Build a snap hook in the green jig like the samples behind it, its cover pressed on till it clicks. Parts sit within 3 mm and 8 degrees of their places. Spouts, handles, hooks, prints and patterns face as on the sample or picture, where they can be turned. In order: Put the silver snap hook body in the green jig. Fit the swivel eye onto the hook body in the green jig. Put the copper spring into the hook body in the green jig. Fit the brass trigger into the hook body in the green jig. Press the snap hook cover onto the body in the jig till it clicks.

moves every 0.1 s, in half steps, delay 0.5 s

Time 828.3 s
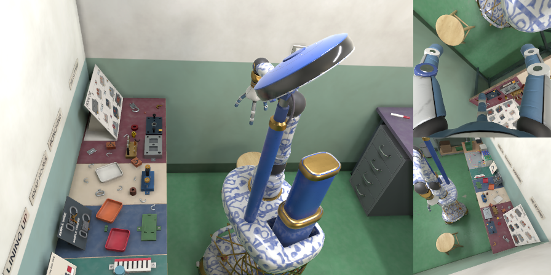C543 R573753578499600501410500457142t500418647i571541647m429541647e591679499

hold
R500494500
R500480500e500482500
R500464500e500464500
R500452500e500454500
R500448500e500456500
R500452500e500458500
R500456500e500458500
R500464500e500458500
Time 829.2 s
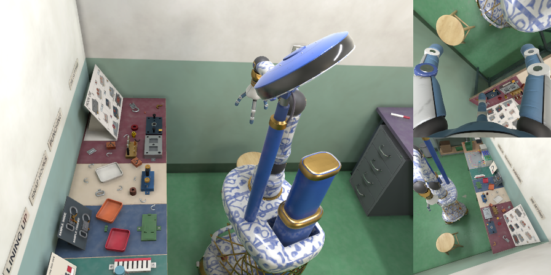C543 R572750578500600501410500457142t500418647i571541647m429541647e591678499

R500476500e500462503
hold
hold
hold
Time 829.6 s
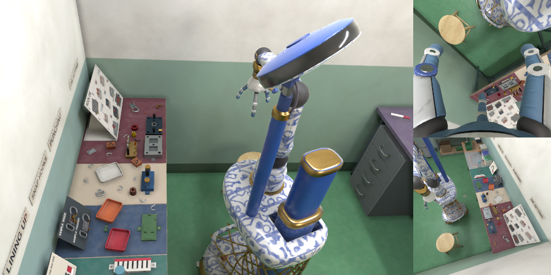C543 R572740578499600501410500457142t500418647i571541647m429541647e591669498

hold
hold
B501501502
B506504510
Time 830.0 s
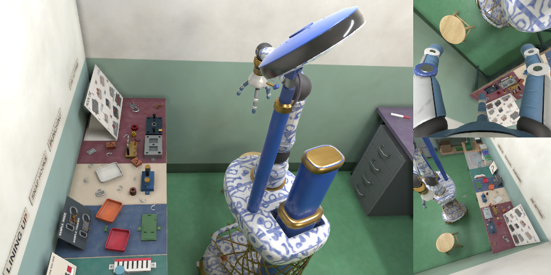C543 R572736578500600500410500457142t500418647i571541647m429541647e591662499

B514508521
B522513534
B528518545
B534522554
B539525562
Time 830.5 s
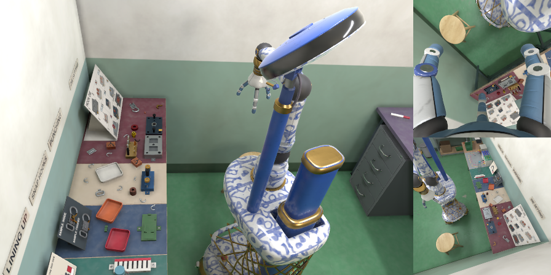C543 R571735578499600501410500456142t500418647i571541647m429541647e590662499

B542528568
B544530572
B545531574
B545531574
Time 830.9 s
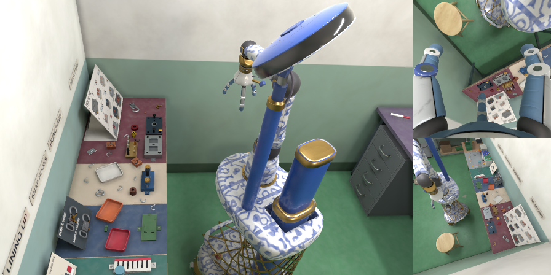C543 R549735580499600500416500446142t500418647i571541647m429541647e577662505

B544530571
B541527566
B537524559
B532521551
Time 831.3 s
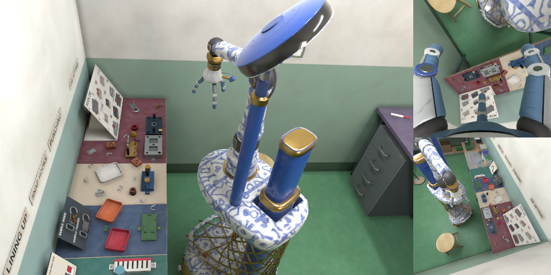C543 R517735580499600500427500431142t500418647i571541647m429541647e562662510

B526517541
B519512530
B512506518
hold
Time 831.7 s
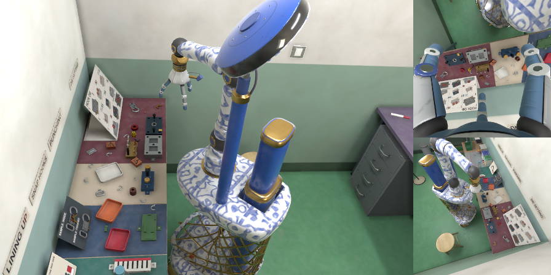C543 R478736570500600500444500417142t500418647i571541647m429541647e535662512

hold
hold
hold
hold
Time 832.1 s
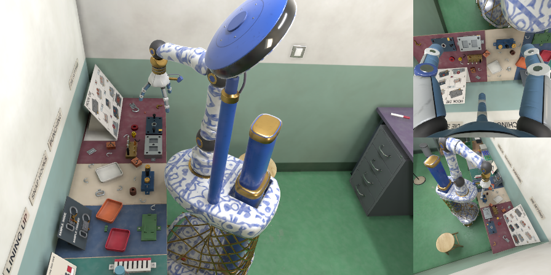C543 R463735564500600500452500412142t500418647i571541647m429541647e524662511

hold
hold
B503496500
B509487500
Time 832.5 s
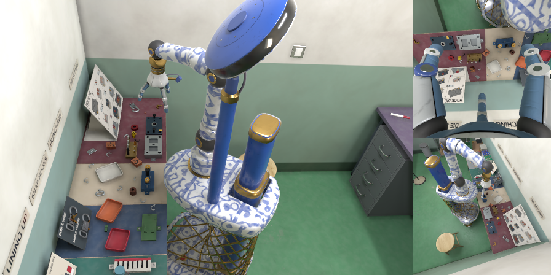C543 R463735564499600500453500412142t500418647i571541647m429541647e524662511

B518476500
B526466499
B533458499
B536453499
B537450499
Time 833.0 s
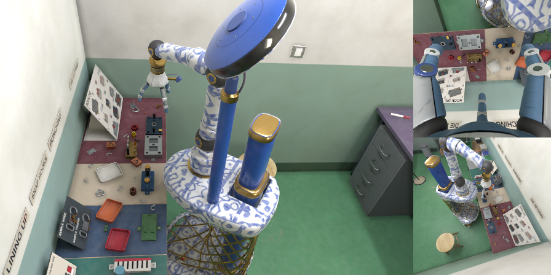C543 R463735565499600500453500412142t500418647i571541647m429541647e524662514

B536452499
B534456499
B529463500
B522471500
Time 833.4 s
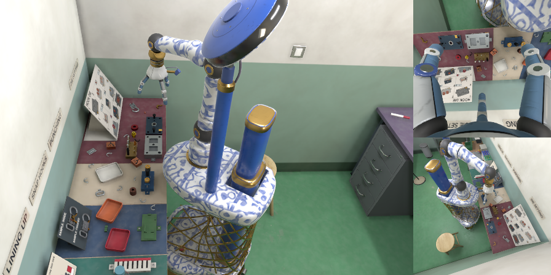C543 R460735581499600500452500412142t500418647i571541647m429541647e522662528

B513483500
hold
hold
hold
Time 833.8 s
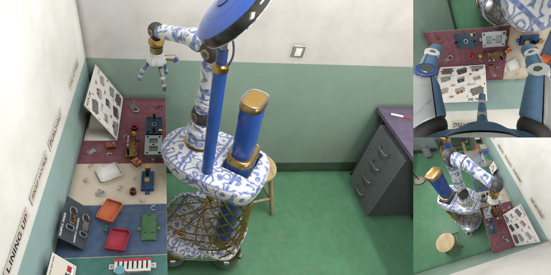C543 R456735609499600500452500412142t500418647i571541647m429541647e517662558

hold
hold
hold
hold
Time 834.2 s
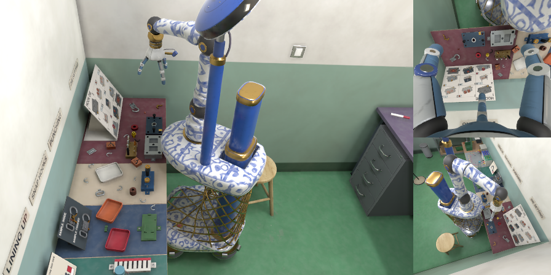C543 R455735617499600500452500412142t500418647i571541647m429541647e516662563

hold
hold
hold
hold
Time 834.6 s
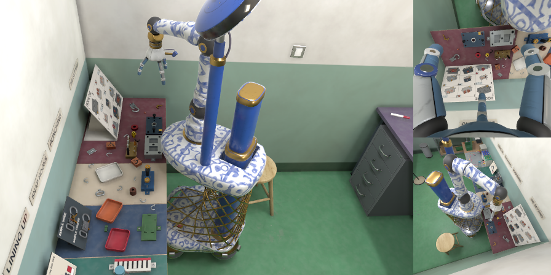C543 R455735616499600500452500412142t500418647i571541647m429541647e516662563

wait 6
Rt500502499i497498499m503498499
Rt500503500i486492504m514492504
Rt500504501i478487506m522487506
Rt500507501i478487504m522487504
Ri478487502m522487502
Rt500506500i478487500m522487500
Rt500507500i479488498m521488498
Rt500508500i481489498m519489498
Rt500511500i482490497m518490497
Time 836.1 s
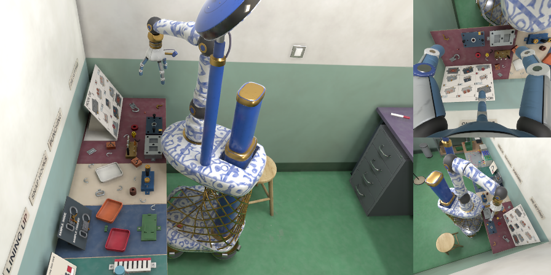C543 R455735616499600500452500412129t500421647i560535650m440535650e516662563

Rt500510499i484491497m516491497
Ri487493497m513493497
hold
R499502502
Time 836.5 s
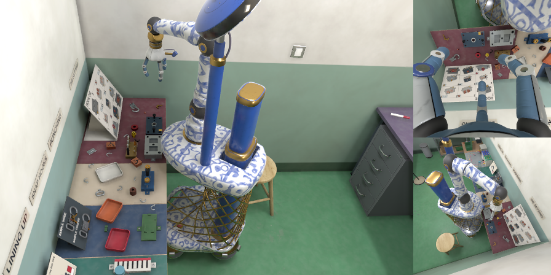C543 R455735616499600500452500412077t500431648i531517651m469517651e516662563

R494508508i498499499m502499499
R487518518500502500500
R476534532500512500500
R466548545500524500500
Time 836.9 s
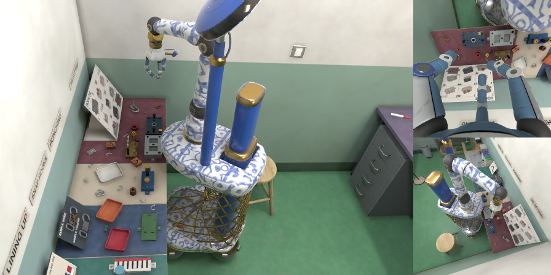C543 R455735616499600500452500412043t500442647i513508648m487508648e516662563

R454564561500542500500
R448576573503556500500
R443584580503564500500
R443584580502564501500
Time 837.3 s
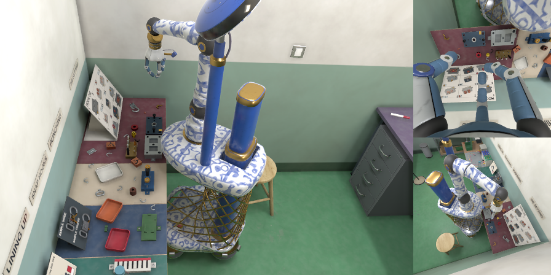C543 R453738619499600500451500413039t500442647i510506647m490506647e513661568

R441584578502564501500
R442584577503566502500
R442584577504566501500
R443584580504564501500
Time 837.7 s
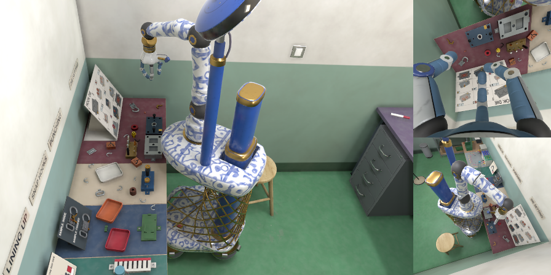C543 R443752632500600500425500433039t500442647i510506647m490506647e500664586

R442584581502564501500
R443584580502564501500
R444586578504566501500
R446588575504566501500
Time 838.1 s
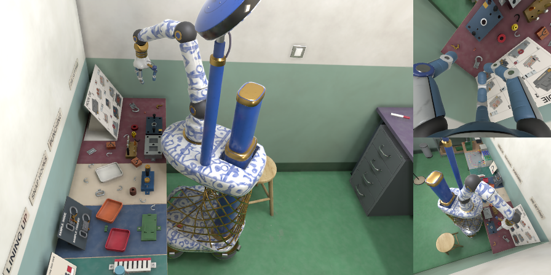C543 R431770648500600499403500475039t500442647i510506647m490506647e484674603

R452598564503564502500
R462604551503564502500
R475596534503564502500
R487582518503562502500
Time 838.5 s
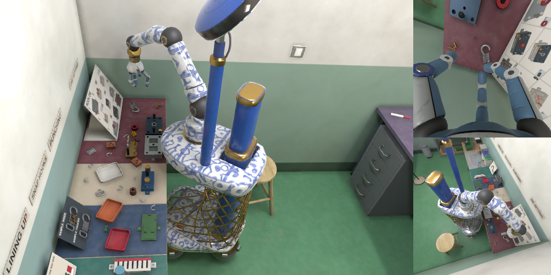C543 R420786663501600499401501515039t500442647i510506647m490506647e472686614

R495558506503550502500
R499536502502536501500
R500518500502518501500
R500508500502506501500
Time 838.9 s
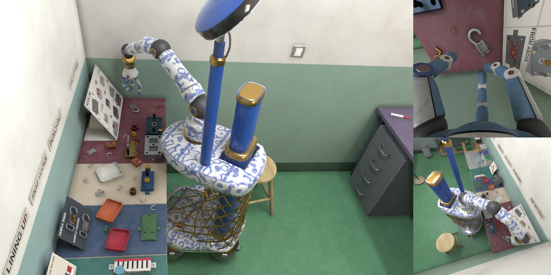C543 R410806676501600499419501559039t500442647i510506647m490506647e460708624

R500502500
hold
hold
hold
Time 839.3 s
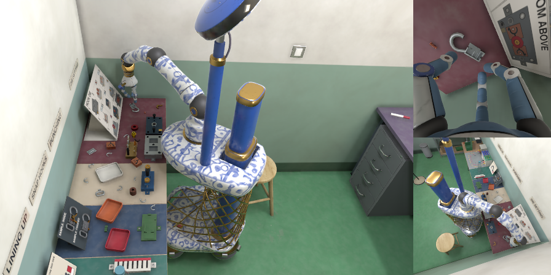C543 R408819678500600499446501584039t500442647i510506647m490506647e456718625

hold
R497510500
R496524502
R494538501
R497542500
R498536499
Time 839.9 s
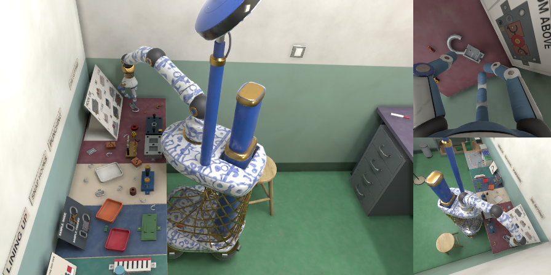C543 R408821679500600500448500585039t500442647i510506647m490506647e455719625

R500526500
R500518500
R500510500
hold
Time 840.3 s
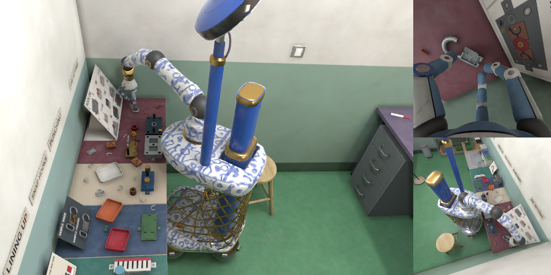C543 R407828679500600500448500585039t500442647i510506647m490506647e454724626

hold
Ri500499500m500499500
hold
Ri500499501m501499500
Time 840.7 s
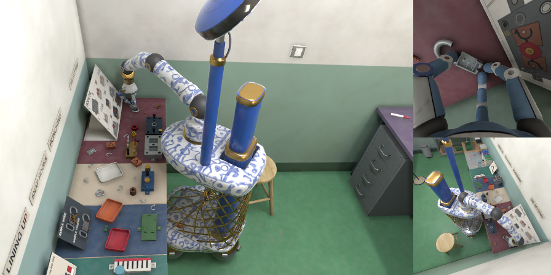C543 R407832679500600500448500585039t500442647i510506647m490506647e454727627

hold
Ri500499501
hold
Rt500512500i500499500
Rt500510501i501500500m499501500
Rt500509501i501500499
Rt500508500i502500499
Rt500509500
Ri502499500m498499500
R500502500i501497501m498498501
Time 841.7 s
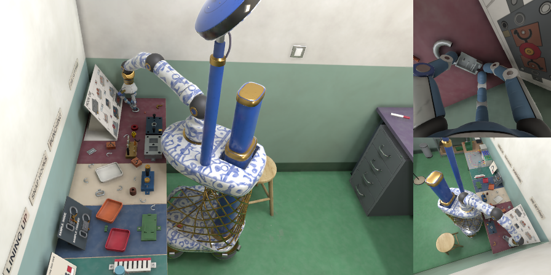C543 R407831679499600500448500585036t500444647i510506647m491505647e454727627

Rt500507500i500495501m497496501
Ri500494500m498495501
hold
hold
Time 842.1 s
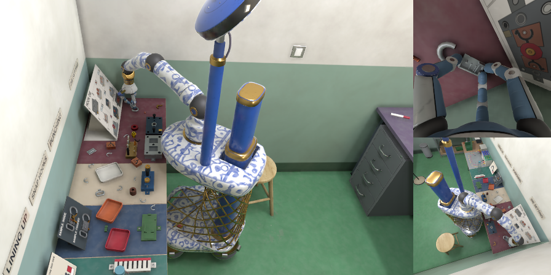C543 R407832679500600500448500586033t500452648i511507646m491507646e454727627

R500496500m500499499
R500486500
R501468498
R502452497
R502452494
R502460494
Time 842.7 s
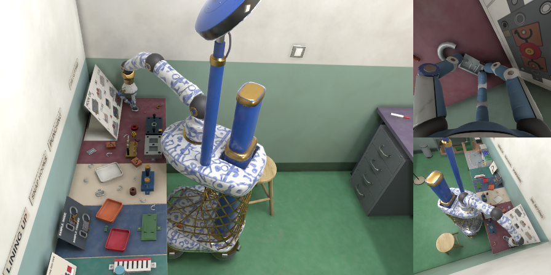C543 R407831679500600500448500585032t500452648i511507647m490507647e454727627

R501476496
hold
hold
hold
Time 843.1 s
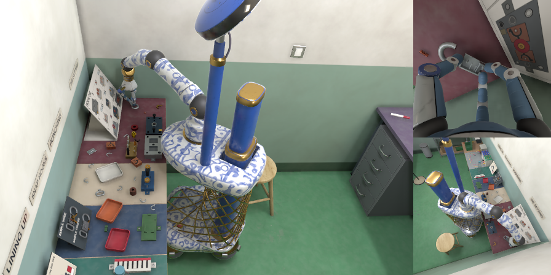C543 R407824678499600500448499585032t500452648i511507647m490508647e454722626

R502486501
R501468498
R504446488500494500500
R507432470498484499500
R517428438498472499500
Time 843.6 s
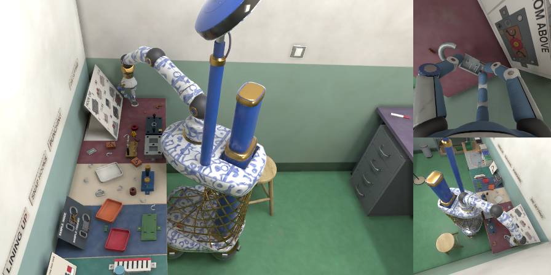C543 R407820678500600500448500585032t500452648i511507647m490508647e455718625

R525438404500464500500
R530456380499460502500
R532474371497458500500
R531488368498458499500
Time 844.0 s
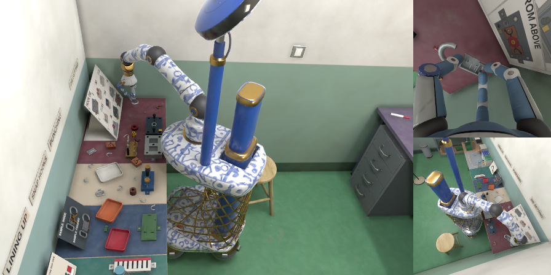C543 R408813676499600500445500584032t500452648i511507647m490508647e457710622

R532496367498458499500
R532498367497460500500
R534500368496458499500
R534500368497458498500
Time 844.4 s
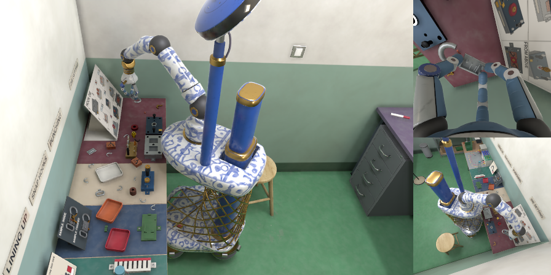C543 R412802659499600501428498570032t500452648i511507647m490508647e462694612

R531500368498458499500
R531498368497460500500
R533498370497460500500
R533500370498458499500
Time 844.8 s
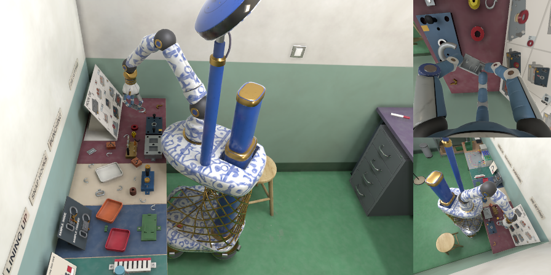C543 R420800628498600500409498542032t500452648i511507647m490508647e471678597

R531500368497458498500
R531498368496460499500
R532498371497460500500
R532500371497458500500
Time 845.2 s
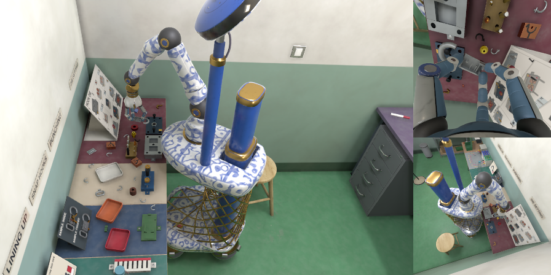C543 R427800600497600499401498513032t500452648i511507647m490508647e476672586

R531500368497458500500
R530500370498460499500
R530500370497460498500
R530500367496458499500
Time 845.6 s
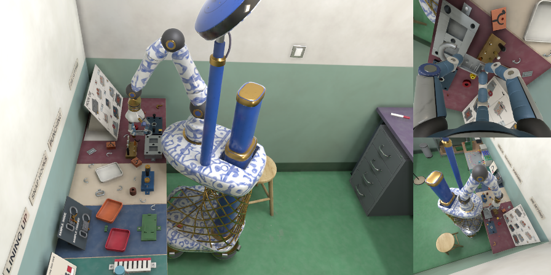C543 R434800572498600498402497483032t500452648i511507647m490508647e480669575

R530500367496458499500
R530500367497458500500
R528500369498460499500
R530500367498460499500
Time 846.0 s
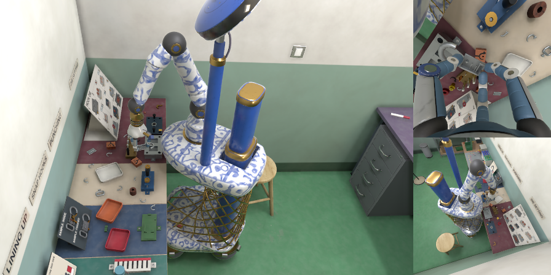C543 R441800548498600497410497457032t500452648i511507647m490508647e480668568

R531500368496460499500
R531500368496458499500
R530502370497458500500
R530510370497458500500
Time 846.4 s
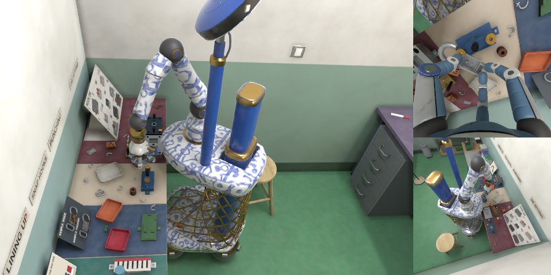C543 R448800520500600496427497432032t500452648i511507647m490508647e478670557

R530520373498460499500
R529540382498460499500
R524562395497460500500
R516574429497460500500
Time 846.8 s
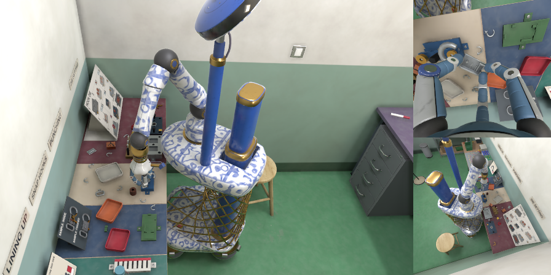C543 R455800492502600495450496413032t500452648i511507647m490508647e474676545

R508574466497460500500
R501558488496468499500
R500538497497478500500
R499520502500488500500
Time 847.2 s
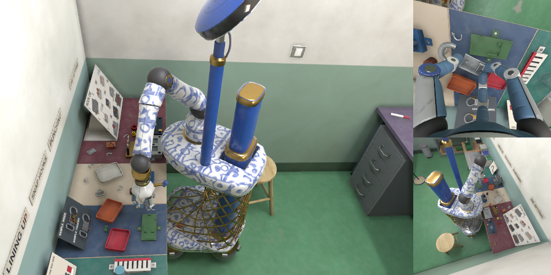C543 R462807463504600495482496402032t500452648i511507647m490508647e468692524

R500510503
hold
hold
hold
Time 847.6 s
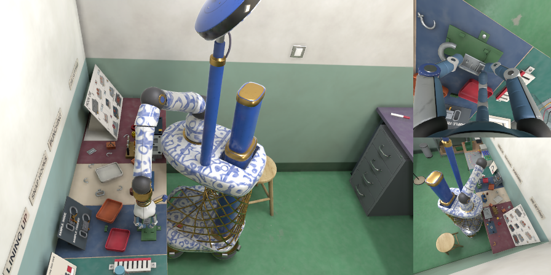C543 R464820455506600495508495400032t500452648i511507647m490508647e464702517

hold
hold
R508506499500502497500
R516512495
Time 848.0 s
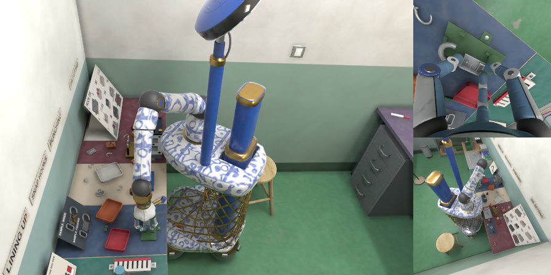C543 R464823456506600495511495401032t500452648i511507647m490508647e463703517

R514516495501502496500
R507516498501502496500
R502510501
R502506501
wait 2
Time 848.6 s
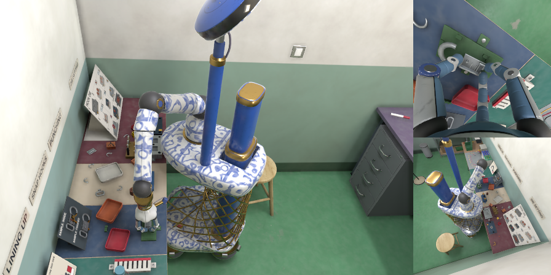C543 R466824455507600495510494401032t500452648i511507647m490508647e463704516

hold
hold
hold
R500500500
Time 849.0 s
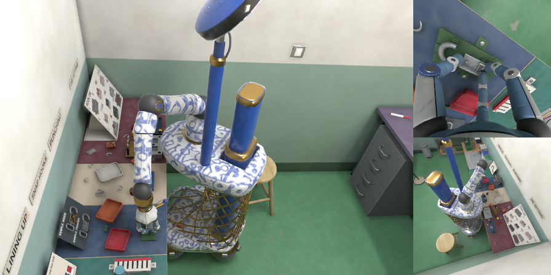C543 R467827455509599495509494401032t500452648i511507647m490508647e462707515

R500502500502502501500
R500504500
hold
R497500500
R496500499
hold
R497500500
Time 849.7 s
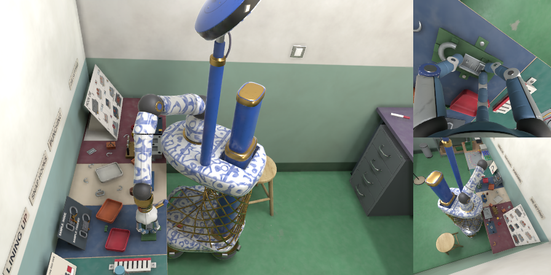C543 R467827455509600496508495400032t500452648i511507647m490508647e463707515

R499500502
hold
hold
Rt500489500i503501500m497502500
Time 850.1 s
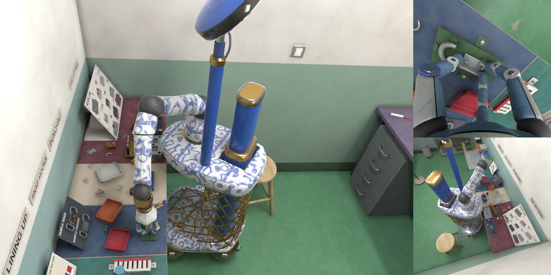C543 R466828455509600496508495400032t500452648i511507647m491507646e463707515

Ri504501500
hold
R500500500t500491499i503501500m496502500
Rt500496498i500500499m498500500
Rt500499498i499500499m499499500
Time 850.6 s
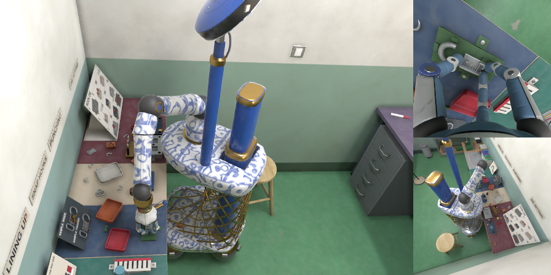C543 R466828455509600496508495400033t500452648i511507648m491508646e463707515

Rt500503499
Ri499500500m500498501
hold
Rt500501500m500499500
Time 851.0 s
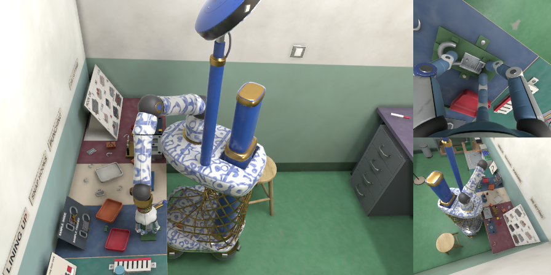C543 R466828455508600496508495400045t500441648i515508647m488510646e463707515

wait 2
R500494500t500516496i515509488m483509484
R500488500t500521492i518511491m475514486
R500480500t500518493i517510493m479512490
R502474501m490506501
R500476500m500500504
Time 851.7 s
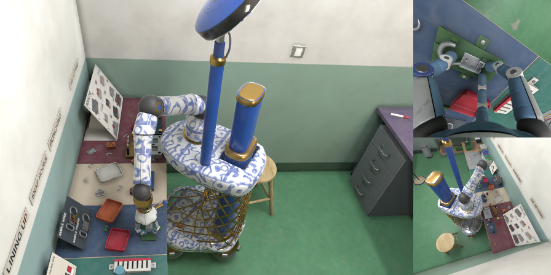C543 R466828455508600496508495400044t500442646i514508647m487508647e463708515

R497482500500502500500
R488484509500512500500t500501499
R478482519500524500500
R462482531500540503500
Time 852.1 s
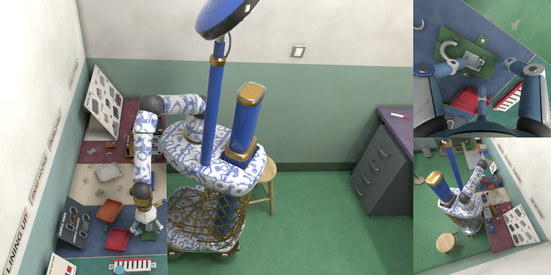C543 R466824455508600496508495400059t500462639i530518638m466520635e463705516

R445486544500554503500
R427490558503562502500
R414492568503564502500
R408496573503562502500
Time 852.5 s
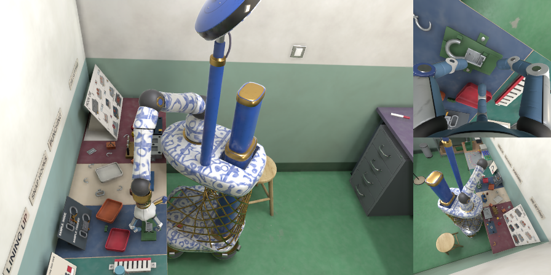C543 R464820456508600495500495400058t500463638i532518638m468518638e463702519

R406496572503562502500
R408498573504562501500
R408498573504562501500
R409500572503562502500
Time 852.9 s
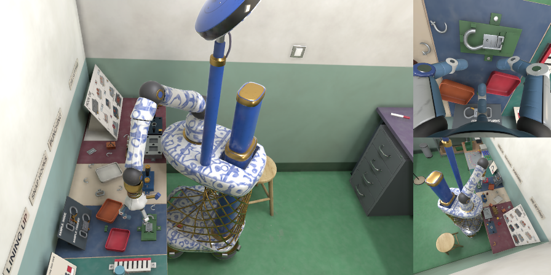C543 R451818466504600494464496407057t500463638i532518638m468518638e463697523

R407502570503562502500
R407506570504562501500
R410510570504562501500
R426516559503560500500
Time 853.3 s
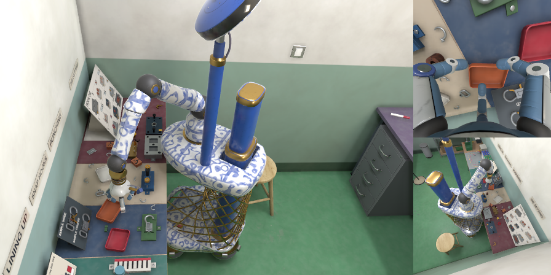C543 R429818483501600496422498437057t500463638i532518638m468518638e458695532

R444520545503558500500
R464522528503548500500
R483520512502534501500
R495514504502518501500
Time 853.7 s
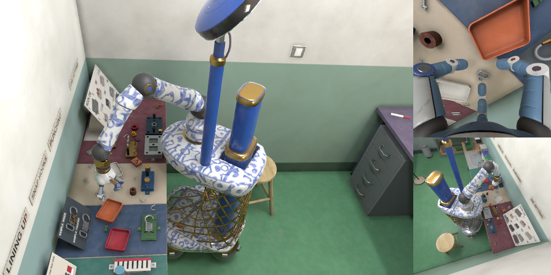C543 R411819496500600498404499473057t500463638i532518638m468518638e453697536

R500508500
hold
hold
hold
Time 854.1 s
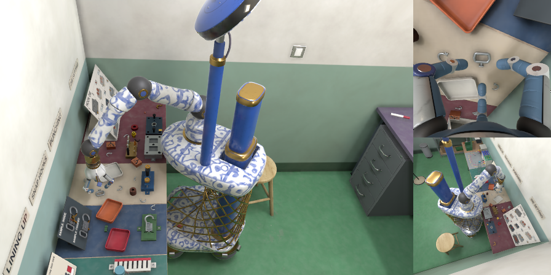C543 R400823505501600499401501514057t500463638i532518638m468518638e448704537

hold
hold
R502510497t500504496i496498495m504498495
R505522494t500504498i497498499m503499499
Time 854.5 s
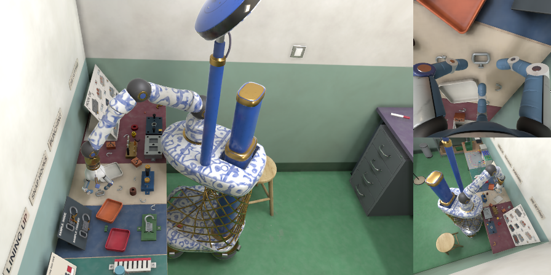C543 R400825505500600500401500516057t500463638i532518638m468518638e448704536

R505534494t500504499i494497498m506497498
R505540496500498500500t500501499i499499498m501499498
R504536498t500501500i499499499m502499499
R501528498t500502500i496498497m504497497
R500516500t500500499i501501499m499500499
R499508502t500500499i499499499m501499499
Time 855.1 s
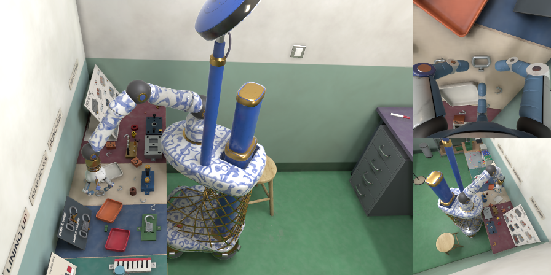C543 R401828504500600500401500516051t500467636i529517636m471517636e448706535

R499506502t500499498i503501500m497502500
Rt500499499i502501500
hold
hold
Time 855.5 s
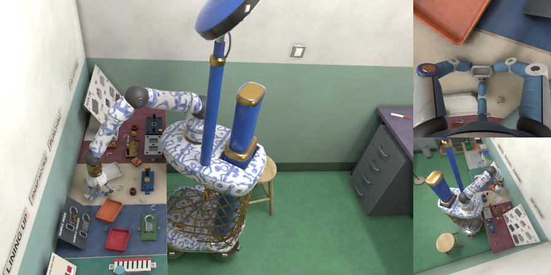C543 R402835503500600500401500515044t500468635i525515633m475515633e446711533

Ri502502501
Ri503502501
hold
Rm498501500
R500502500t500503500i499499501m502499500
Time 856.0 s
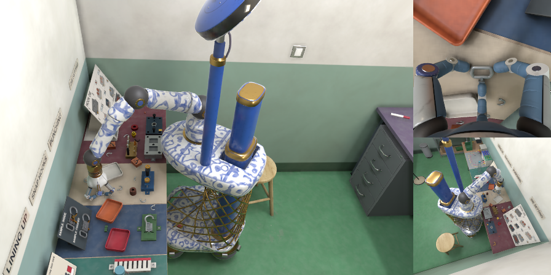C543 R401835503500600500401500515048t500467633i527516632m473516633e446711533

R500500500t500505500i496498501m504497500
R501500498i496498500m504498500
Ri496498500m505497500
Ri496497500m500500499
Rt500502500i500499500m501499500
Rt500505498i496498498m504497498
Rt500507497i493496496m509495496
Rt500507497i492495496m509494495
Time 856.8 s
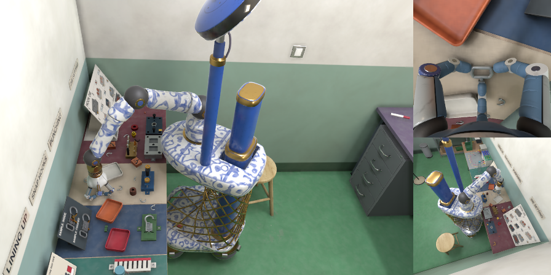C543 R402835503500600500401500515041t500471633i525514633m475515633e446711533

R500498500
R500492500
R500486500m508495496
R501472498500502500500
R505460496500504500500t500506497i494496497m506496497
R521448486500506500500t500505497i494497497
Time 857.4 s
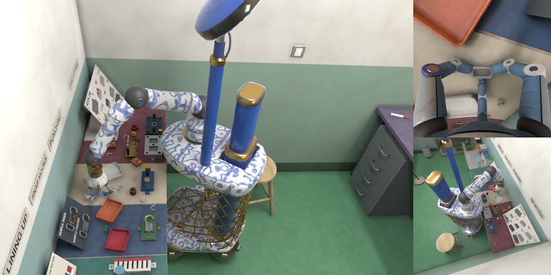C543 R402835503500600500401500515038t500473633i523514632m476514632e446711533

R537442470500508500500
R564448448498508499500
R586460432498508499500
R599474422500508500500
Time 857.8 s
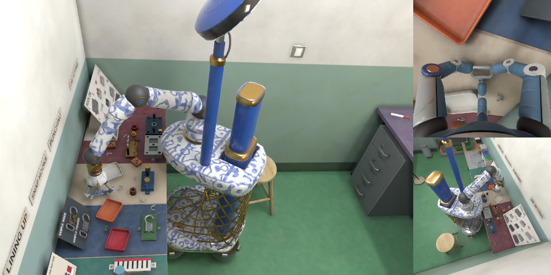C543 R402831503500600500401500516038t500473633i523514632m476514632e447709534

R601486418501508498500
R601494418500508497500
R601498418498508499500
R601500418498508499500
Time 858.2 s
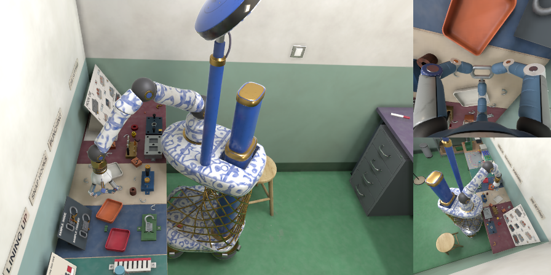C543 R412820495500600499402500521038t500473633i523514632m476514632e454700532

R601504418500508500500t500507497i493496497m507496497
R600508420500508500500
R598514423498508499500t500507496i493495496m508495497
R582522434498508499500i492495495
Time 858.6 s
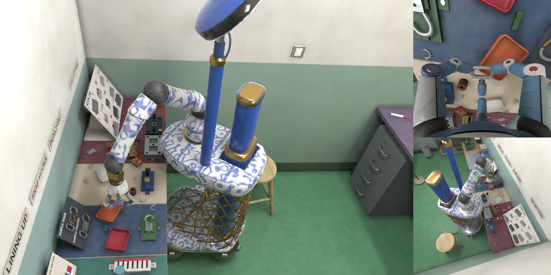C543 R436818476501600499404501528038t500473633i523514632m476514632e470695519

R560530450498508499500t500507496m509494496
R533530472t500506497i493495497m507495497
R513526490497504500500i494496497m506496497
R504518498t500505497
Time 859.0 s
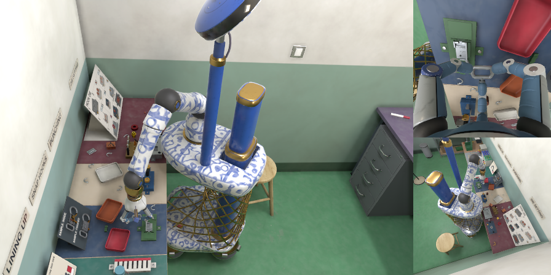C543 R455819461501600499406501533038t500473633i523514632m476514632e479696511

hold
R500502500
hold
hold
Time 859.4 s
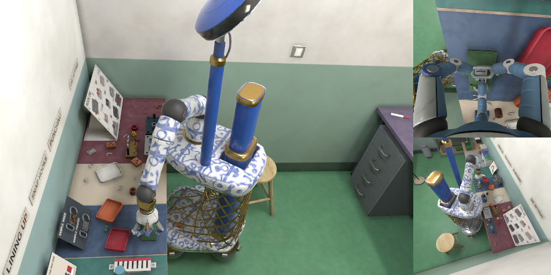C543 R466826452501600498408502538038t500473633i523514632m476514633e486702503

hold
hold
R500508500503500500500
R500514500504500501500
R500514500504502501500
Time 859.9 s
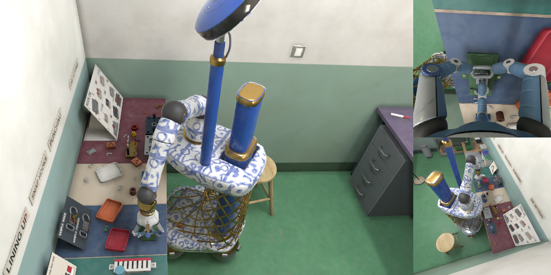C543 R467827452501600498408502538038t500473633i523514632m476514633e486703503

R500510500
R500508500502500501500
hold
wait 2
R500500500
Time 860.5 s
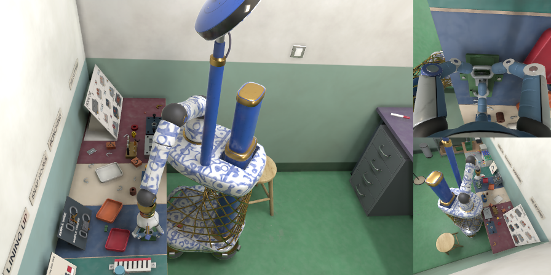C543 R467829452501600501408501539038t500473633i523514632m476514633e486706501

hold
hold
hold
hold
R502500501
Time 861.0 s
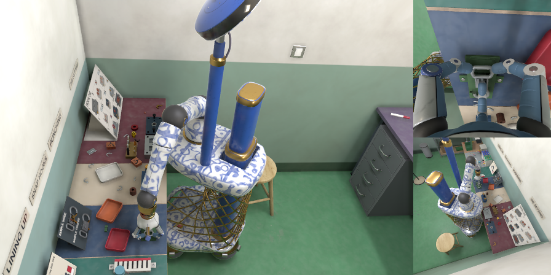C543 R467830451501600501408500539038t500473633i523514632m476514633e487706500

hold
hold
R500502500
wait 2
R501500498
hold
R500502500
hold
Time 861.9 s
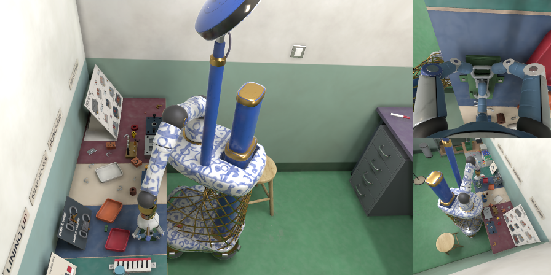C543 R467831452501600501408500539038t500473633i523514632m476514633e487706500

hold
R500500500
hold
hold
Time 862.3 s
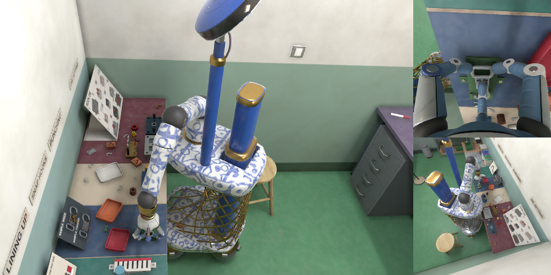C543 R467831451501600501408500539038t500473633i523514632m476514633e487707500

Rt500504498i496497498m504497498
Rt500501499i498499499m501499499
Rt500499500i501500500m499500500
Rt500499500i501501500m499501500
Rt500498500i502501500m498501500
Rt500497500i502502500m498501500
Rt500495502i505503503m495503503
Rm496502503
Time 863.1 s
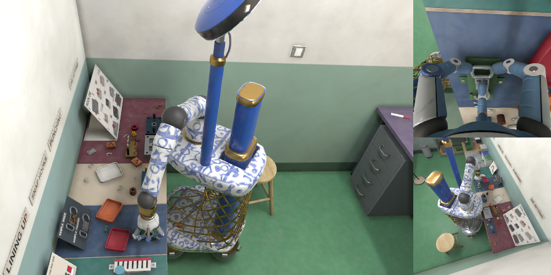C543 R467831451501600501408500539040t500472633i524514632m476514633e487707500

Rt500497502
hold
hold
R500498500
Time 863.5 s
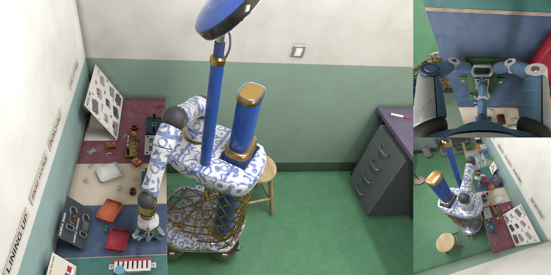C543 R467831451501600501408500539044t500470633i525515632m474515633e487707500

R500496500
R500496500
R500496500
R500496500
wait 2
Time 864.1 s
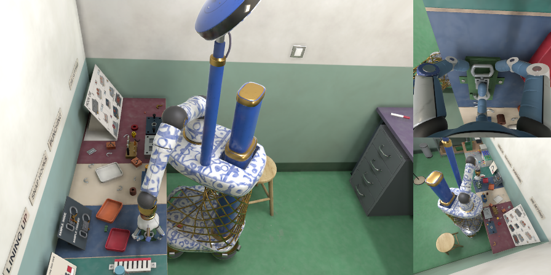C543 R467831451501600501408500539052t500466635i529517635m471517635e487707500

hold
R500496500
R500490500
R499488502
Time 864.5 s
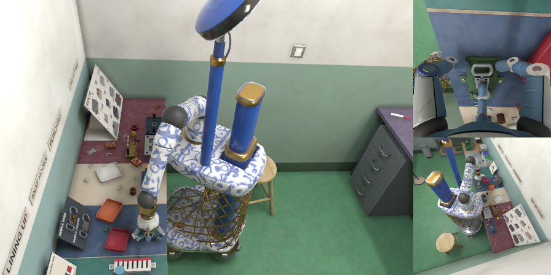C543 R467830451501600501408500539052t500466635i529517635m471517635e487707500

R499484502
R500474500501506498500
R500460503500512500500
R495442516500520500500
R488432536500526500500
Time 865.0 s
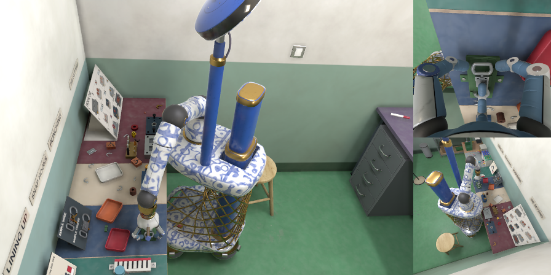C543 R467829451501600501408500539052t500466635i529517635m471517635e487706500

R475432566500528500500
R464442595500528500500
R456460615501528498500
R454478621501528498500
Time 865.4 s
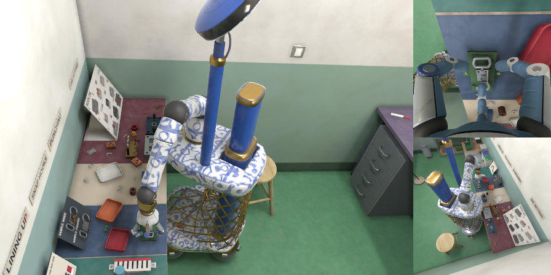C543 R467823452501600501410500544052t500466635i529517635m471517635e488702502

R452490624503530500500
R454496625503530500500
R455500624502528501500
R453500622502528501500
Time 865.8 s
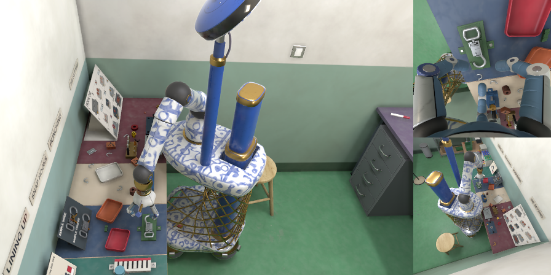C543 R459809470501600500423501564052t500466635i529517635m471517635e488686517

R453500622501528498500
R455500624501528498500
R456500625502528501500
R459500624502528501500
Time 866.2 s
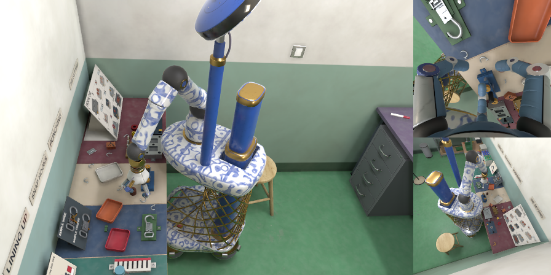C543 R451808493501600500436501577052t500466635i529517635m471517635e485680526

R462500624502528501500
R466500625501528498500
R472500627501528498500
R477500630502530501500
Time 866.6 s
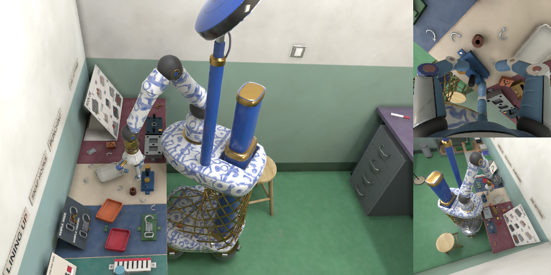C543 R440808519501600500454501589052t500466635i529517635m471517635e479676538

R483500630502530501500
R488500629502528501500
R496500629502528501500
R500500630502528501500
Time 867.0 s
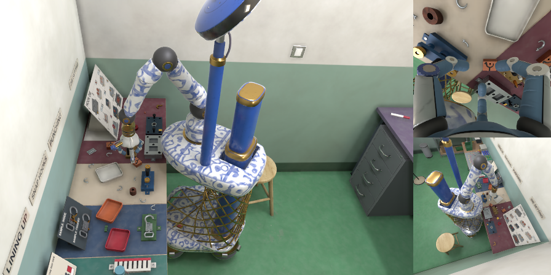C543 R432808546501600499473501596052t500466635i529517635m471517635e473675549

R504498631501528498500
R506500632501528498500
R507500630502528501500
R507500630502530501500
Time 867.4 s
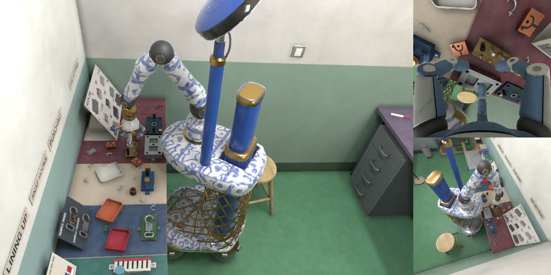C543 R428808574500600499494501600052t500466635i529517635m471517635e468675562

R508500629503530500500
R507500630503528500500
R506504629502528501500
R506512629502528501500
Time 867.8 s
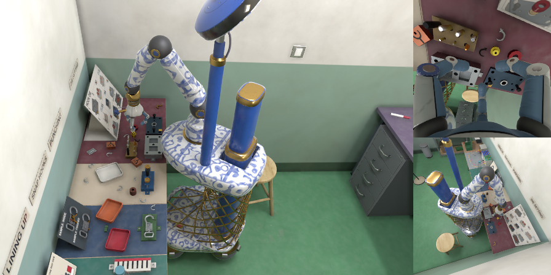C543 R429808605500600499517501599052t500466635i529517635m471517635e465677579

R508526626502528501500
R508538616502528501500
R505552586503528500500
R502560551503528500500
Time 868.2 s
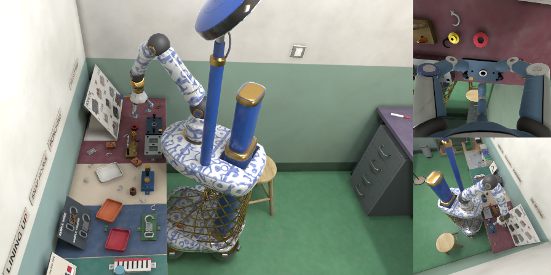C543 R430808633500600499538501593052t500466635i529517635m471517635e462683592

R499552522502522501500
R500536507502514501500
R500520500502508501500
R500510497
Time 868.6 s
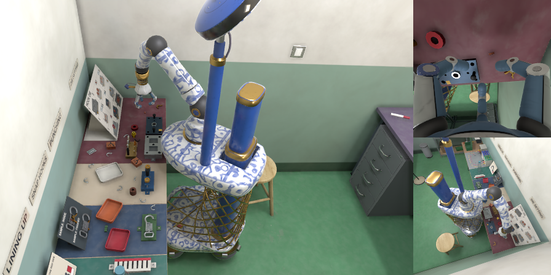C543 R432814655500600499554501584052t500466635i529517635m471517635e458691604

hold
hold
hold
hold
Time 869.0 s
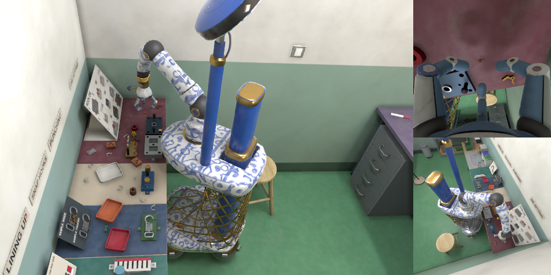C543 R432824660500600500566500575052t500466635i529517635m471517635e454701611

hold
Rt500507497i496497497m504497497
R500500500t500512497i491494497m509495497
Rt500512498i490494498m510494498
Rt500506500i491495499m509495499
Rt500505500i495497500m505497500
Rt500505500i495497500m505497500
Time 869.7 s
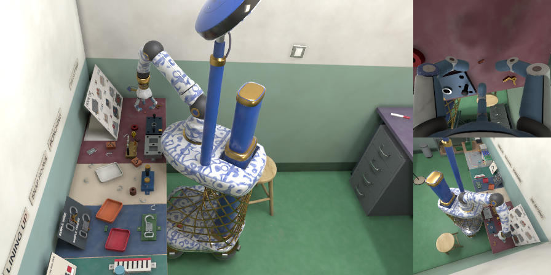C543 R432825660500600500566500575050t500467635i529517635m471517635e454701611

Rt500503500i496498500m504498500
Rt500503500
Rt500500499i497498498m503498498
Rt500501500i499499500m501499500
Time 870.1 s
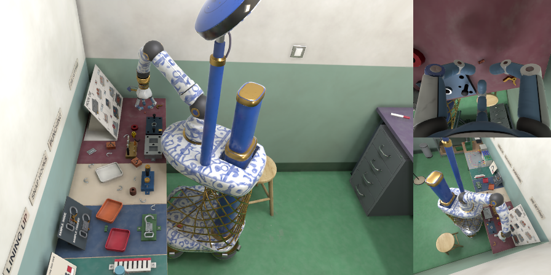C543 R432825660500600500566500575028t500478633i519511633m481511633e454701611

Rt500501499i497498498m503498498
Rt500504498i495497497m506497497
Rt500501500i501500500m500500501
Ri502501502
hold
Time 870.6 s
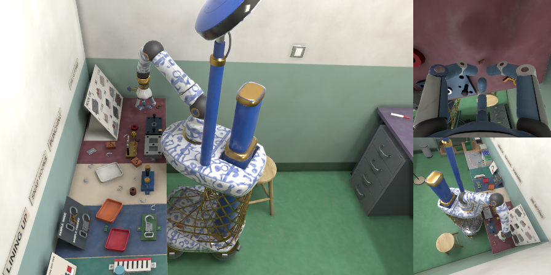C543 R432825660500600500566500575017t500483632i514508632m486508632e454701611

R500506500t500499501
R497516500500502500500m499501500
R494528501500504500500
R496538502500504500500
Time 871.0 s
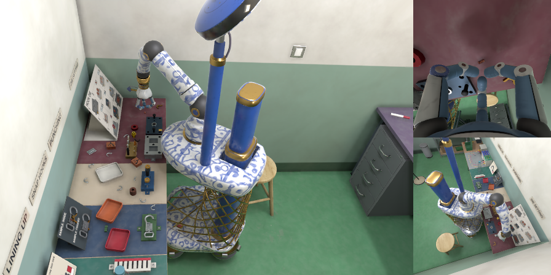C543 R432825660500600500566500575013t500485632i513507631m488507632e454701611

R496538502500504500500
R499530502
R500520500
R500512500
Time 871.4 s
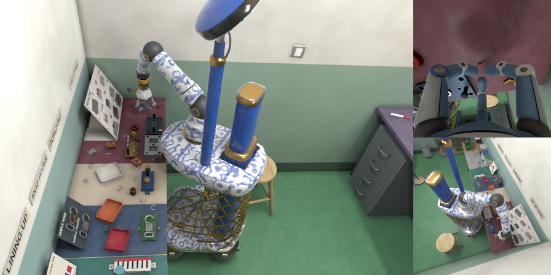C543 R431828660500600500567500574016t500484633i514508633m486508633e453704611

R500506500
hold
hold
R500500500
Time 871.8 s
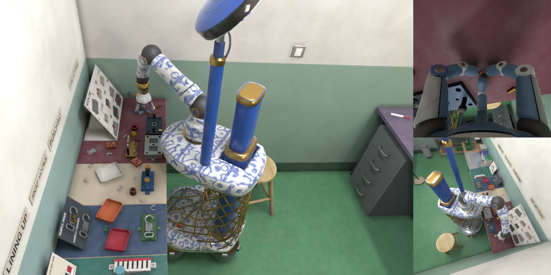C543 R431834660500600500568500573016t500484633i514508633m486508633e451708613

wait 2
R498502499t500505500i495498500m504497500
R498504499
Rt500505500m504497500
Rt500504500i496497500m505497500
Rt500504500i496497500
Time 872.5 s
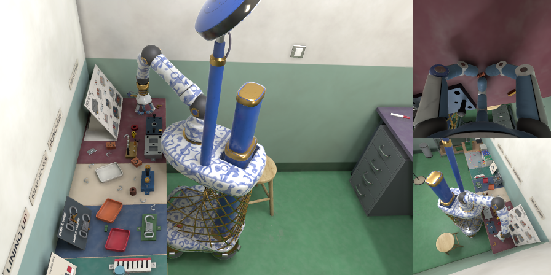C543 R431836660500600500568500573016t500484633i514508633m486508633e451709614

Rt500500499i499499499m501500499
Rt500502498i497498497m503498497
Rt500502497i496498496m505498496
Rm504498497
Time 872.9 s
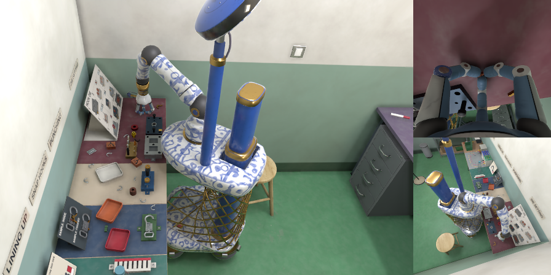C543 R431836660500600500568500573007t500489633i510506633m490506633e451709614

R501496498
R500488500500498500500i499500500m502496498
R500474500500488500500t500503499
R500458500500474500500
R501436498500454500500
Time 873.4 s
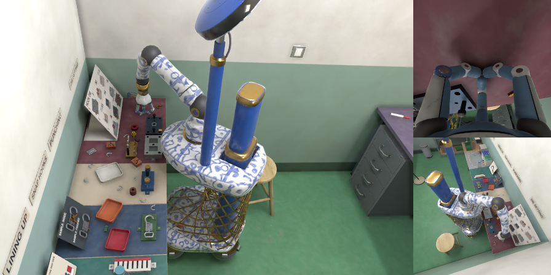C543 R431836660500600500568500573004t500490632i508505632m491506632e451709614

R501422488500440500500
R498414459500432500500t500503498i499499500m503495497
R496416422498430499500
R495436394498432499500
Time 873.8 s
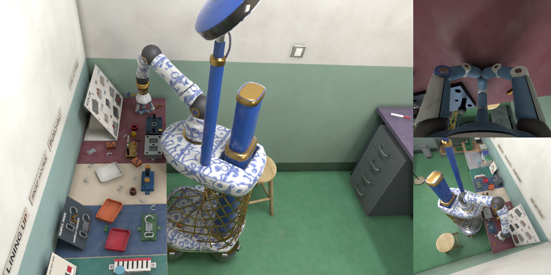C543 R430832660500600500564500577003t500490632i507504631m491506632e453706613

R494460378498432499500
R492480371498432499500
R492490367498432499500
R494498368498432499500
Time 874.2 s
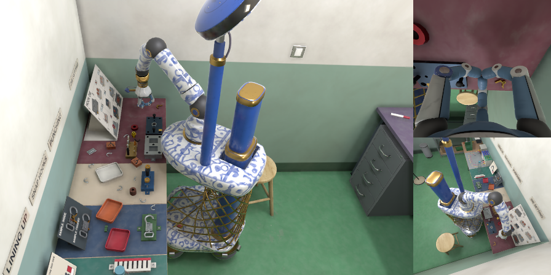C543 R430816654499600501525499597003t500490632i507504631m491506632e460690605

R494500368498432499500
R492500367498432499500
R494500368498432499500
R496500369498432499500
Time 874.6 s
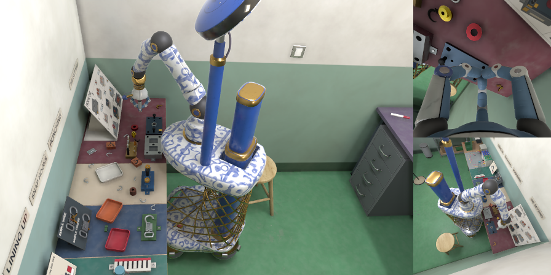C543 R429808628499600501475499597003t500490632i507504631m491506632e466680592

R498500369498432499500m503494497
R501498368498432499500i500500501
R508500369498432499500
R513500370498432499500
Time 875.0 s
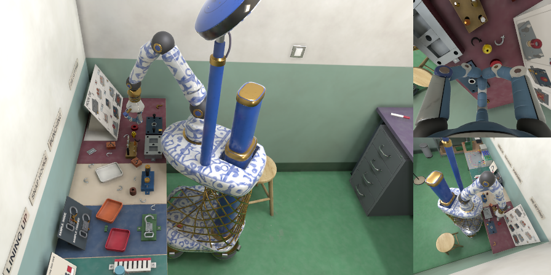C543 R428808600499600501431499572003t500490632i507504631m491506632e468676581

R519500372498432499500
R526500372497432500500
R530500373497432500500
R538500373498432499500
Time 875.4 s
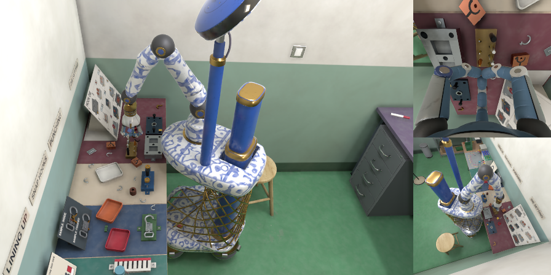C543 R428808575499600501407499536003t500490632i507504631m491505632e469674573

R541500376498432499500
R544500378498432499500
R547500378497432500500
R548500379497432500500
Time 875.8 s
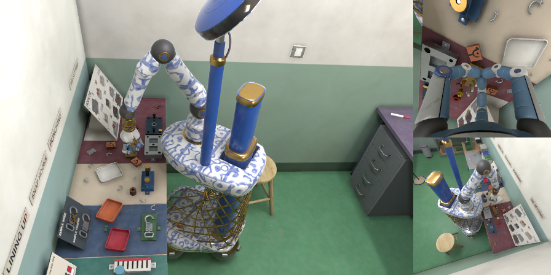C543 R433808544499600500402499480003t500490632i507504632m491505632e470674559

R550500377498432499500
R547500378500432500500
R547502378500432500500
R548508379498432499500
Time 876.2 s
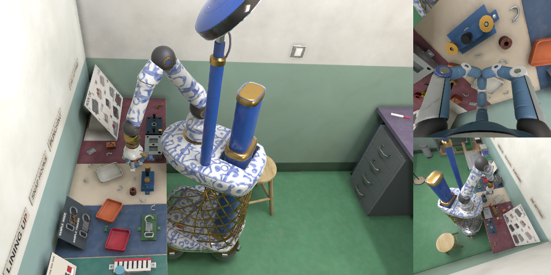C543 R442808518499600500424500435003t500490632i507504632m491505632e472676548

R549516382498432499500
R546534385497432500500
R541552396497432500500
R528566429498432499500
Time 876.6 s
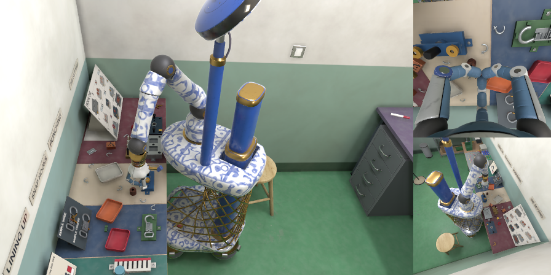C543 R453808492499600500465500406003t500490632i507504632m491505632e471681536

R516570462498436499500
R505556486497448500500
R501536496497464500500
R500520500499480502500
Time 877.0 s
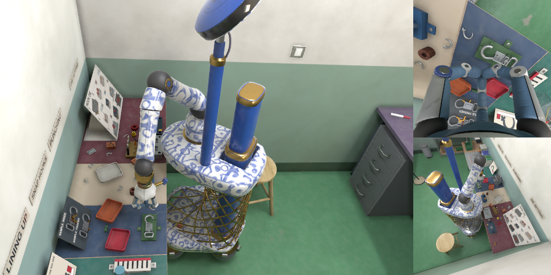C543 R464813467500600499515499401003t500490632i507504632m491505632e469693521

R499510502
R499504502500500500500
hold
hold
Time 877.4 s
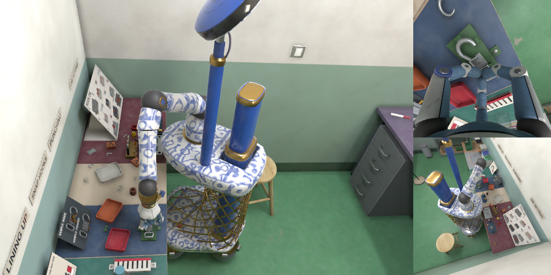C543 R467826459501600499554499416003t500490632i507504632m491505632e465704515

hold
hold
R503504502
R508510503498500499500
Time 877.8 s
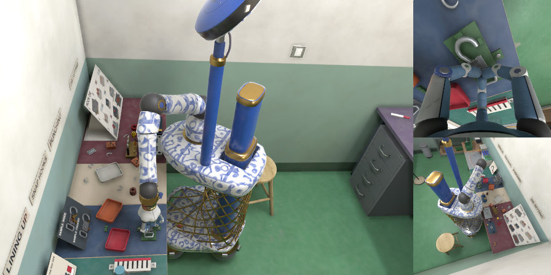C543 R467828459500600499559499419003t500490632i507504632m491505632e464705515

R506512502
R503510502500500497500
R502506501
R499504502
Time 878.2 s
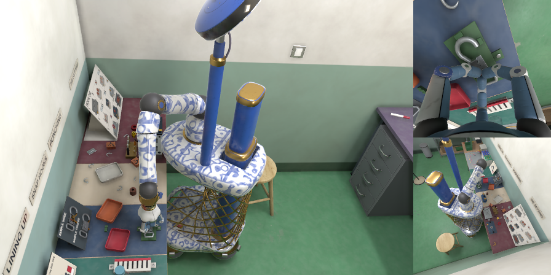C543 R467828459500600499559499419003t500490632i507504632m491505632e464705515

R500502500
hold
hold
hold
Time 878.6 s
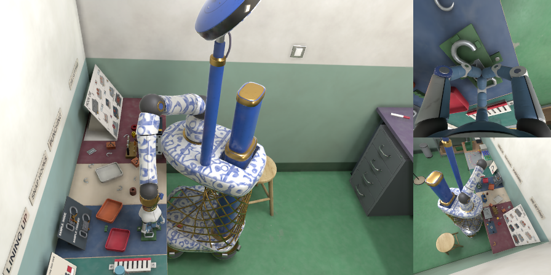C543 R468830460502600498559498419003t500490632i507504632m491505632e464706514

hold
Rt500502499m502498499
Rt500500501m501500500
Rt500499500i501501500m499500500
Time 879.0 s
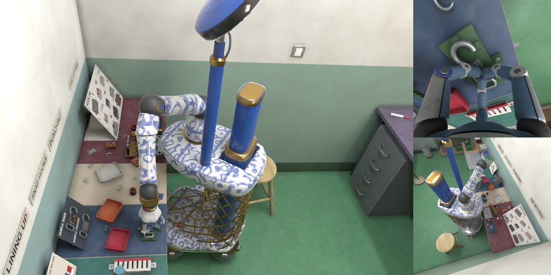C543 R468830459502600498559497419003t500490632i507504632m491505632e464707514

Rt500498500i502501500m498501500
Rt500497500i503502500m497501500
Rt500497500i503502500m497501500
Rt500491500i509505500m493504500
Rt500490500
Rt500491500
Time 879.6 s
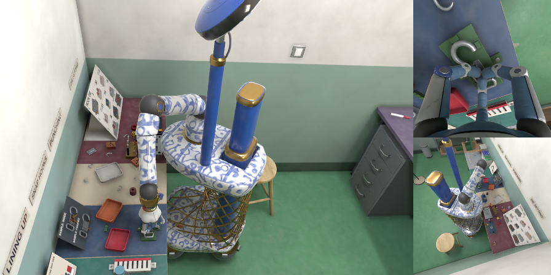C543 R468830459502600498559498419005t500489633i507504632m490506633e464707514

Rt500494500
hold
Rt500499500m499501500
R499498502t500502501
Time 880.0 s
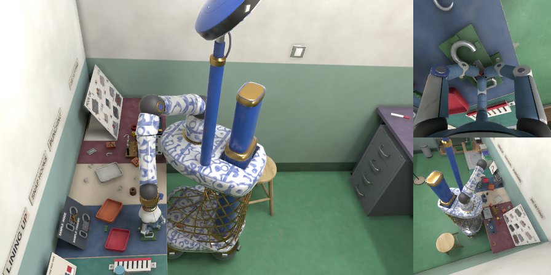C543 R468830459502600498559498419016t500483632i513508632m486508632e464707514

R500496500t500504500i498498499m502499499
R500496500t500505499i495497498m505497498
R500496500
Rt500501501i502501501m499501501
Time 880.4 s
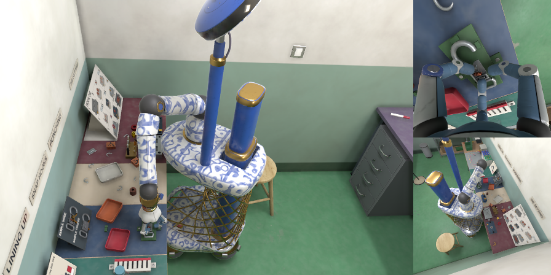C543 R468830459502600498559498419026t500476632i517510632m483510632e464707514

hold
hold
hold
hold
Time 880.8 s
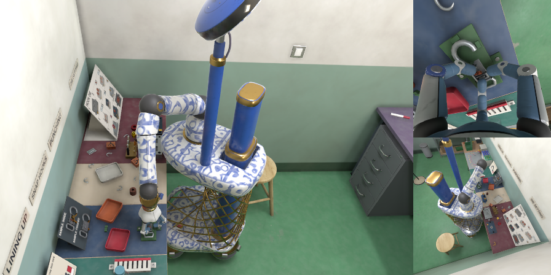C543 R468830460502600498559498419020t500480632i515508631m485509631e464706515

hold
hold
hold
hold
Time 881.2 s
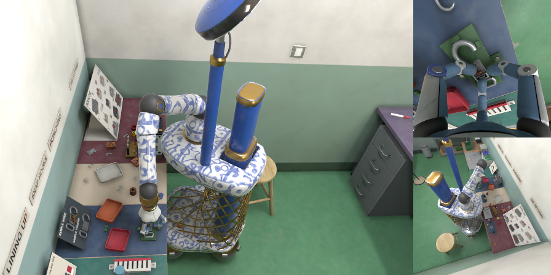C543 R468830460502600498559497419023t500480633i517510632m484510632e464706515

hold
hold
hold
hold
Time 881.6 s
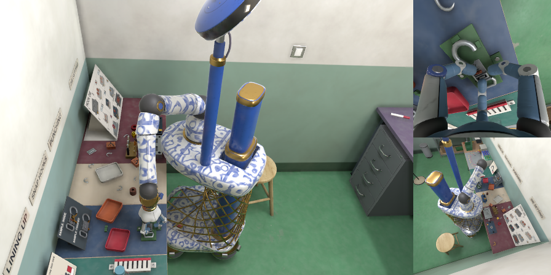C543 R468830460502600498559497419023t500480633i517510633m483510633e464706515

R500498500500500507500
R499500502499500512500
R494502501498500519500
R489506502498502523500
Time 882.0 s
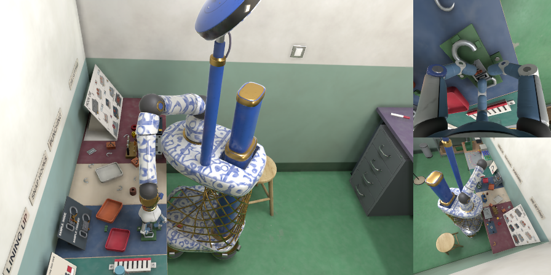C543 R468830460502600498559497419023t500480633i517510633m483510633e464706515

R492504501499502522500
R497500500498500516500
R497500500498500509500
R497502500
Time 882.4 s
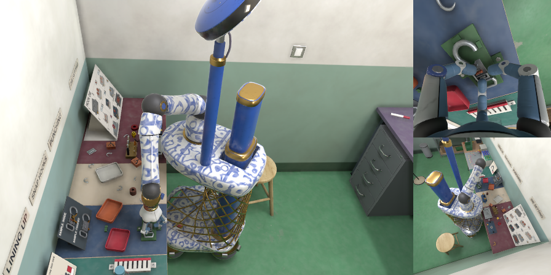C543 R467830460494600498559502419023t500480633i517510633m483510633e469704512

R496502499
R496500499
R496500499t500499500
R496500499
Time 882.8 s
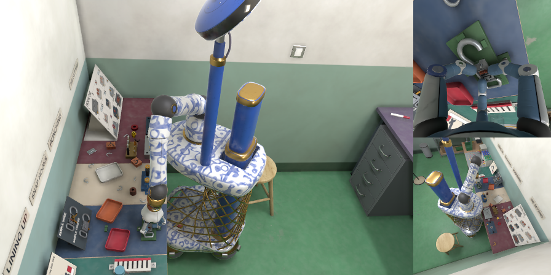C543 R466831460483598496558507419023t500481633i517510633m483510633e476702509

hold
hold
R502500501m499500500
R504498501
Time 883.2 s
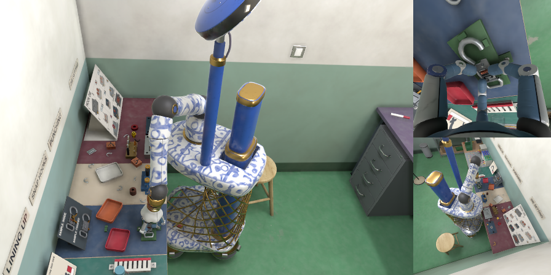C543 R465831460482598496557507418023t500481633i517510633m483510632e476702508

R507498500
R509496502
hold
hold
hold
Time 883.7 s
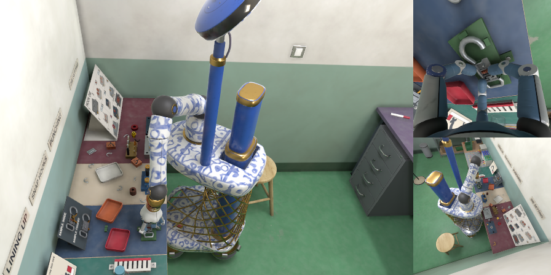C543 R464831460482598496557507418024t500480632i517510633m483510632e476702508

hold
hold
hold
R497498500
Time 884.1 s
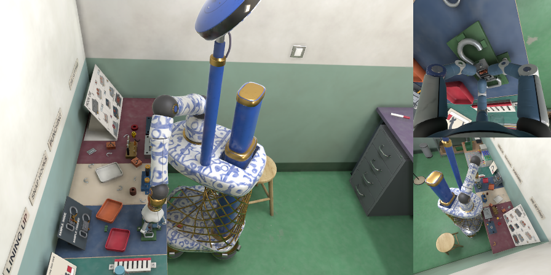C543 R466830460482598496557507418024t500480632i517510633m483510632e477701508

R496498499
R496500499
R496502499
R496502499
R496502499
R494500501
hold
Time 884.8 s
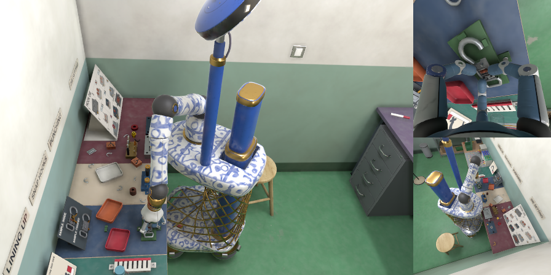C543 R465830460482598496557507418024t500480632i517510633m483510632e477701508

R497500500
R497500500
hold
R502498501
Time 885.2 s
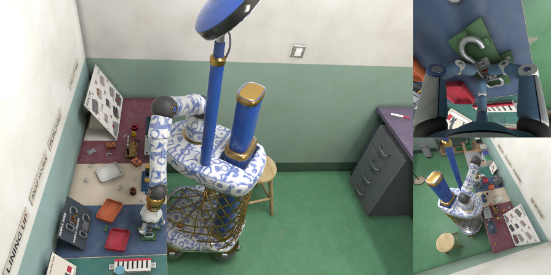C543 R464831459482598496557507418024t500480632i517510633m483510632e476702508

R507498500
R507496500
R507496500
R504496501
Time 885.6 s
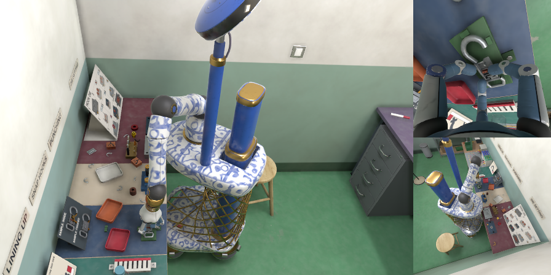C543 R463831460482598496557507418024t500480632i518510633m483510632e476702509

hold
R502498501
hold
hold
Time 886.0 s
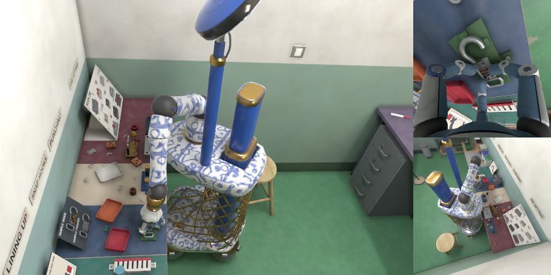C543 R464830460482598496557507418024t500480632i518510633m483510632e476702508

hold
R500496500
R500492500
R500488500
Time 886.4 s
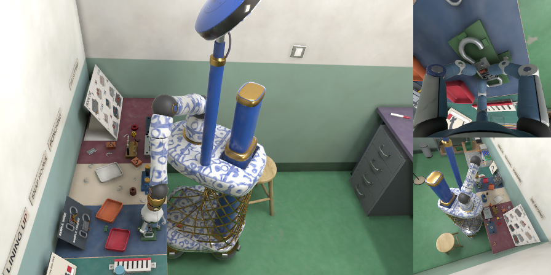C543 R465830460482598496557507418024t500480632i518510633m483510632e477701509

R500484500
R500474500501504498500
R499460502501506498500
R498438506501510498500
R496424519501514498500
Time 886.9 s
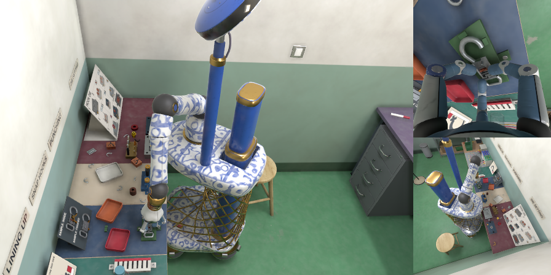C543 R465828460482598496557507418024t500480632i518510633m483510632e477700509

R487418550500514497500
R476426585501514496500
R470446610501516496500
R467468620502516497500
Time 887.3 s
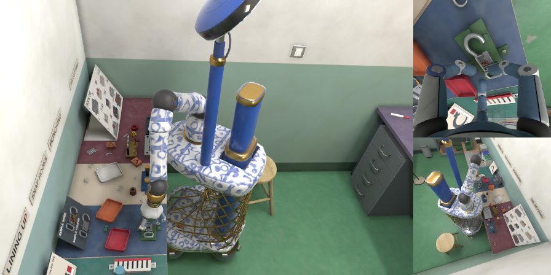C543 R465820460483599498554507416024t500480632i518510633m483510632e477695514

R465484626502516497500
R464492631501514496500
R464498631501514496500
R466500629502516497500
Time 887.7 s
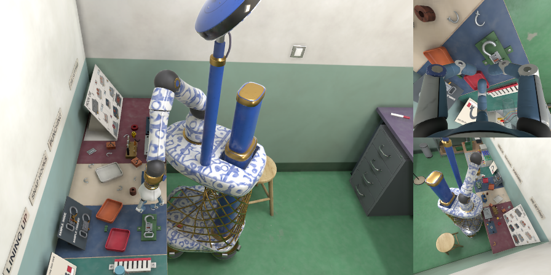C543 R461806473484599499546506411024t500480632i518510633m483510632e477685525

R467500628502516497500
R467500628500516497500
R466500629500514497500
R467500628502514497500
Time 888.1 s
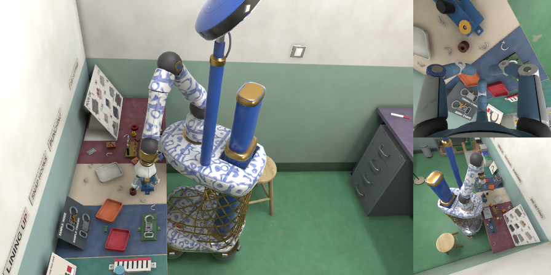C543 R453803503487599500535505407024t500480632i518510633m483510632e478673545

R470498627502514497500
R476498629501516498500
R480500630501516498500
R484500631500516497500
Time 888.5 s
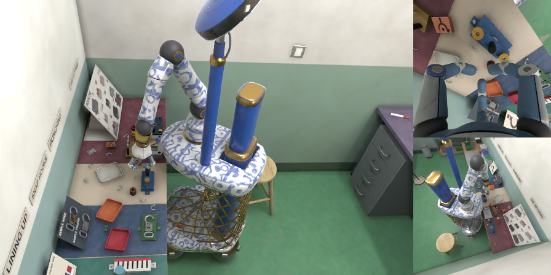C543 R445803530489599501525504403024t500480632i518510633m483510632e479670559

R490498630500514497500
R496498632501514498500
R503498632501514498500
R506500632500516497500
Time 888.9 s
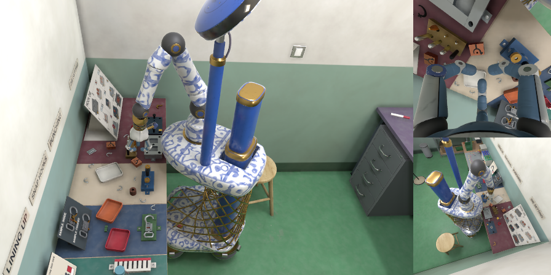C543 R440803554491600502515504401024t500480632i518510633m483510632e479669569

R510500633500516497500
R514500631502516497500
R517498630502514497500
R517498630501514498500
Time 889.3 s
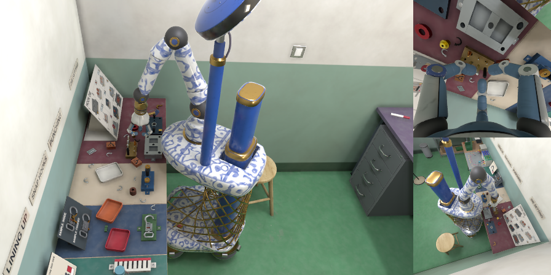C543 R438803585493600502504502400024t500480632i518510633m483510632e482669587

R518500633500516497500
R519500632500516497500
R517502630501514498500
R517504630501514498500
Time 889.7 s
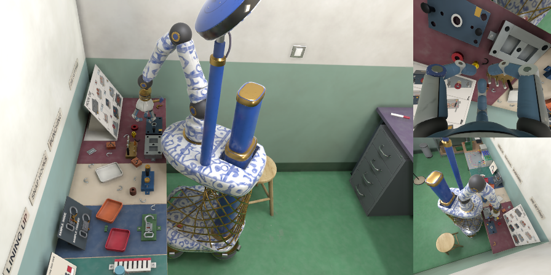C543 R440803609495600502494502400024t500480632i518510633m483510632e485671597

R517510630500514497500
R517520628500516497500
R516542619501516498500
R514562605501514498500
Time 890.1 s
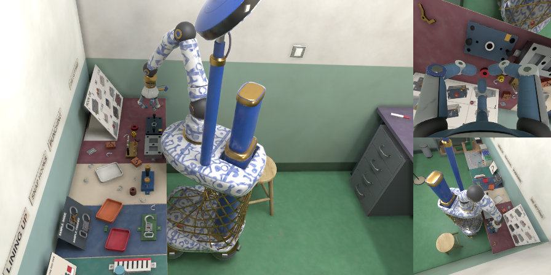C543 R444803641497600501482501402024t500480632i518510633m483510632e490677614

R509572572501514498500
R504572538501514498500
R498558513501512498500
R498540503501508498500
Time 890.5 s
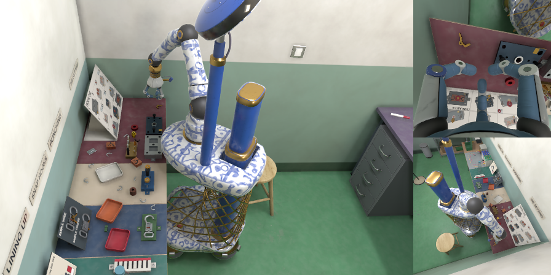C543 R448806665498600500472500404024t500480632i518510633m483510632e492685624

R498520499
R500508497
hold
hold
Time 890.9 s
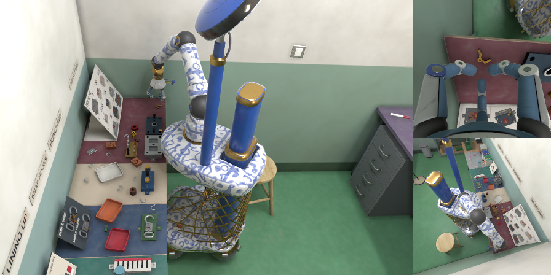C543 R449822678500600499462499408024t500480632i518510633m483510632e489701637

R500500500
hold
hold
hold
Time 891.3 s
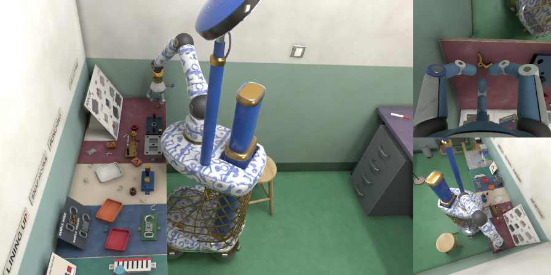C543 R449825678500600500460500408024t500480632i518510633m483510632e487703638

R498510503500502500500t500501499i498499499m502499499
R496522505t500503498i495497497m505497497
R495534504500502500500t500501499i498499499m502499499
R496540502500502500500t500503499i496498498m504498498
R499536502t500500502i502501502m498501502
R500526500
R501516498i502501502
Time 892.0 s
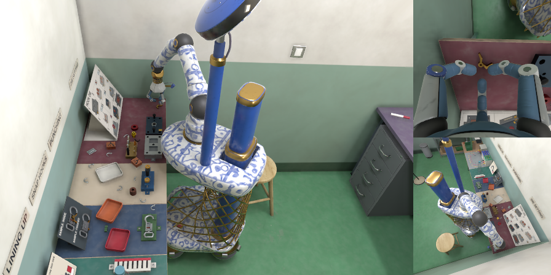C543 R449827679500600500460500409021t500481632i516509632m484509632e487705639

R500510500t500499500
hold
hold
R500502500
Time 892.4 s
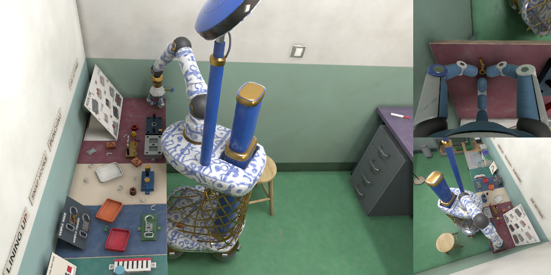C543 R448834679500600499459499409019t500482632i515509632m485509632e485710641

hold
Ri500501500
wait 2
R502500501t500505500i496498500m504498500
R502498501
hold
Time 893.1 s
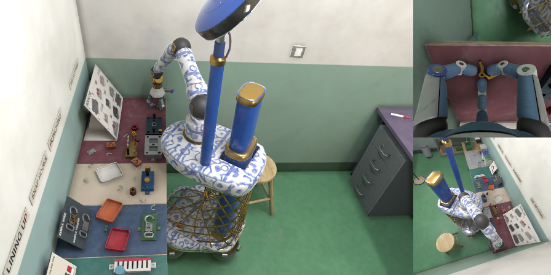C543 R448835679500600500459500409021t500481632i516509632m484509632e485710641

Rt500504500i496497500m504498500
Rt500504500i496497500m504498500
Ri496497500m504498500
Rt500500499i498499498m502499498
Rt500503497i494497495m505496495
R500500500t500506495i490495492m509494492
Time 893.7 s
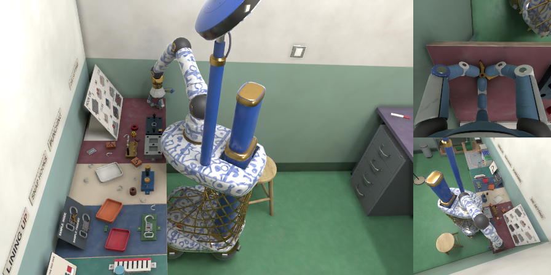C543 R449835679500600500459500409012t500486632i512507632m488507632e485710641

R500494500t500507495i490495492
R500484500
R500472500500498500500t500506496
R500458500500496500500m510496494
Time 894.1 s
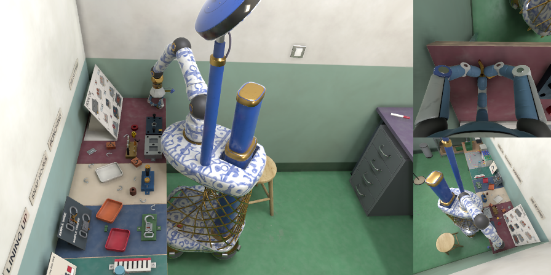C543 R449835679500600500459500409008t500488632i511506633m490506632e485710641

R500436500500492500500
R499416494500488500500
R497402470500486500500
R493400440498486499500
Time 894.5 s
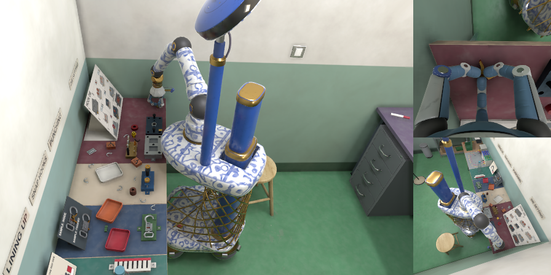C543 R449832679500600500459500409007t500488631i510505632m489505632e485708640

R488422406498486499500
R483448382497488500500
R482472371497488500500
R484486365497486500500
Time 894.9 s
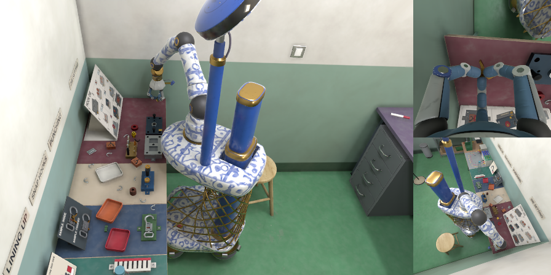C543 R449818678500600500465500406007t500489631i510505632m489505632e488701637

R482496364498486499500
R480498363498486499500
R480500363497488500500
R482500364497488500500
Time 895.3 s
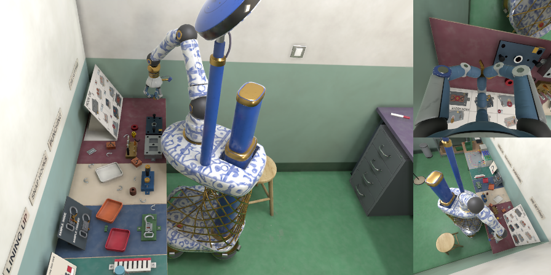C543 R446804658500600500474500403007t500489631i510505632m489506632e491684624

R484500365498486499500
R484500365498486499500
R485500364497486500500
R488500363497486500500
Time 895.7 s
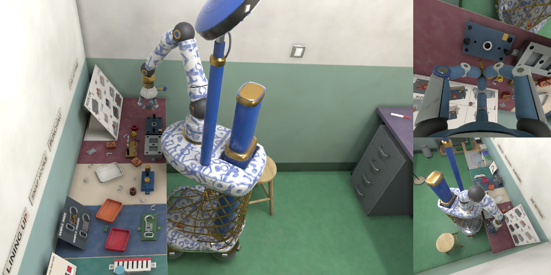C543 R442803625500600500485500401007t500489631i510505632m490506632e487675607

R495502364497486500500
R499500364497486500500
R505500364497488500500
R510500363498488499500
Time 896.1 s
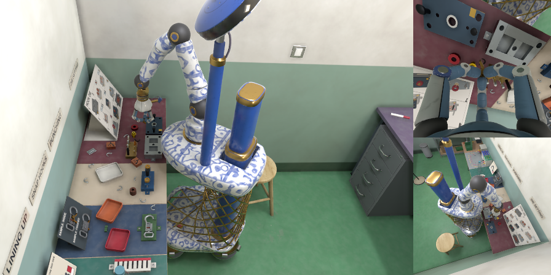C543 R439802597500600500496500400007t500489631i510505632m490506632e483671595

R518502363498486499500
R522502364497486500500
R528500366496486499500
R532500367496486499500
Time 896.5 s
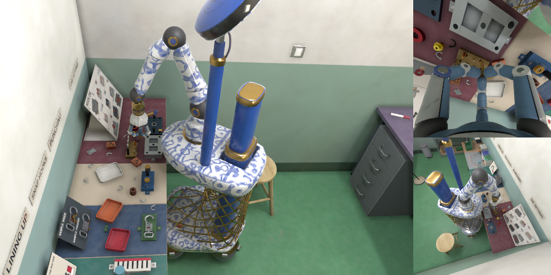C543 R439802568500600500505500400007t500489631i510505632m490506632e478670582

R534500368498486499500
R535502366498486499500
R535502366497488500500
R537500368497488500500
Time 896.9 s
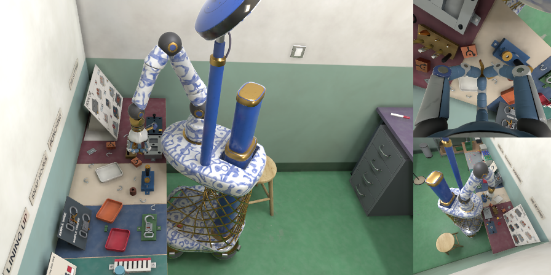C543 R443803543500600500514500401007t500489631i510505632m490506632e476670572

R537500368497486500500
R537504368498486499500
R537514370498486499500e494540415
R535526374497486500500e494548411
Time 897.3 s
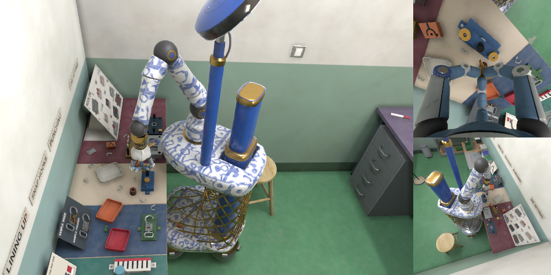C543 R451803515501600500524499403007t500489631i510505632m490506632e473673559

R532548384497486500500m510496493
R529570402497486500500
R517582438497486500500
R508580473497488500500
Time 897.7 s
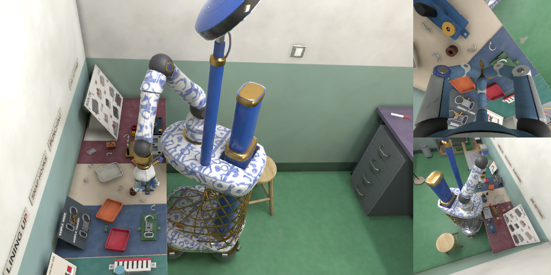C543 R460804484502600500534499406007t500489631i510505632m490506632e469681538

R499562494497490500500
R499540502499492502500
R499520502
R499508502
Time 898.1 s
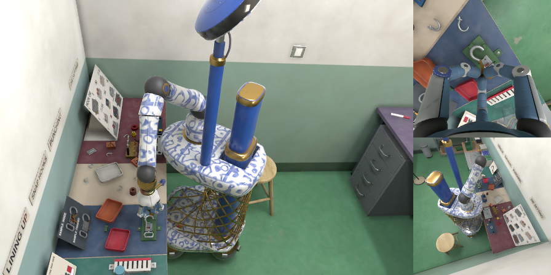C543 R466815465502600500543499410007t500489631i510505632m490506632e468692524

R499504502
hold
hold
hold
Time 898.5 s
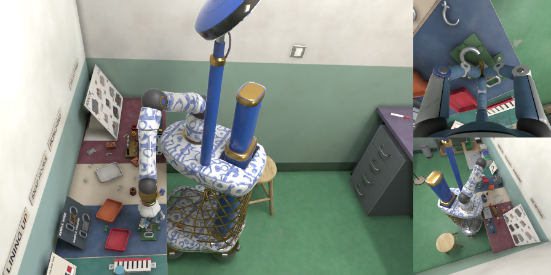C543 R467827463502600499549498413007t500489631i510505632m490506632e466702516

hold
R498506499497498498500
R498510499495496494500
R498512499495496494500
R497510500495496494500
R500506500
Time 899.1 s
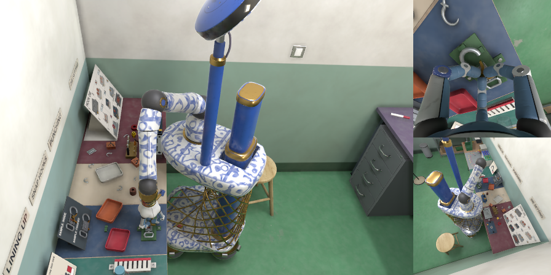C543 R467827463502600499549498413007t500489631i510505632m490506632e466702516

hold
R500500500
hold
hold
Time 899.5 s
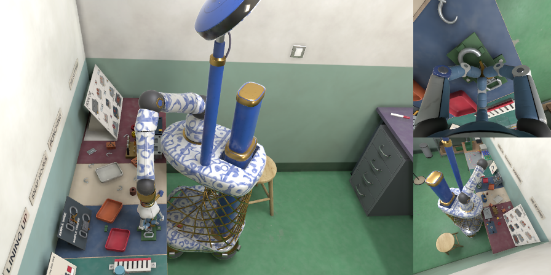C543 R466830463506600496551493414007t500489631i510505632m490506632e462704517

R500500500
hold
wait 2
Rt500505497m511496492
R502500501
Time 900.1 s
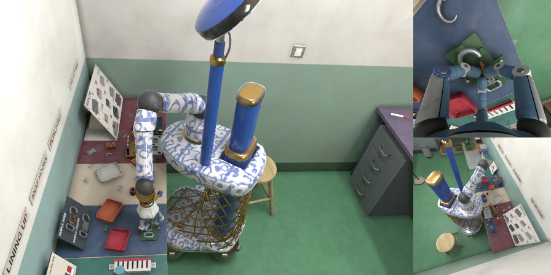C543 R466830463507600495551492414007t500489631i510505632m490506632e462705518

hold
R500502500
hold
hold
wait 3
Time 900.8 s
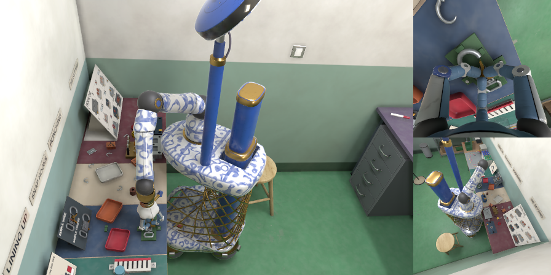C543 R466830463507600495551492414007t500489631i510505632m490506632e462705518

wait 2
Rt500503499i495498497m506498497
Rt500500499i499500500m501500500
Rt500499500i501500500m499500500
Rt500498500i501501500m498501500
Rt500497500i502501499m497501499
Rt500496500i503502500m497502500
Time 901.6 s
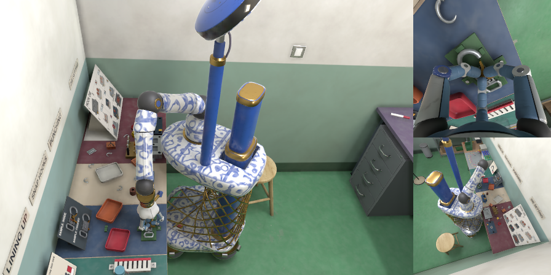C543 R466830463507600495551492414007t500489631i510505632m490506632e462705517

Rt500495500i504502500m497502500
hold
Rt500498500
hold
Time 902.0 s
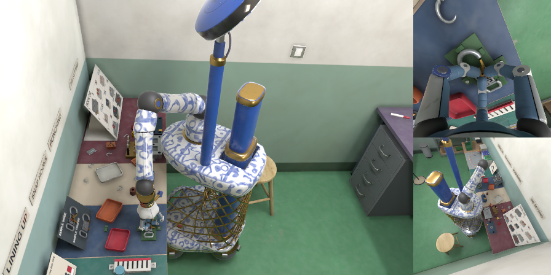C543 R466830463507600495551492414009t500487631i511506632m489506632e462705517

hold
hold
hold
R500498500
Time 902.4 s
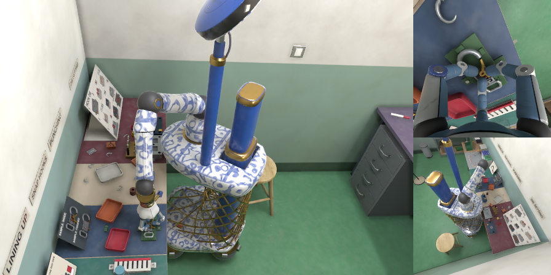C543 R466830463507600495551492414017t500483631i514508632m486508632e462705517

hold
Rt500500501i500501500m499500500
Ri501501500
Rm499501501
Rt500499501
hold
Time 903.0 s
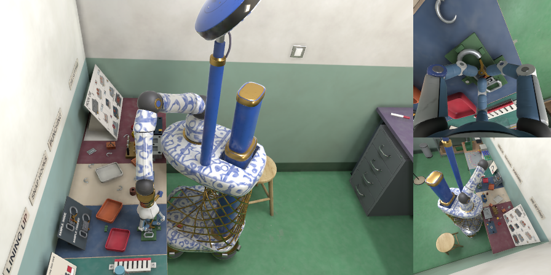C543 R466830463507600495551492414019t500482631i515508632m485509632e462705517

hold
R502496501
R502492501
R500488500
R499484502
R496474505500502500500
R490466513499502502500
R474462531500504503500
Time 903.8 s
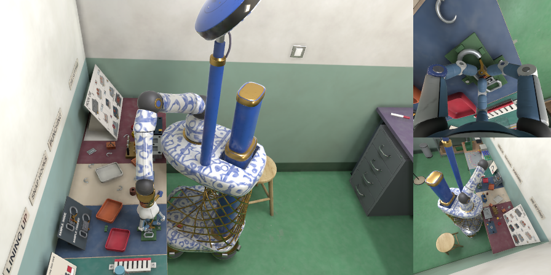C543 R466830463507600495551492414021t500481633i516509632m484509633e462705518

R456464549500504503500
R438472573500504503500
R423480590499506502500
R417488598500506503500
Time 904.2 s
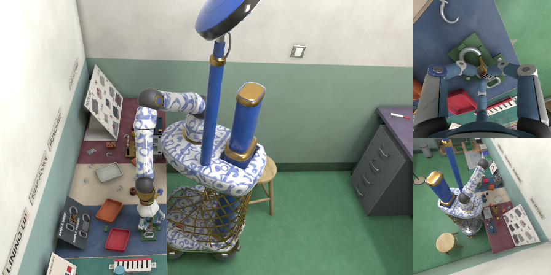C543 R466826463506600495551492414021t500481633i516509632m484509633e462702519

R417494598500504503500
R417498598500504503500
R416500599500506503500
R417500598500506503500
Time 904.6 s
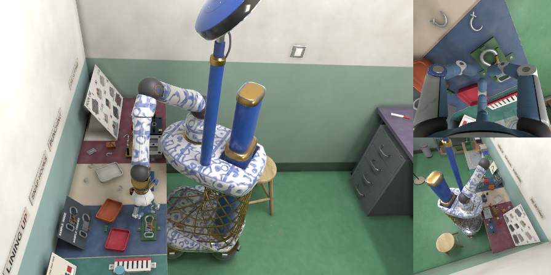C543 R455819476504600494548493413021t500481633i516509632m485509633e459693533

R416500595499504504500
R415500596499504504500
R417500598500506503500
R417500598500506503500
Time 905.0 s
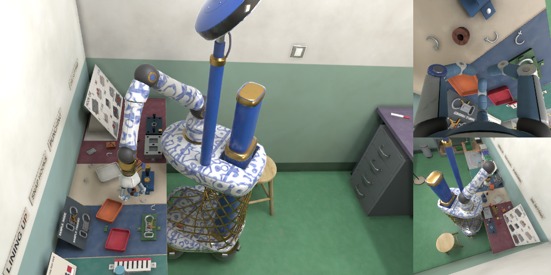C543 R439818493502600493545493411021t500481633i516509632m484509633e454691545

R415500596502506504500
R415500596501506506500
R416500595
R418500596499504504500
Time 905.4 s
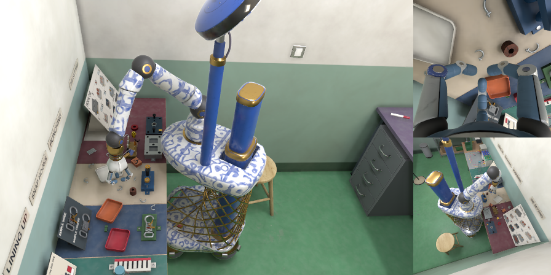C543 R421818514499600493542494410021t500481633i516509632m484509633e450691561

R417502598499506504500
R415504596501506506500
R418508593502506504500
R430514580502506504500
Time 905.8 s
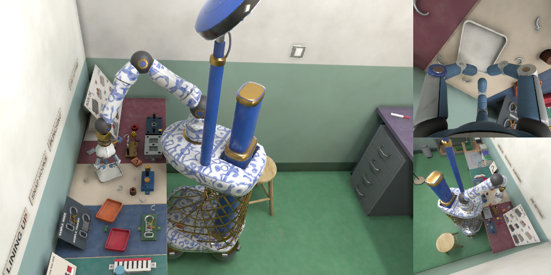C543 R400818537496600493538495408021t500481633i516509632m484509633e445697579

R446518562501504506500
R467518538499504504500
R484518518
R495516506
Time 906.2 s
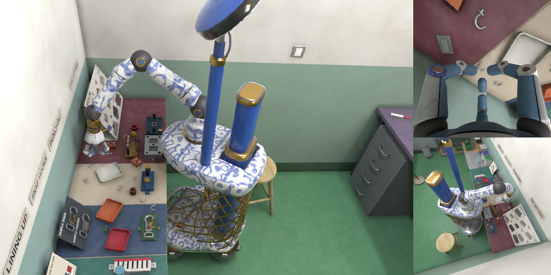C543 R384818555494600492535495407021t500481633i516509632m484509633e443703588

R499508502
hold
R501500498502500501500
hold
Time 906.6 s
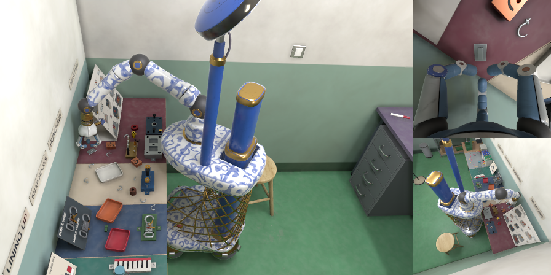C543 R372821569491599493532496405021t500481633i516509632m484509633e440711594

R498500499
hold
R500500500
hold
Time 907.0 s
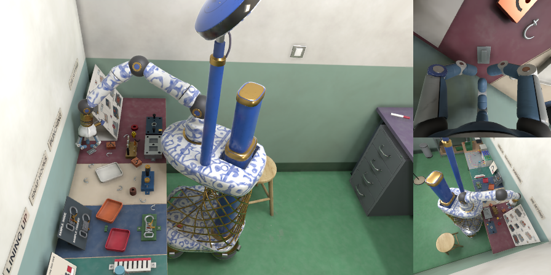C543 R372824570491599493532496405021t500481633i516509632m484509633e440713594

hold
R500510497
R499522494500502500500
R500534493
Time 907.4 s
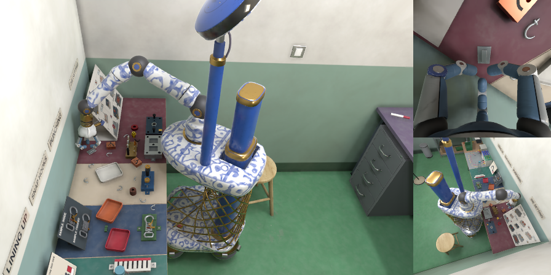C543 R371824570490599493532497405021t500481633i516509632m484509633e439713594

R501540496500502500500
R500534500
R500524500
R501514498
R501510498
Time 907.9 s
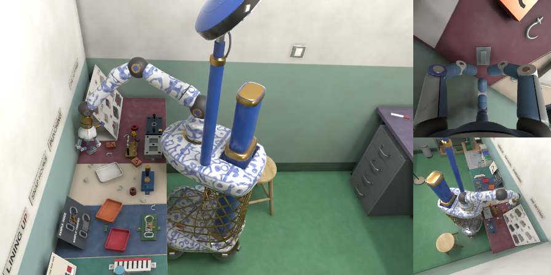C543 R371828568491599493531497405021t500481633i516509632m484509633e438715593

hold
Ri500500501
hold
hold
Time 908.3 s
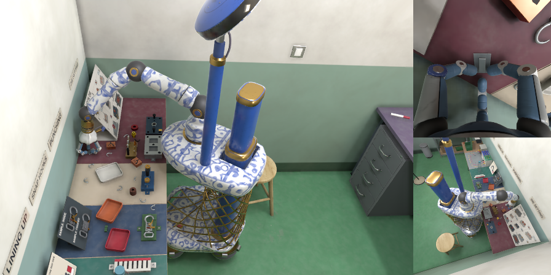C543 R371834568491599493531496405021t500481633i516509632m484509633e436719593

hold
R500500503t500505500i496498501m504497500
R501500506
Rt500505500m504497500
Rt500499500i496497500m505497500
Ri500499500
Rm505498500
Rm505497500
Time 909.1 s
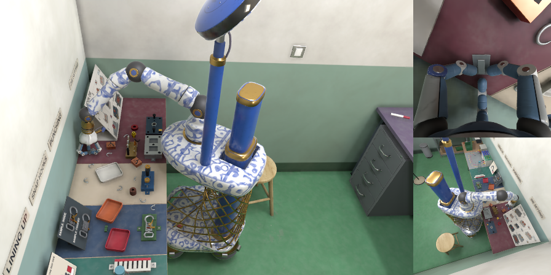C543 R372834568491599493531497405019t500482633i515509632m485509633e436719593

Rt500499500m505497500
Rt500502499i499499499m501499498
R500494500t500504498i495498497m503498496
R500486500
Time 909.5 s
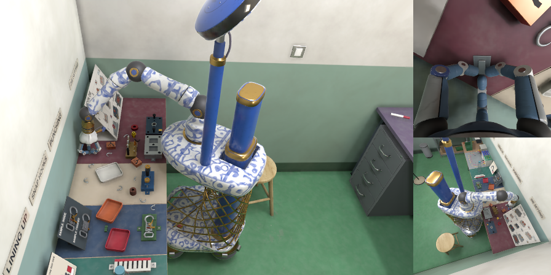C543 R372834569491599493531497405011t500484633i512507633m491505633e436719593

R501472498t500504498i495497497
R505460494m502499499
R517450480
R536446462500504500500i496496497
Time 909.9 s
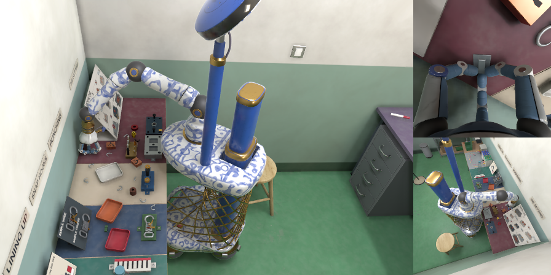C543 R372834569490599493531497405009t500483633i512507632m494503633e436719593

R558452436500514500500
R575462414500526500500i496495497
R583476402500546500500t500505497i495495496m503499498
R587486400500562500500i494494496m504498498
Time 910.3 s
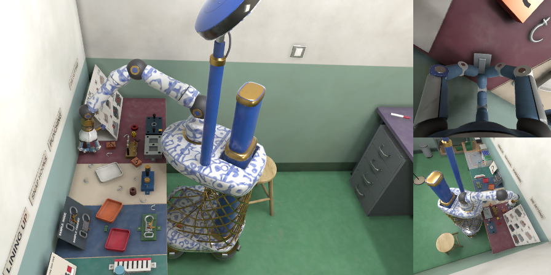C543 R372829568490599493531497405008t500484633i511508632m495503631e438715593

R587494400501570498500t500506496
R587496400501570498500m503498498
R584498401500570500500i494494495
R584498401500572500500
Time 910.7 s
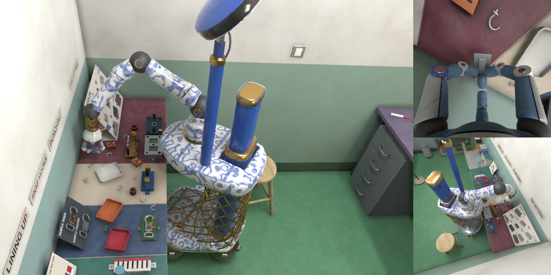C543 R383819556489599494521497402008t500484633i511507632m495503631e443701585

R586498399500572500500
R586498399500570500500
R586500399500570500500
R586500399500570500500
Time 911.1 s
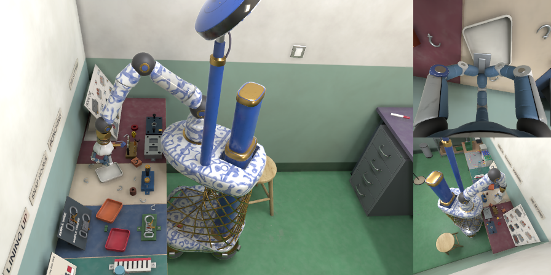C543 R404818532488599501468497405007t500484633i511507633m495503632e453689555

R586500399500570500500m503499499
R586500399498570499500
R587500400498570499500
R586502402498570499500
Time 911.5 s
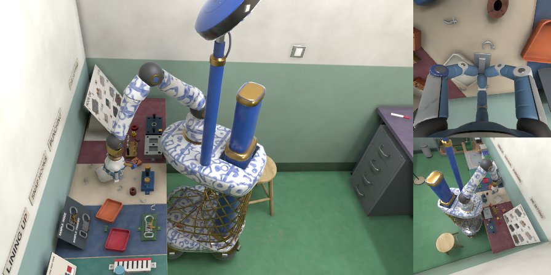C543 R423818511490599506425497434007t500484633i511507633m495503632e465687534

R586508402498570499500i494493494m502499499
R582512404499568502500
R568520419499554502500
R553526440498538499500
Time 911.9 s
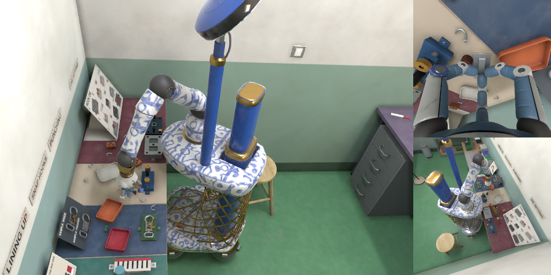C543 R441818490495599510402497480007t500484633i511507633m495503632e477690518

R528530466498520499500
R512528487
R502518497
R500508500
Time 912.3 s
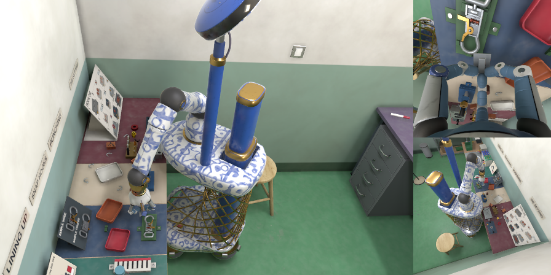C543 R457819472500599511403498524007t500484633i511507633m495503632e486695509

hold
hold
hold
hold
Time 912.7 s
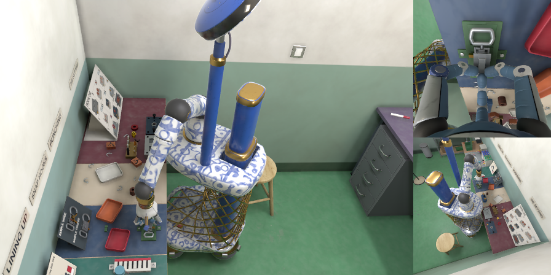C543 R465826464503599511409498541007t500484633i511507633m495503632e489702502

R500500500i494492493
hold
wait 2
R500502500
R498506499499500502500
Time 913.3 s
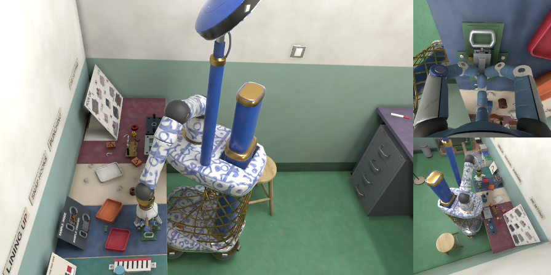C543 R465826464503599511409498541007t500484633i511507633m495503632e489702502

R498508499499498502500
R500510500500496503500
R500510500
R500506500499498502500
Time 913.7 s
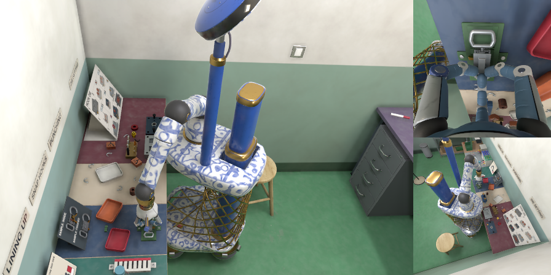C543 R465827464503599511409498541007t500484633i511507633m495503632e489702502

R500504500
R500504500
R500506500
R500510500
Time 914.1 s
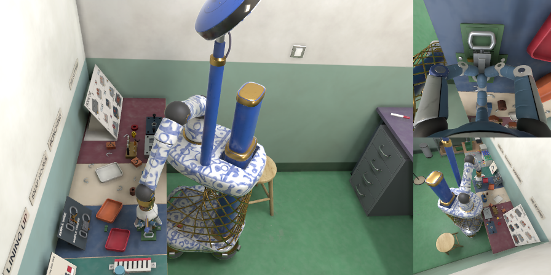C543 R465829463501599511408497539007t500484633i511507633m495503632e489703501

R500514500
R500518500t500507496i495492495
R500520500
R500524500t500505498i494495497m504497497
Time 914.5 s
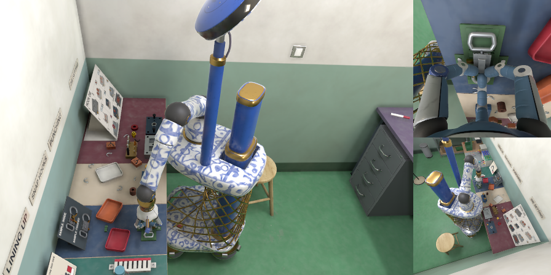C543 R465829463501600510408497539007t500484633i511507632m495503632e489703501

R500526500
R500528500
hold
R497526500
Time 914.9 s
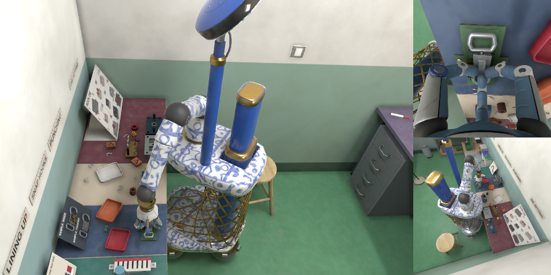C543 R465830463501600509408497539008t500484632i511508631m495503631e489704501

R497518500
R498512499
R500506500
R500500500
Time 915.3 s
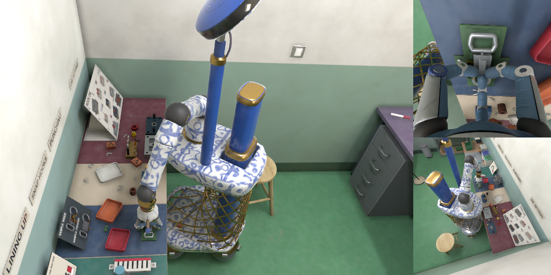C543 R465831463501600509408497538008t500484630i511508630m495504630e489704501

R498500499
R498500499
hold
hold
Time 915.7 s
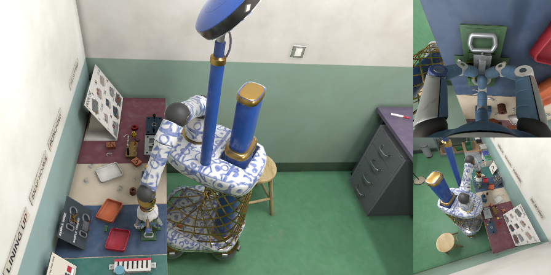C543 R465830463501600509408497538008t500484631i511508630m495504630e489704501

hold
hold
hold
R500496500
R500494500
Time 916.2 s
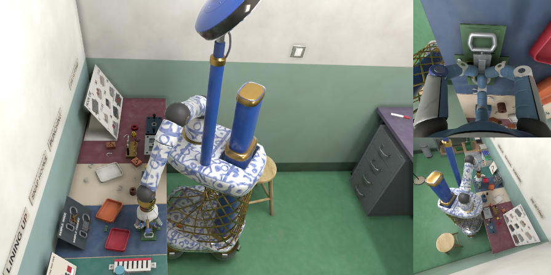C543 R465830463501600510408497538007t500484632i510508632m495503631e489704501

R500494500
Rt500504498i496496497m502499498
hold
Rt500505497
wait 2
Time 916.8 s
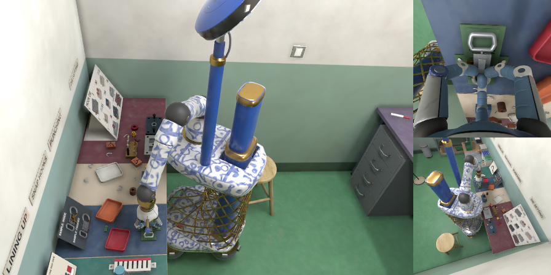C543 R465829463501600510408497539007t500484632i510508632m495503631e489703501

hold
R500502500
R500506500
hold
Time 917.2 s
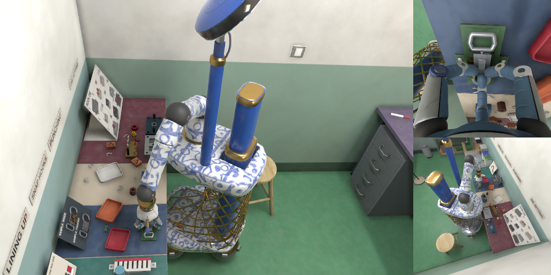C543 R465829463501600510408497539007t500484633i510508632m495503631e489703501

R500502500
hold
Ri495495496m503498498
Rt500505497i495494495
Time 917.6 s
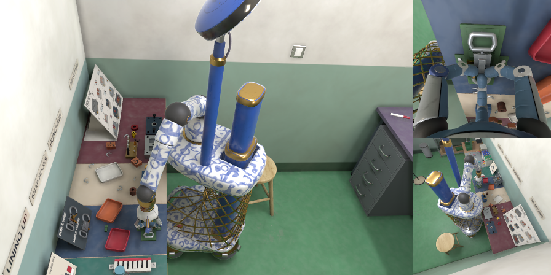C543 R465830463501599510408497539007t500484633i510508632m495503631e489703501

Ri494494495m504498498
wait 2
Rt500503499i497497498m502499499
Rt500500499i499500500m500500499
Rt500499500i501501500m499501500
Rt500498500i502501500m498501500
Rt500497500i503501500m497502500
Rt500496500i504502500m497502500
Rt500491501i508504501m490506501
Rt500491501i509504501m490506501
Rt500492501i509503501m491505501
Ri507502501
Rt500497502i506501502
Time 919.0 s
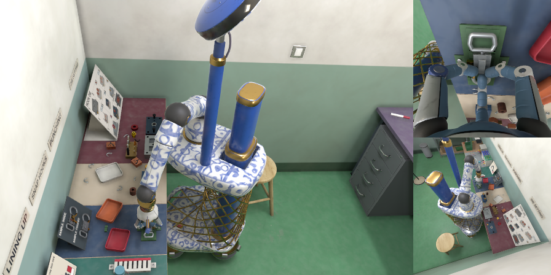C543 R465830463501600510408497539010t500483632i511509632m493504631e489704501

Rt500503500
R500498500t500506500
Ri500499501
R500494500i496499500
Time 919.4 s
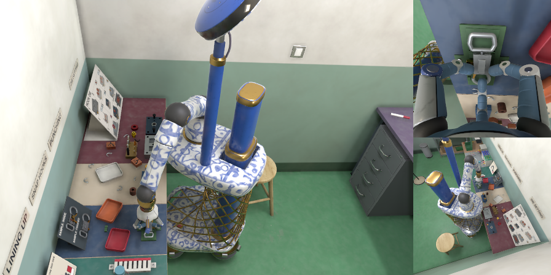C543 R465830463501600510408497539029t500474632i519512631m483510632e489704501

R497490500t500503499i495498499
R497484500t500503499
R499474502t500503498i498499498m502499499
R502460501t500504497i496498497m505497497
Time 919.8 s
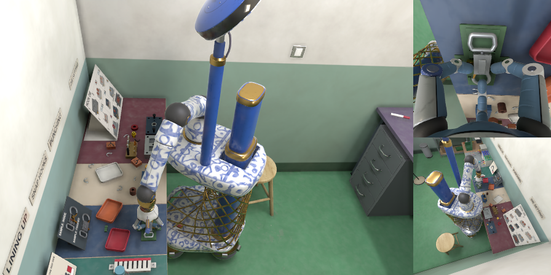C543 R465830463501600510408497539032t500476633i523512633m482511632e489704501

R500444500t500499500i499500500m499500500
R500434500t500499501i500500501m498501501
R500434500
R502444501
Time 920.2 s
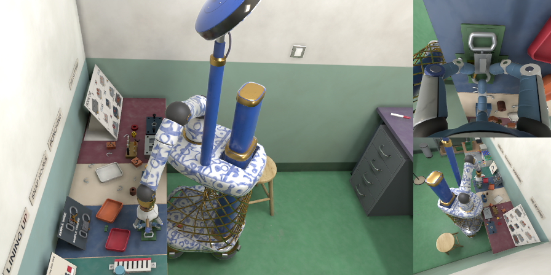C543 R465827463501600510408497539027t500478633i519511633m482511632e490701502

R502462501
R500478500
R498488499
hold
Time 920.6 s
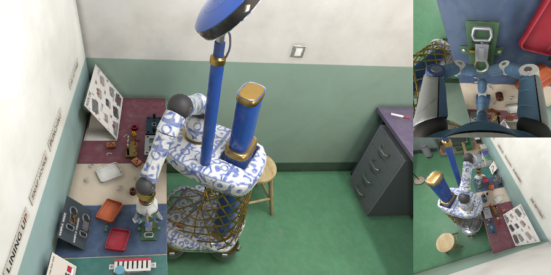C543 R465817463501600510408497538025t500479632i518510632m483510631e491695506

R500498500
hold
hold
hold
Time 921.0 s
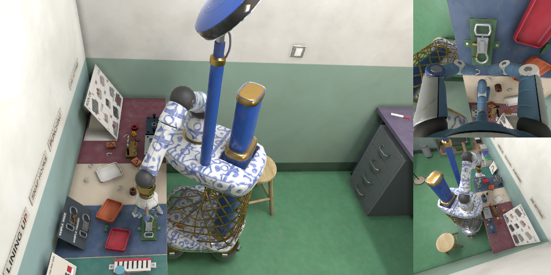C543 R465808463501600510408497538026t500479633i518510632m482511632e493690510

hold
hold
hold
hold
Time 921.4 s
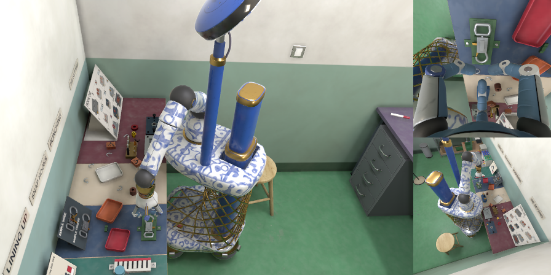C543 R465808463501600510408497538026t500479633i518510632m482511632e493690510

hold
hold
hold
hold
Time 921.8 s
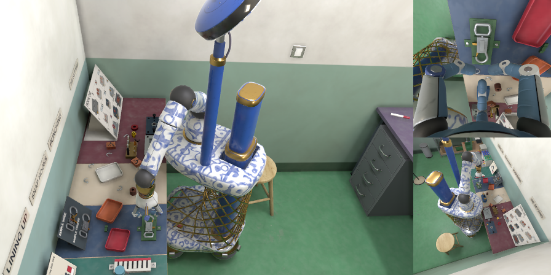C543 R465808463501600510408497538026t500479633i518510632m482511632e493690510

done
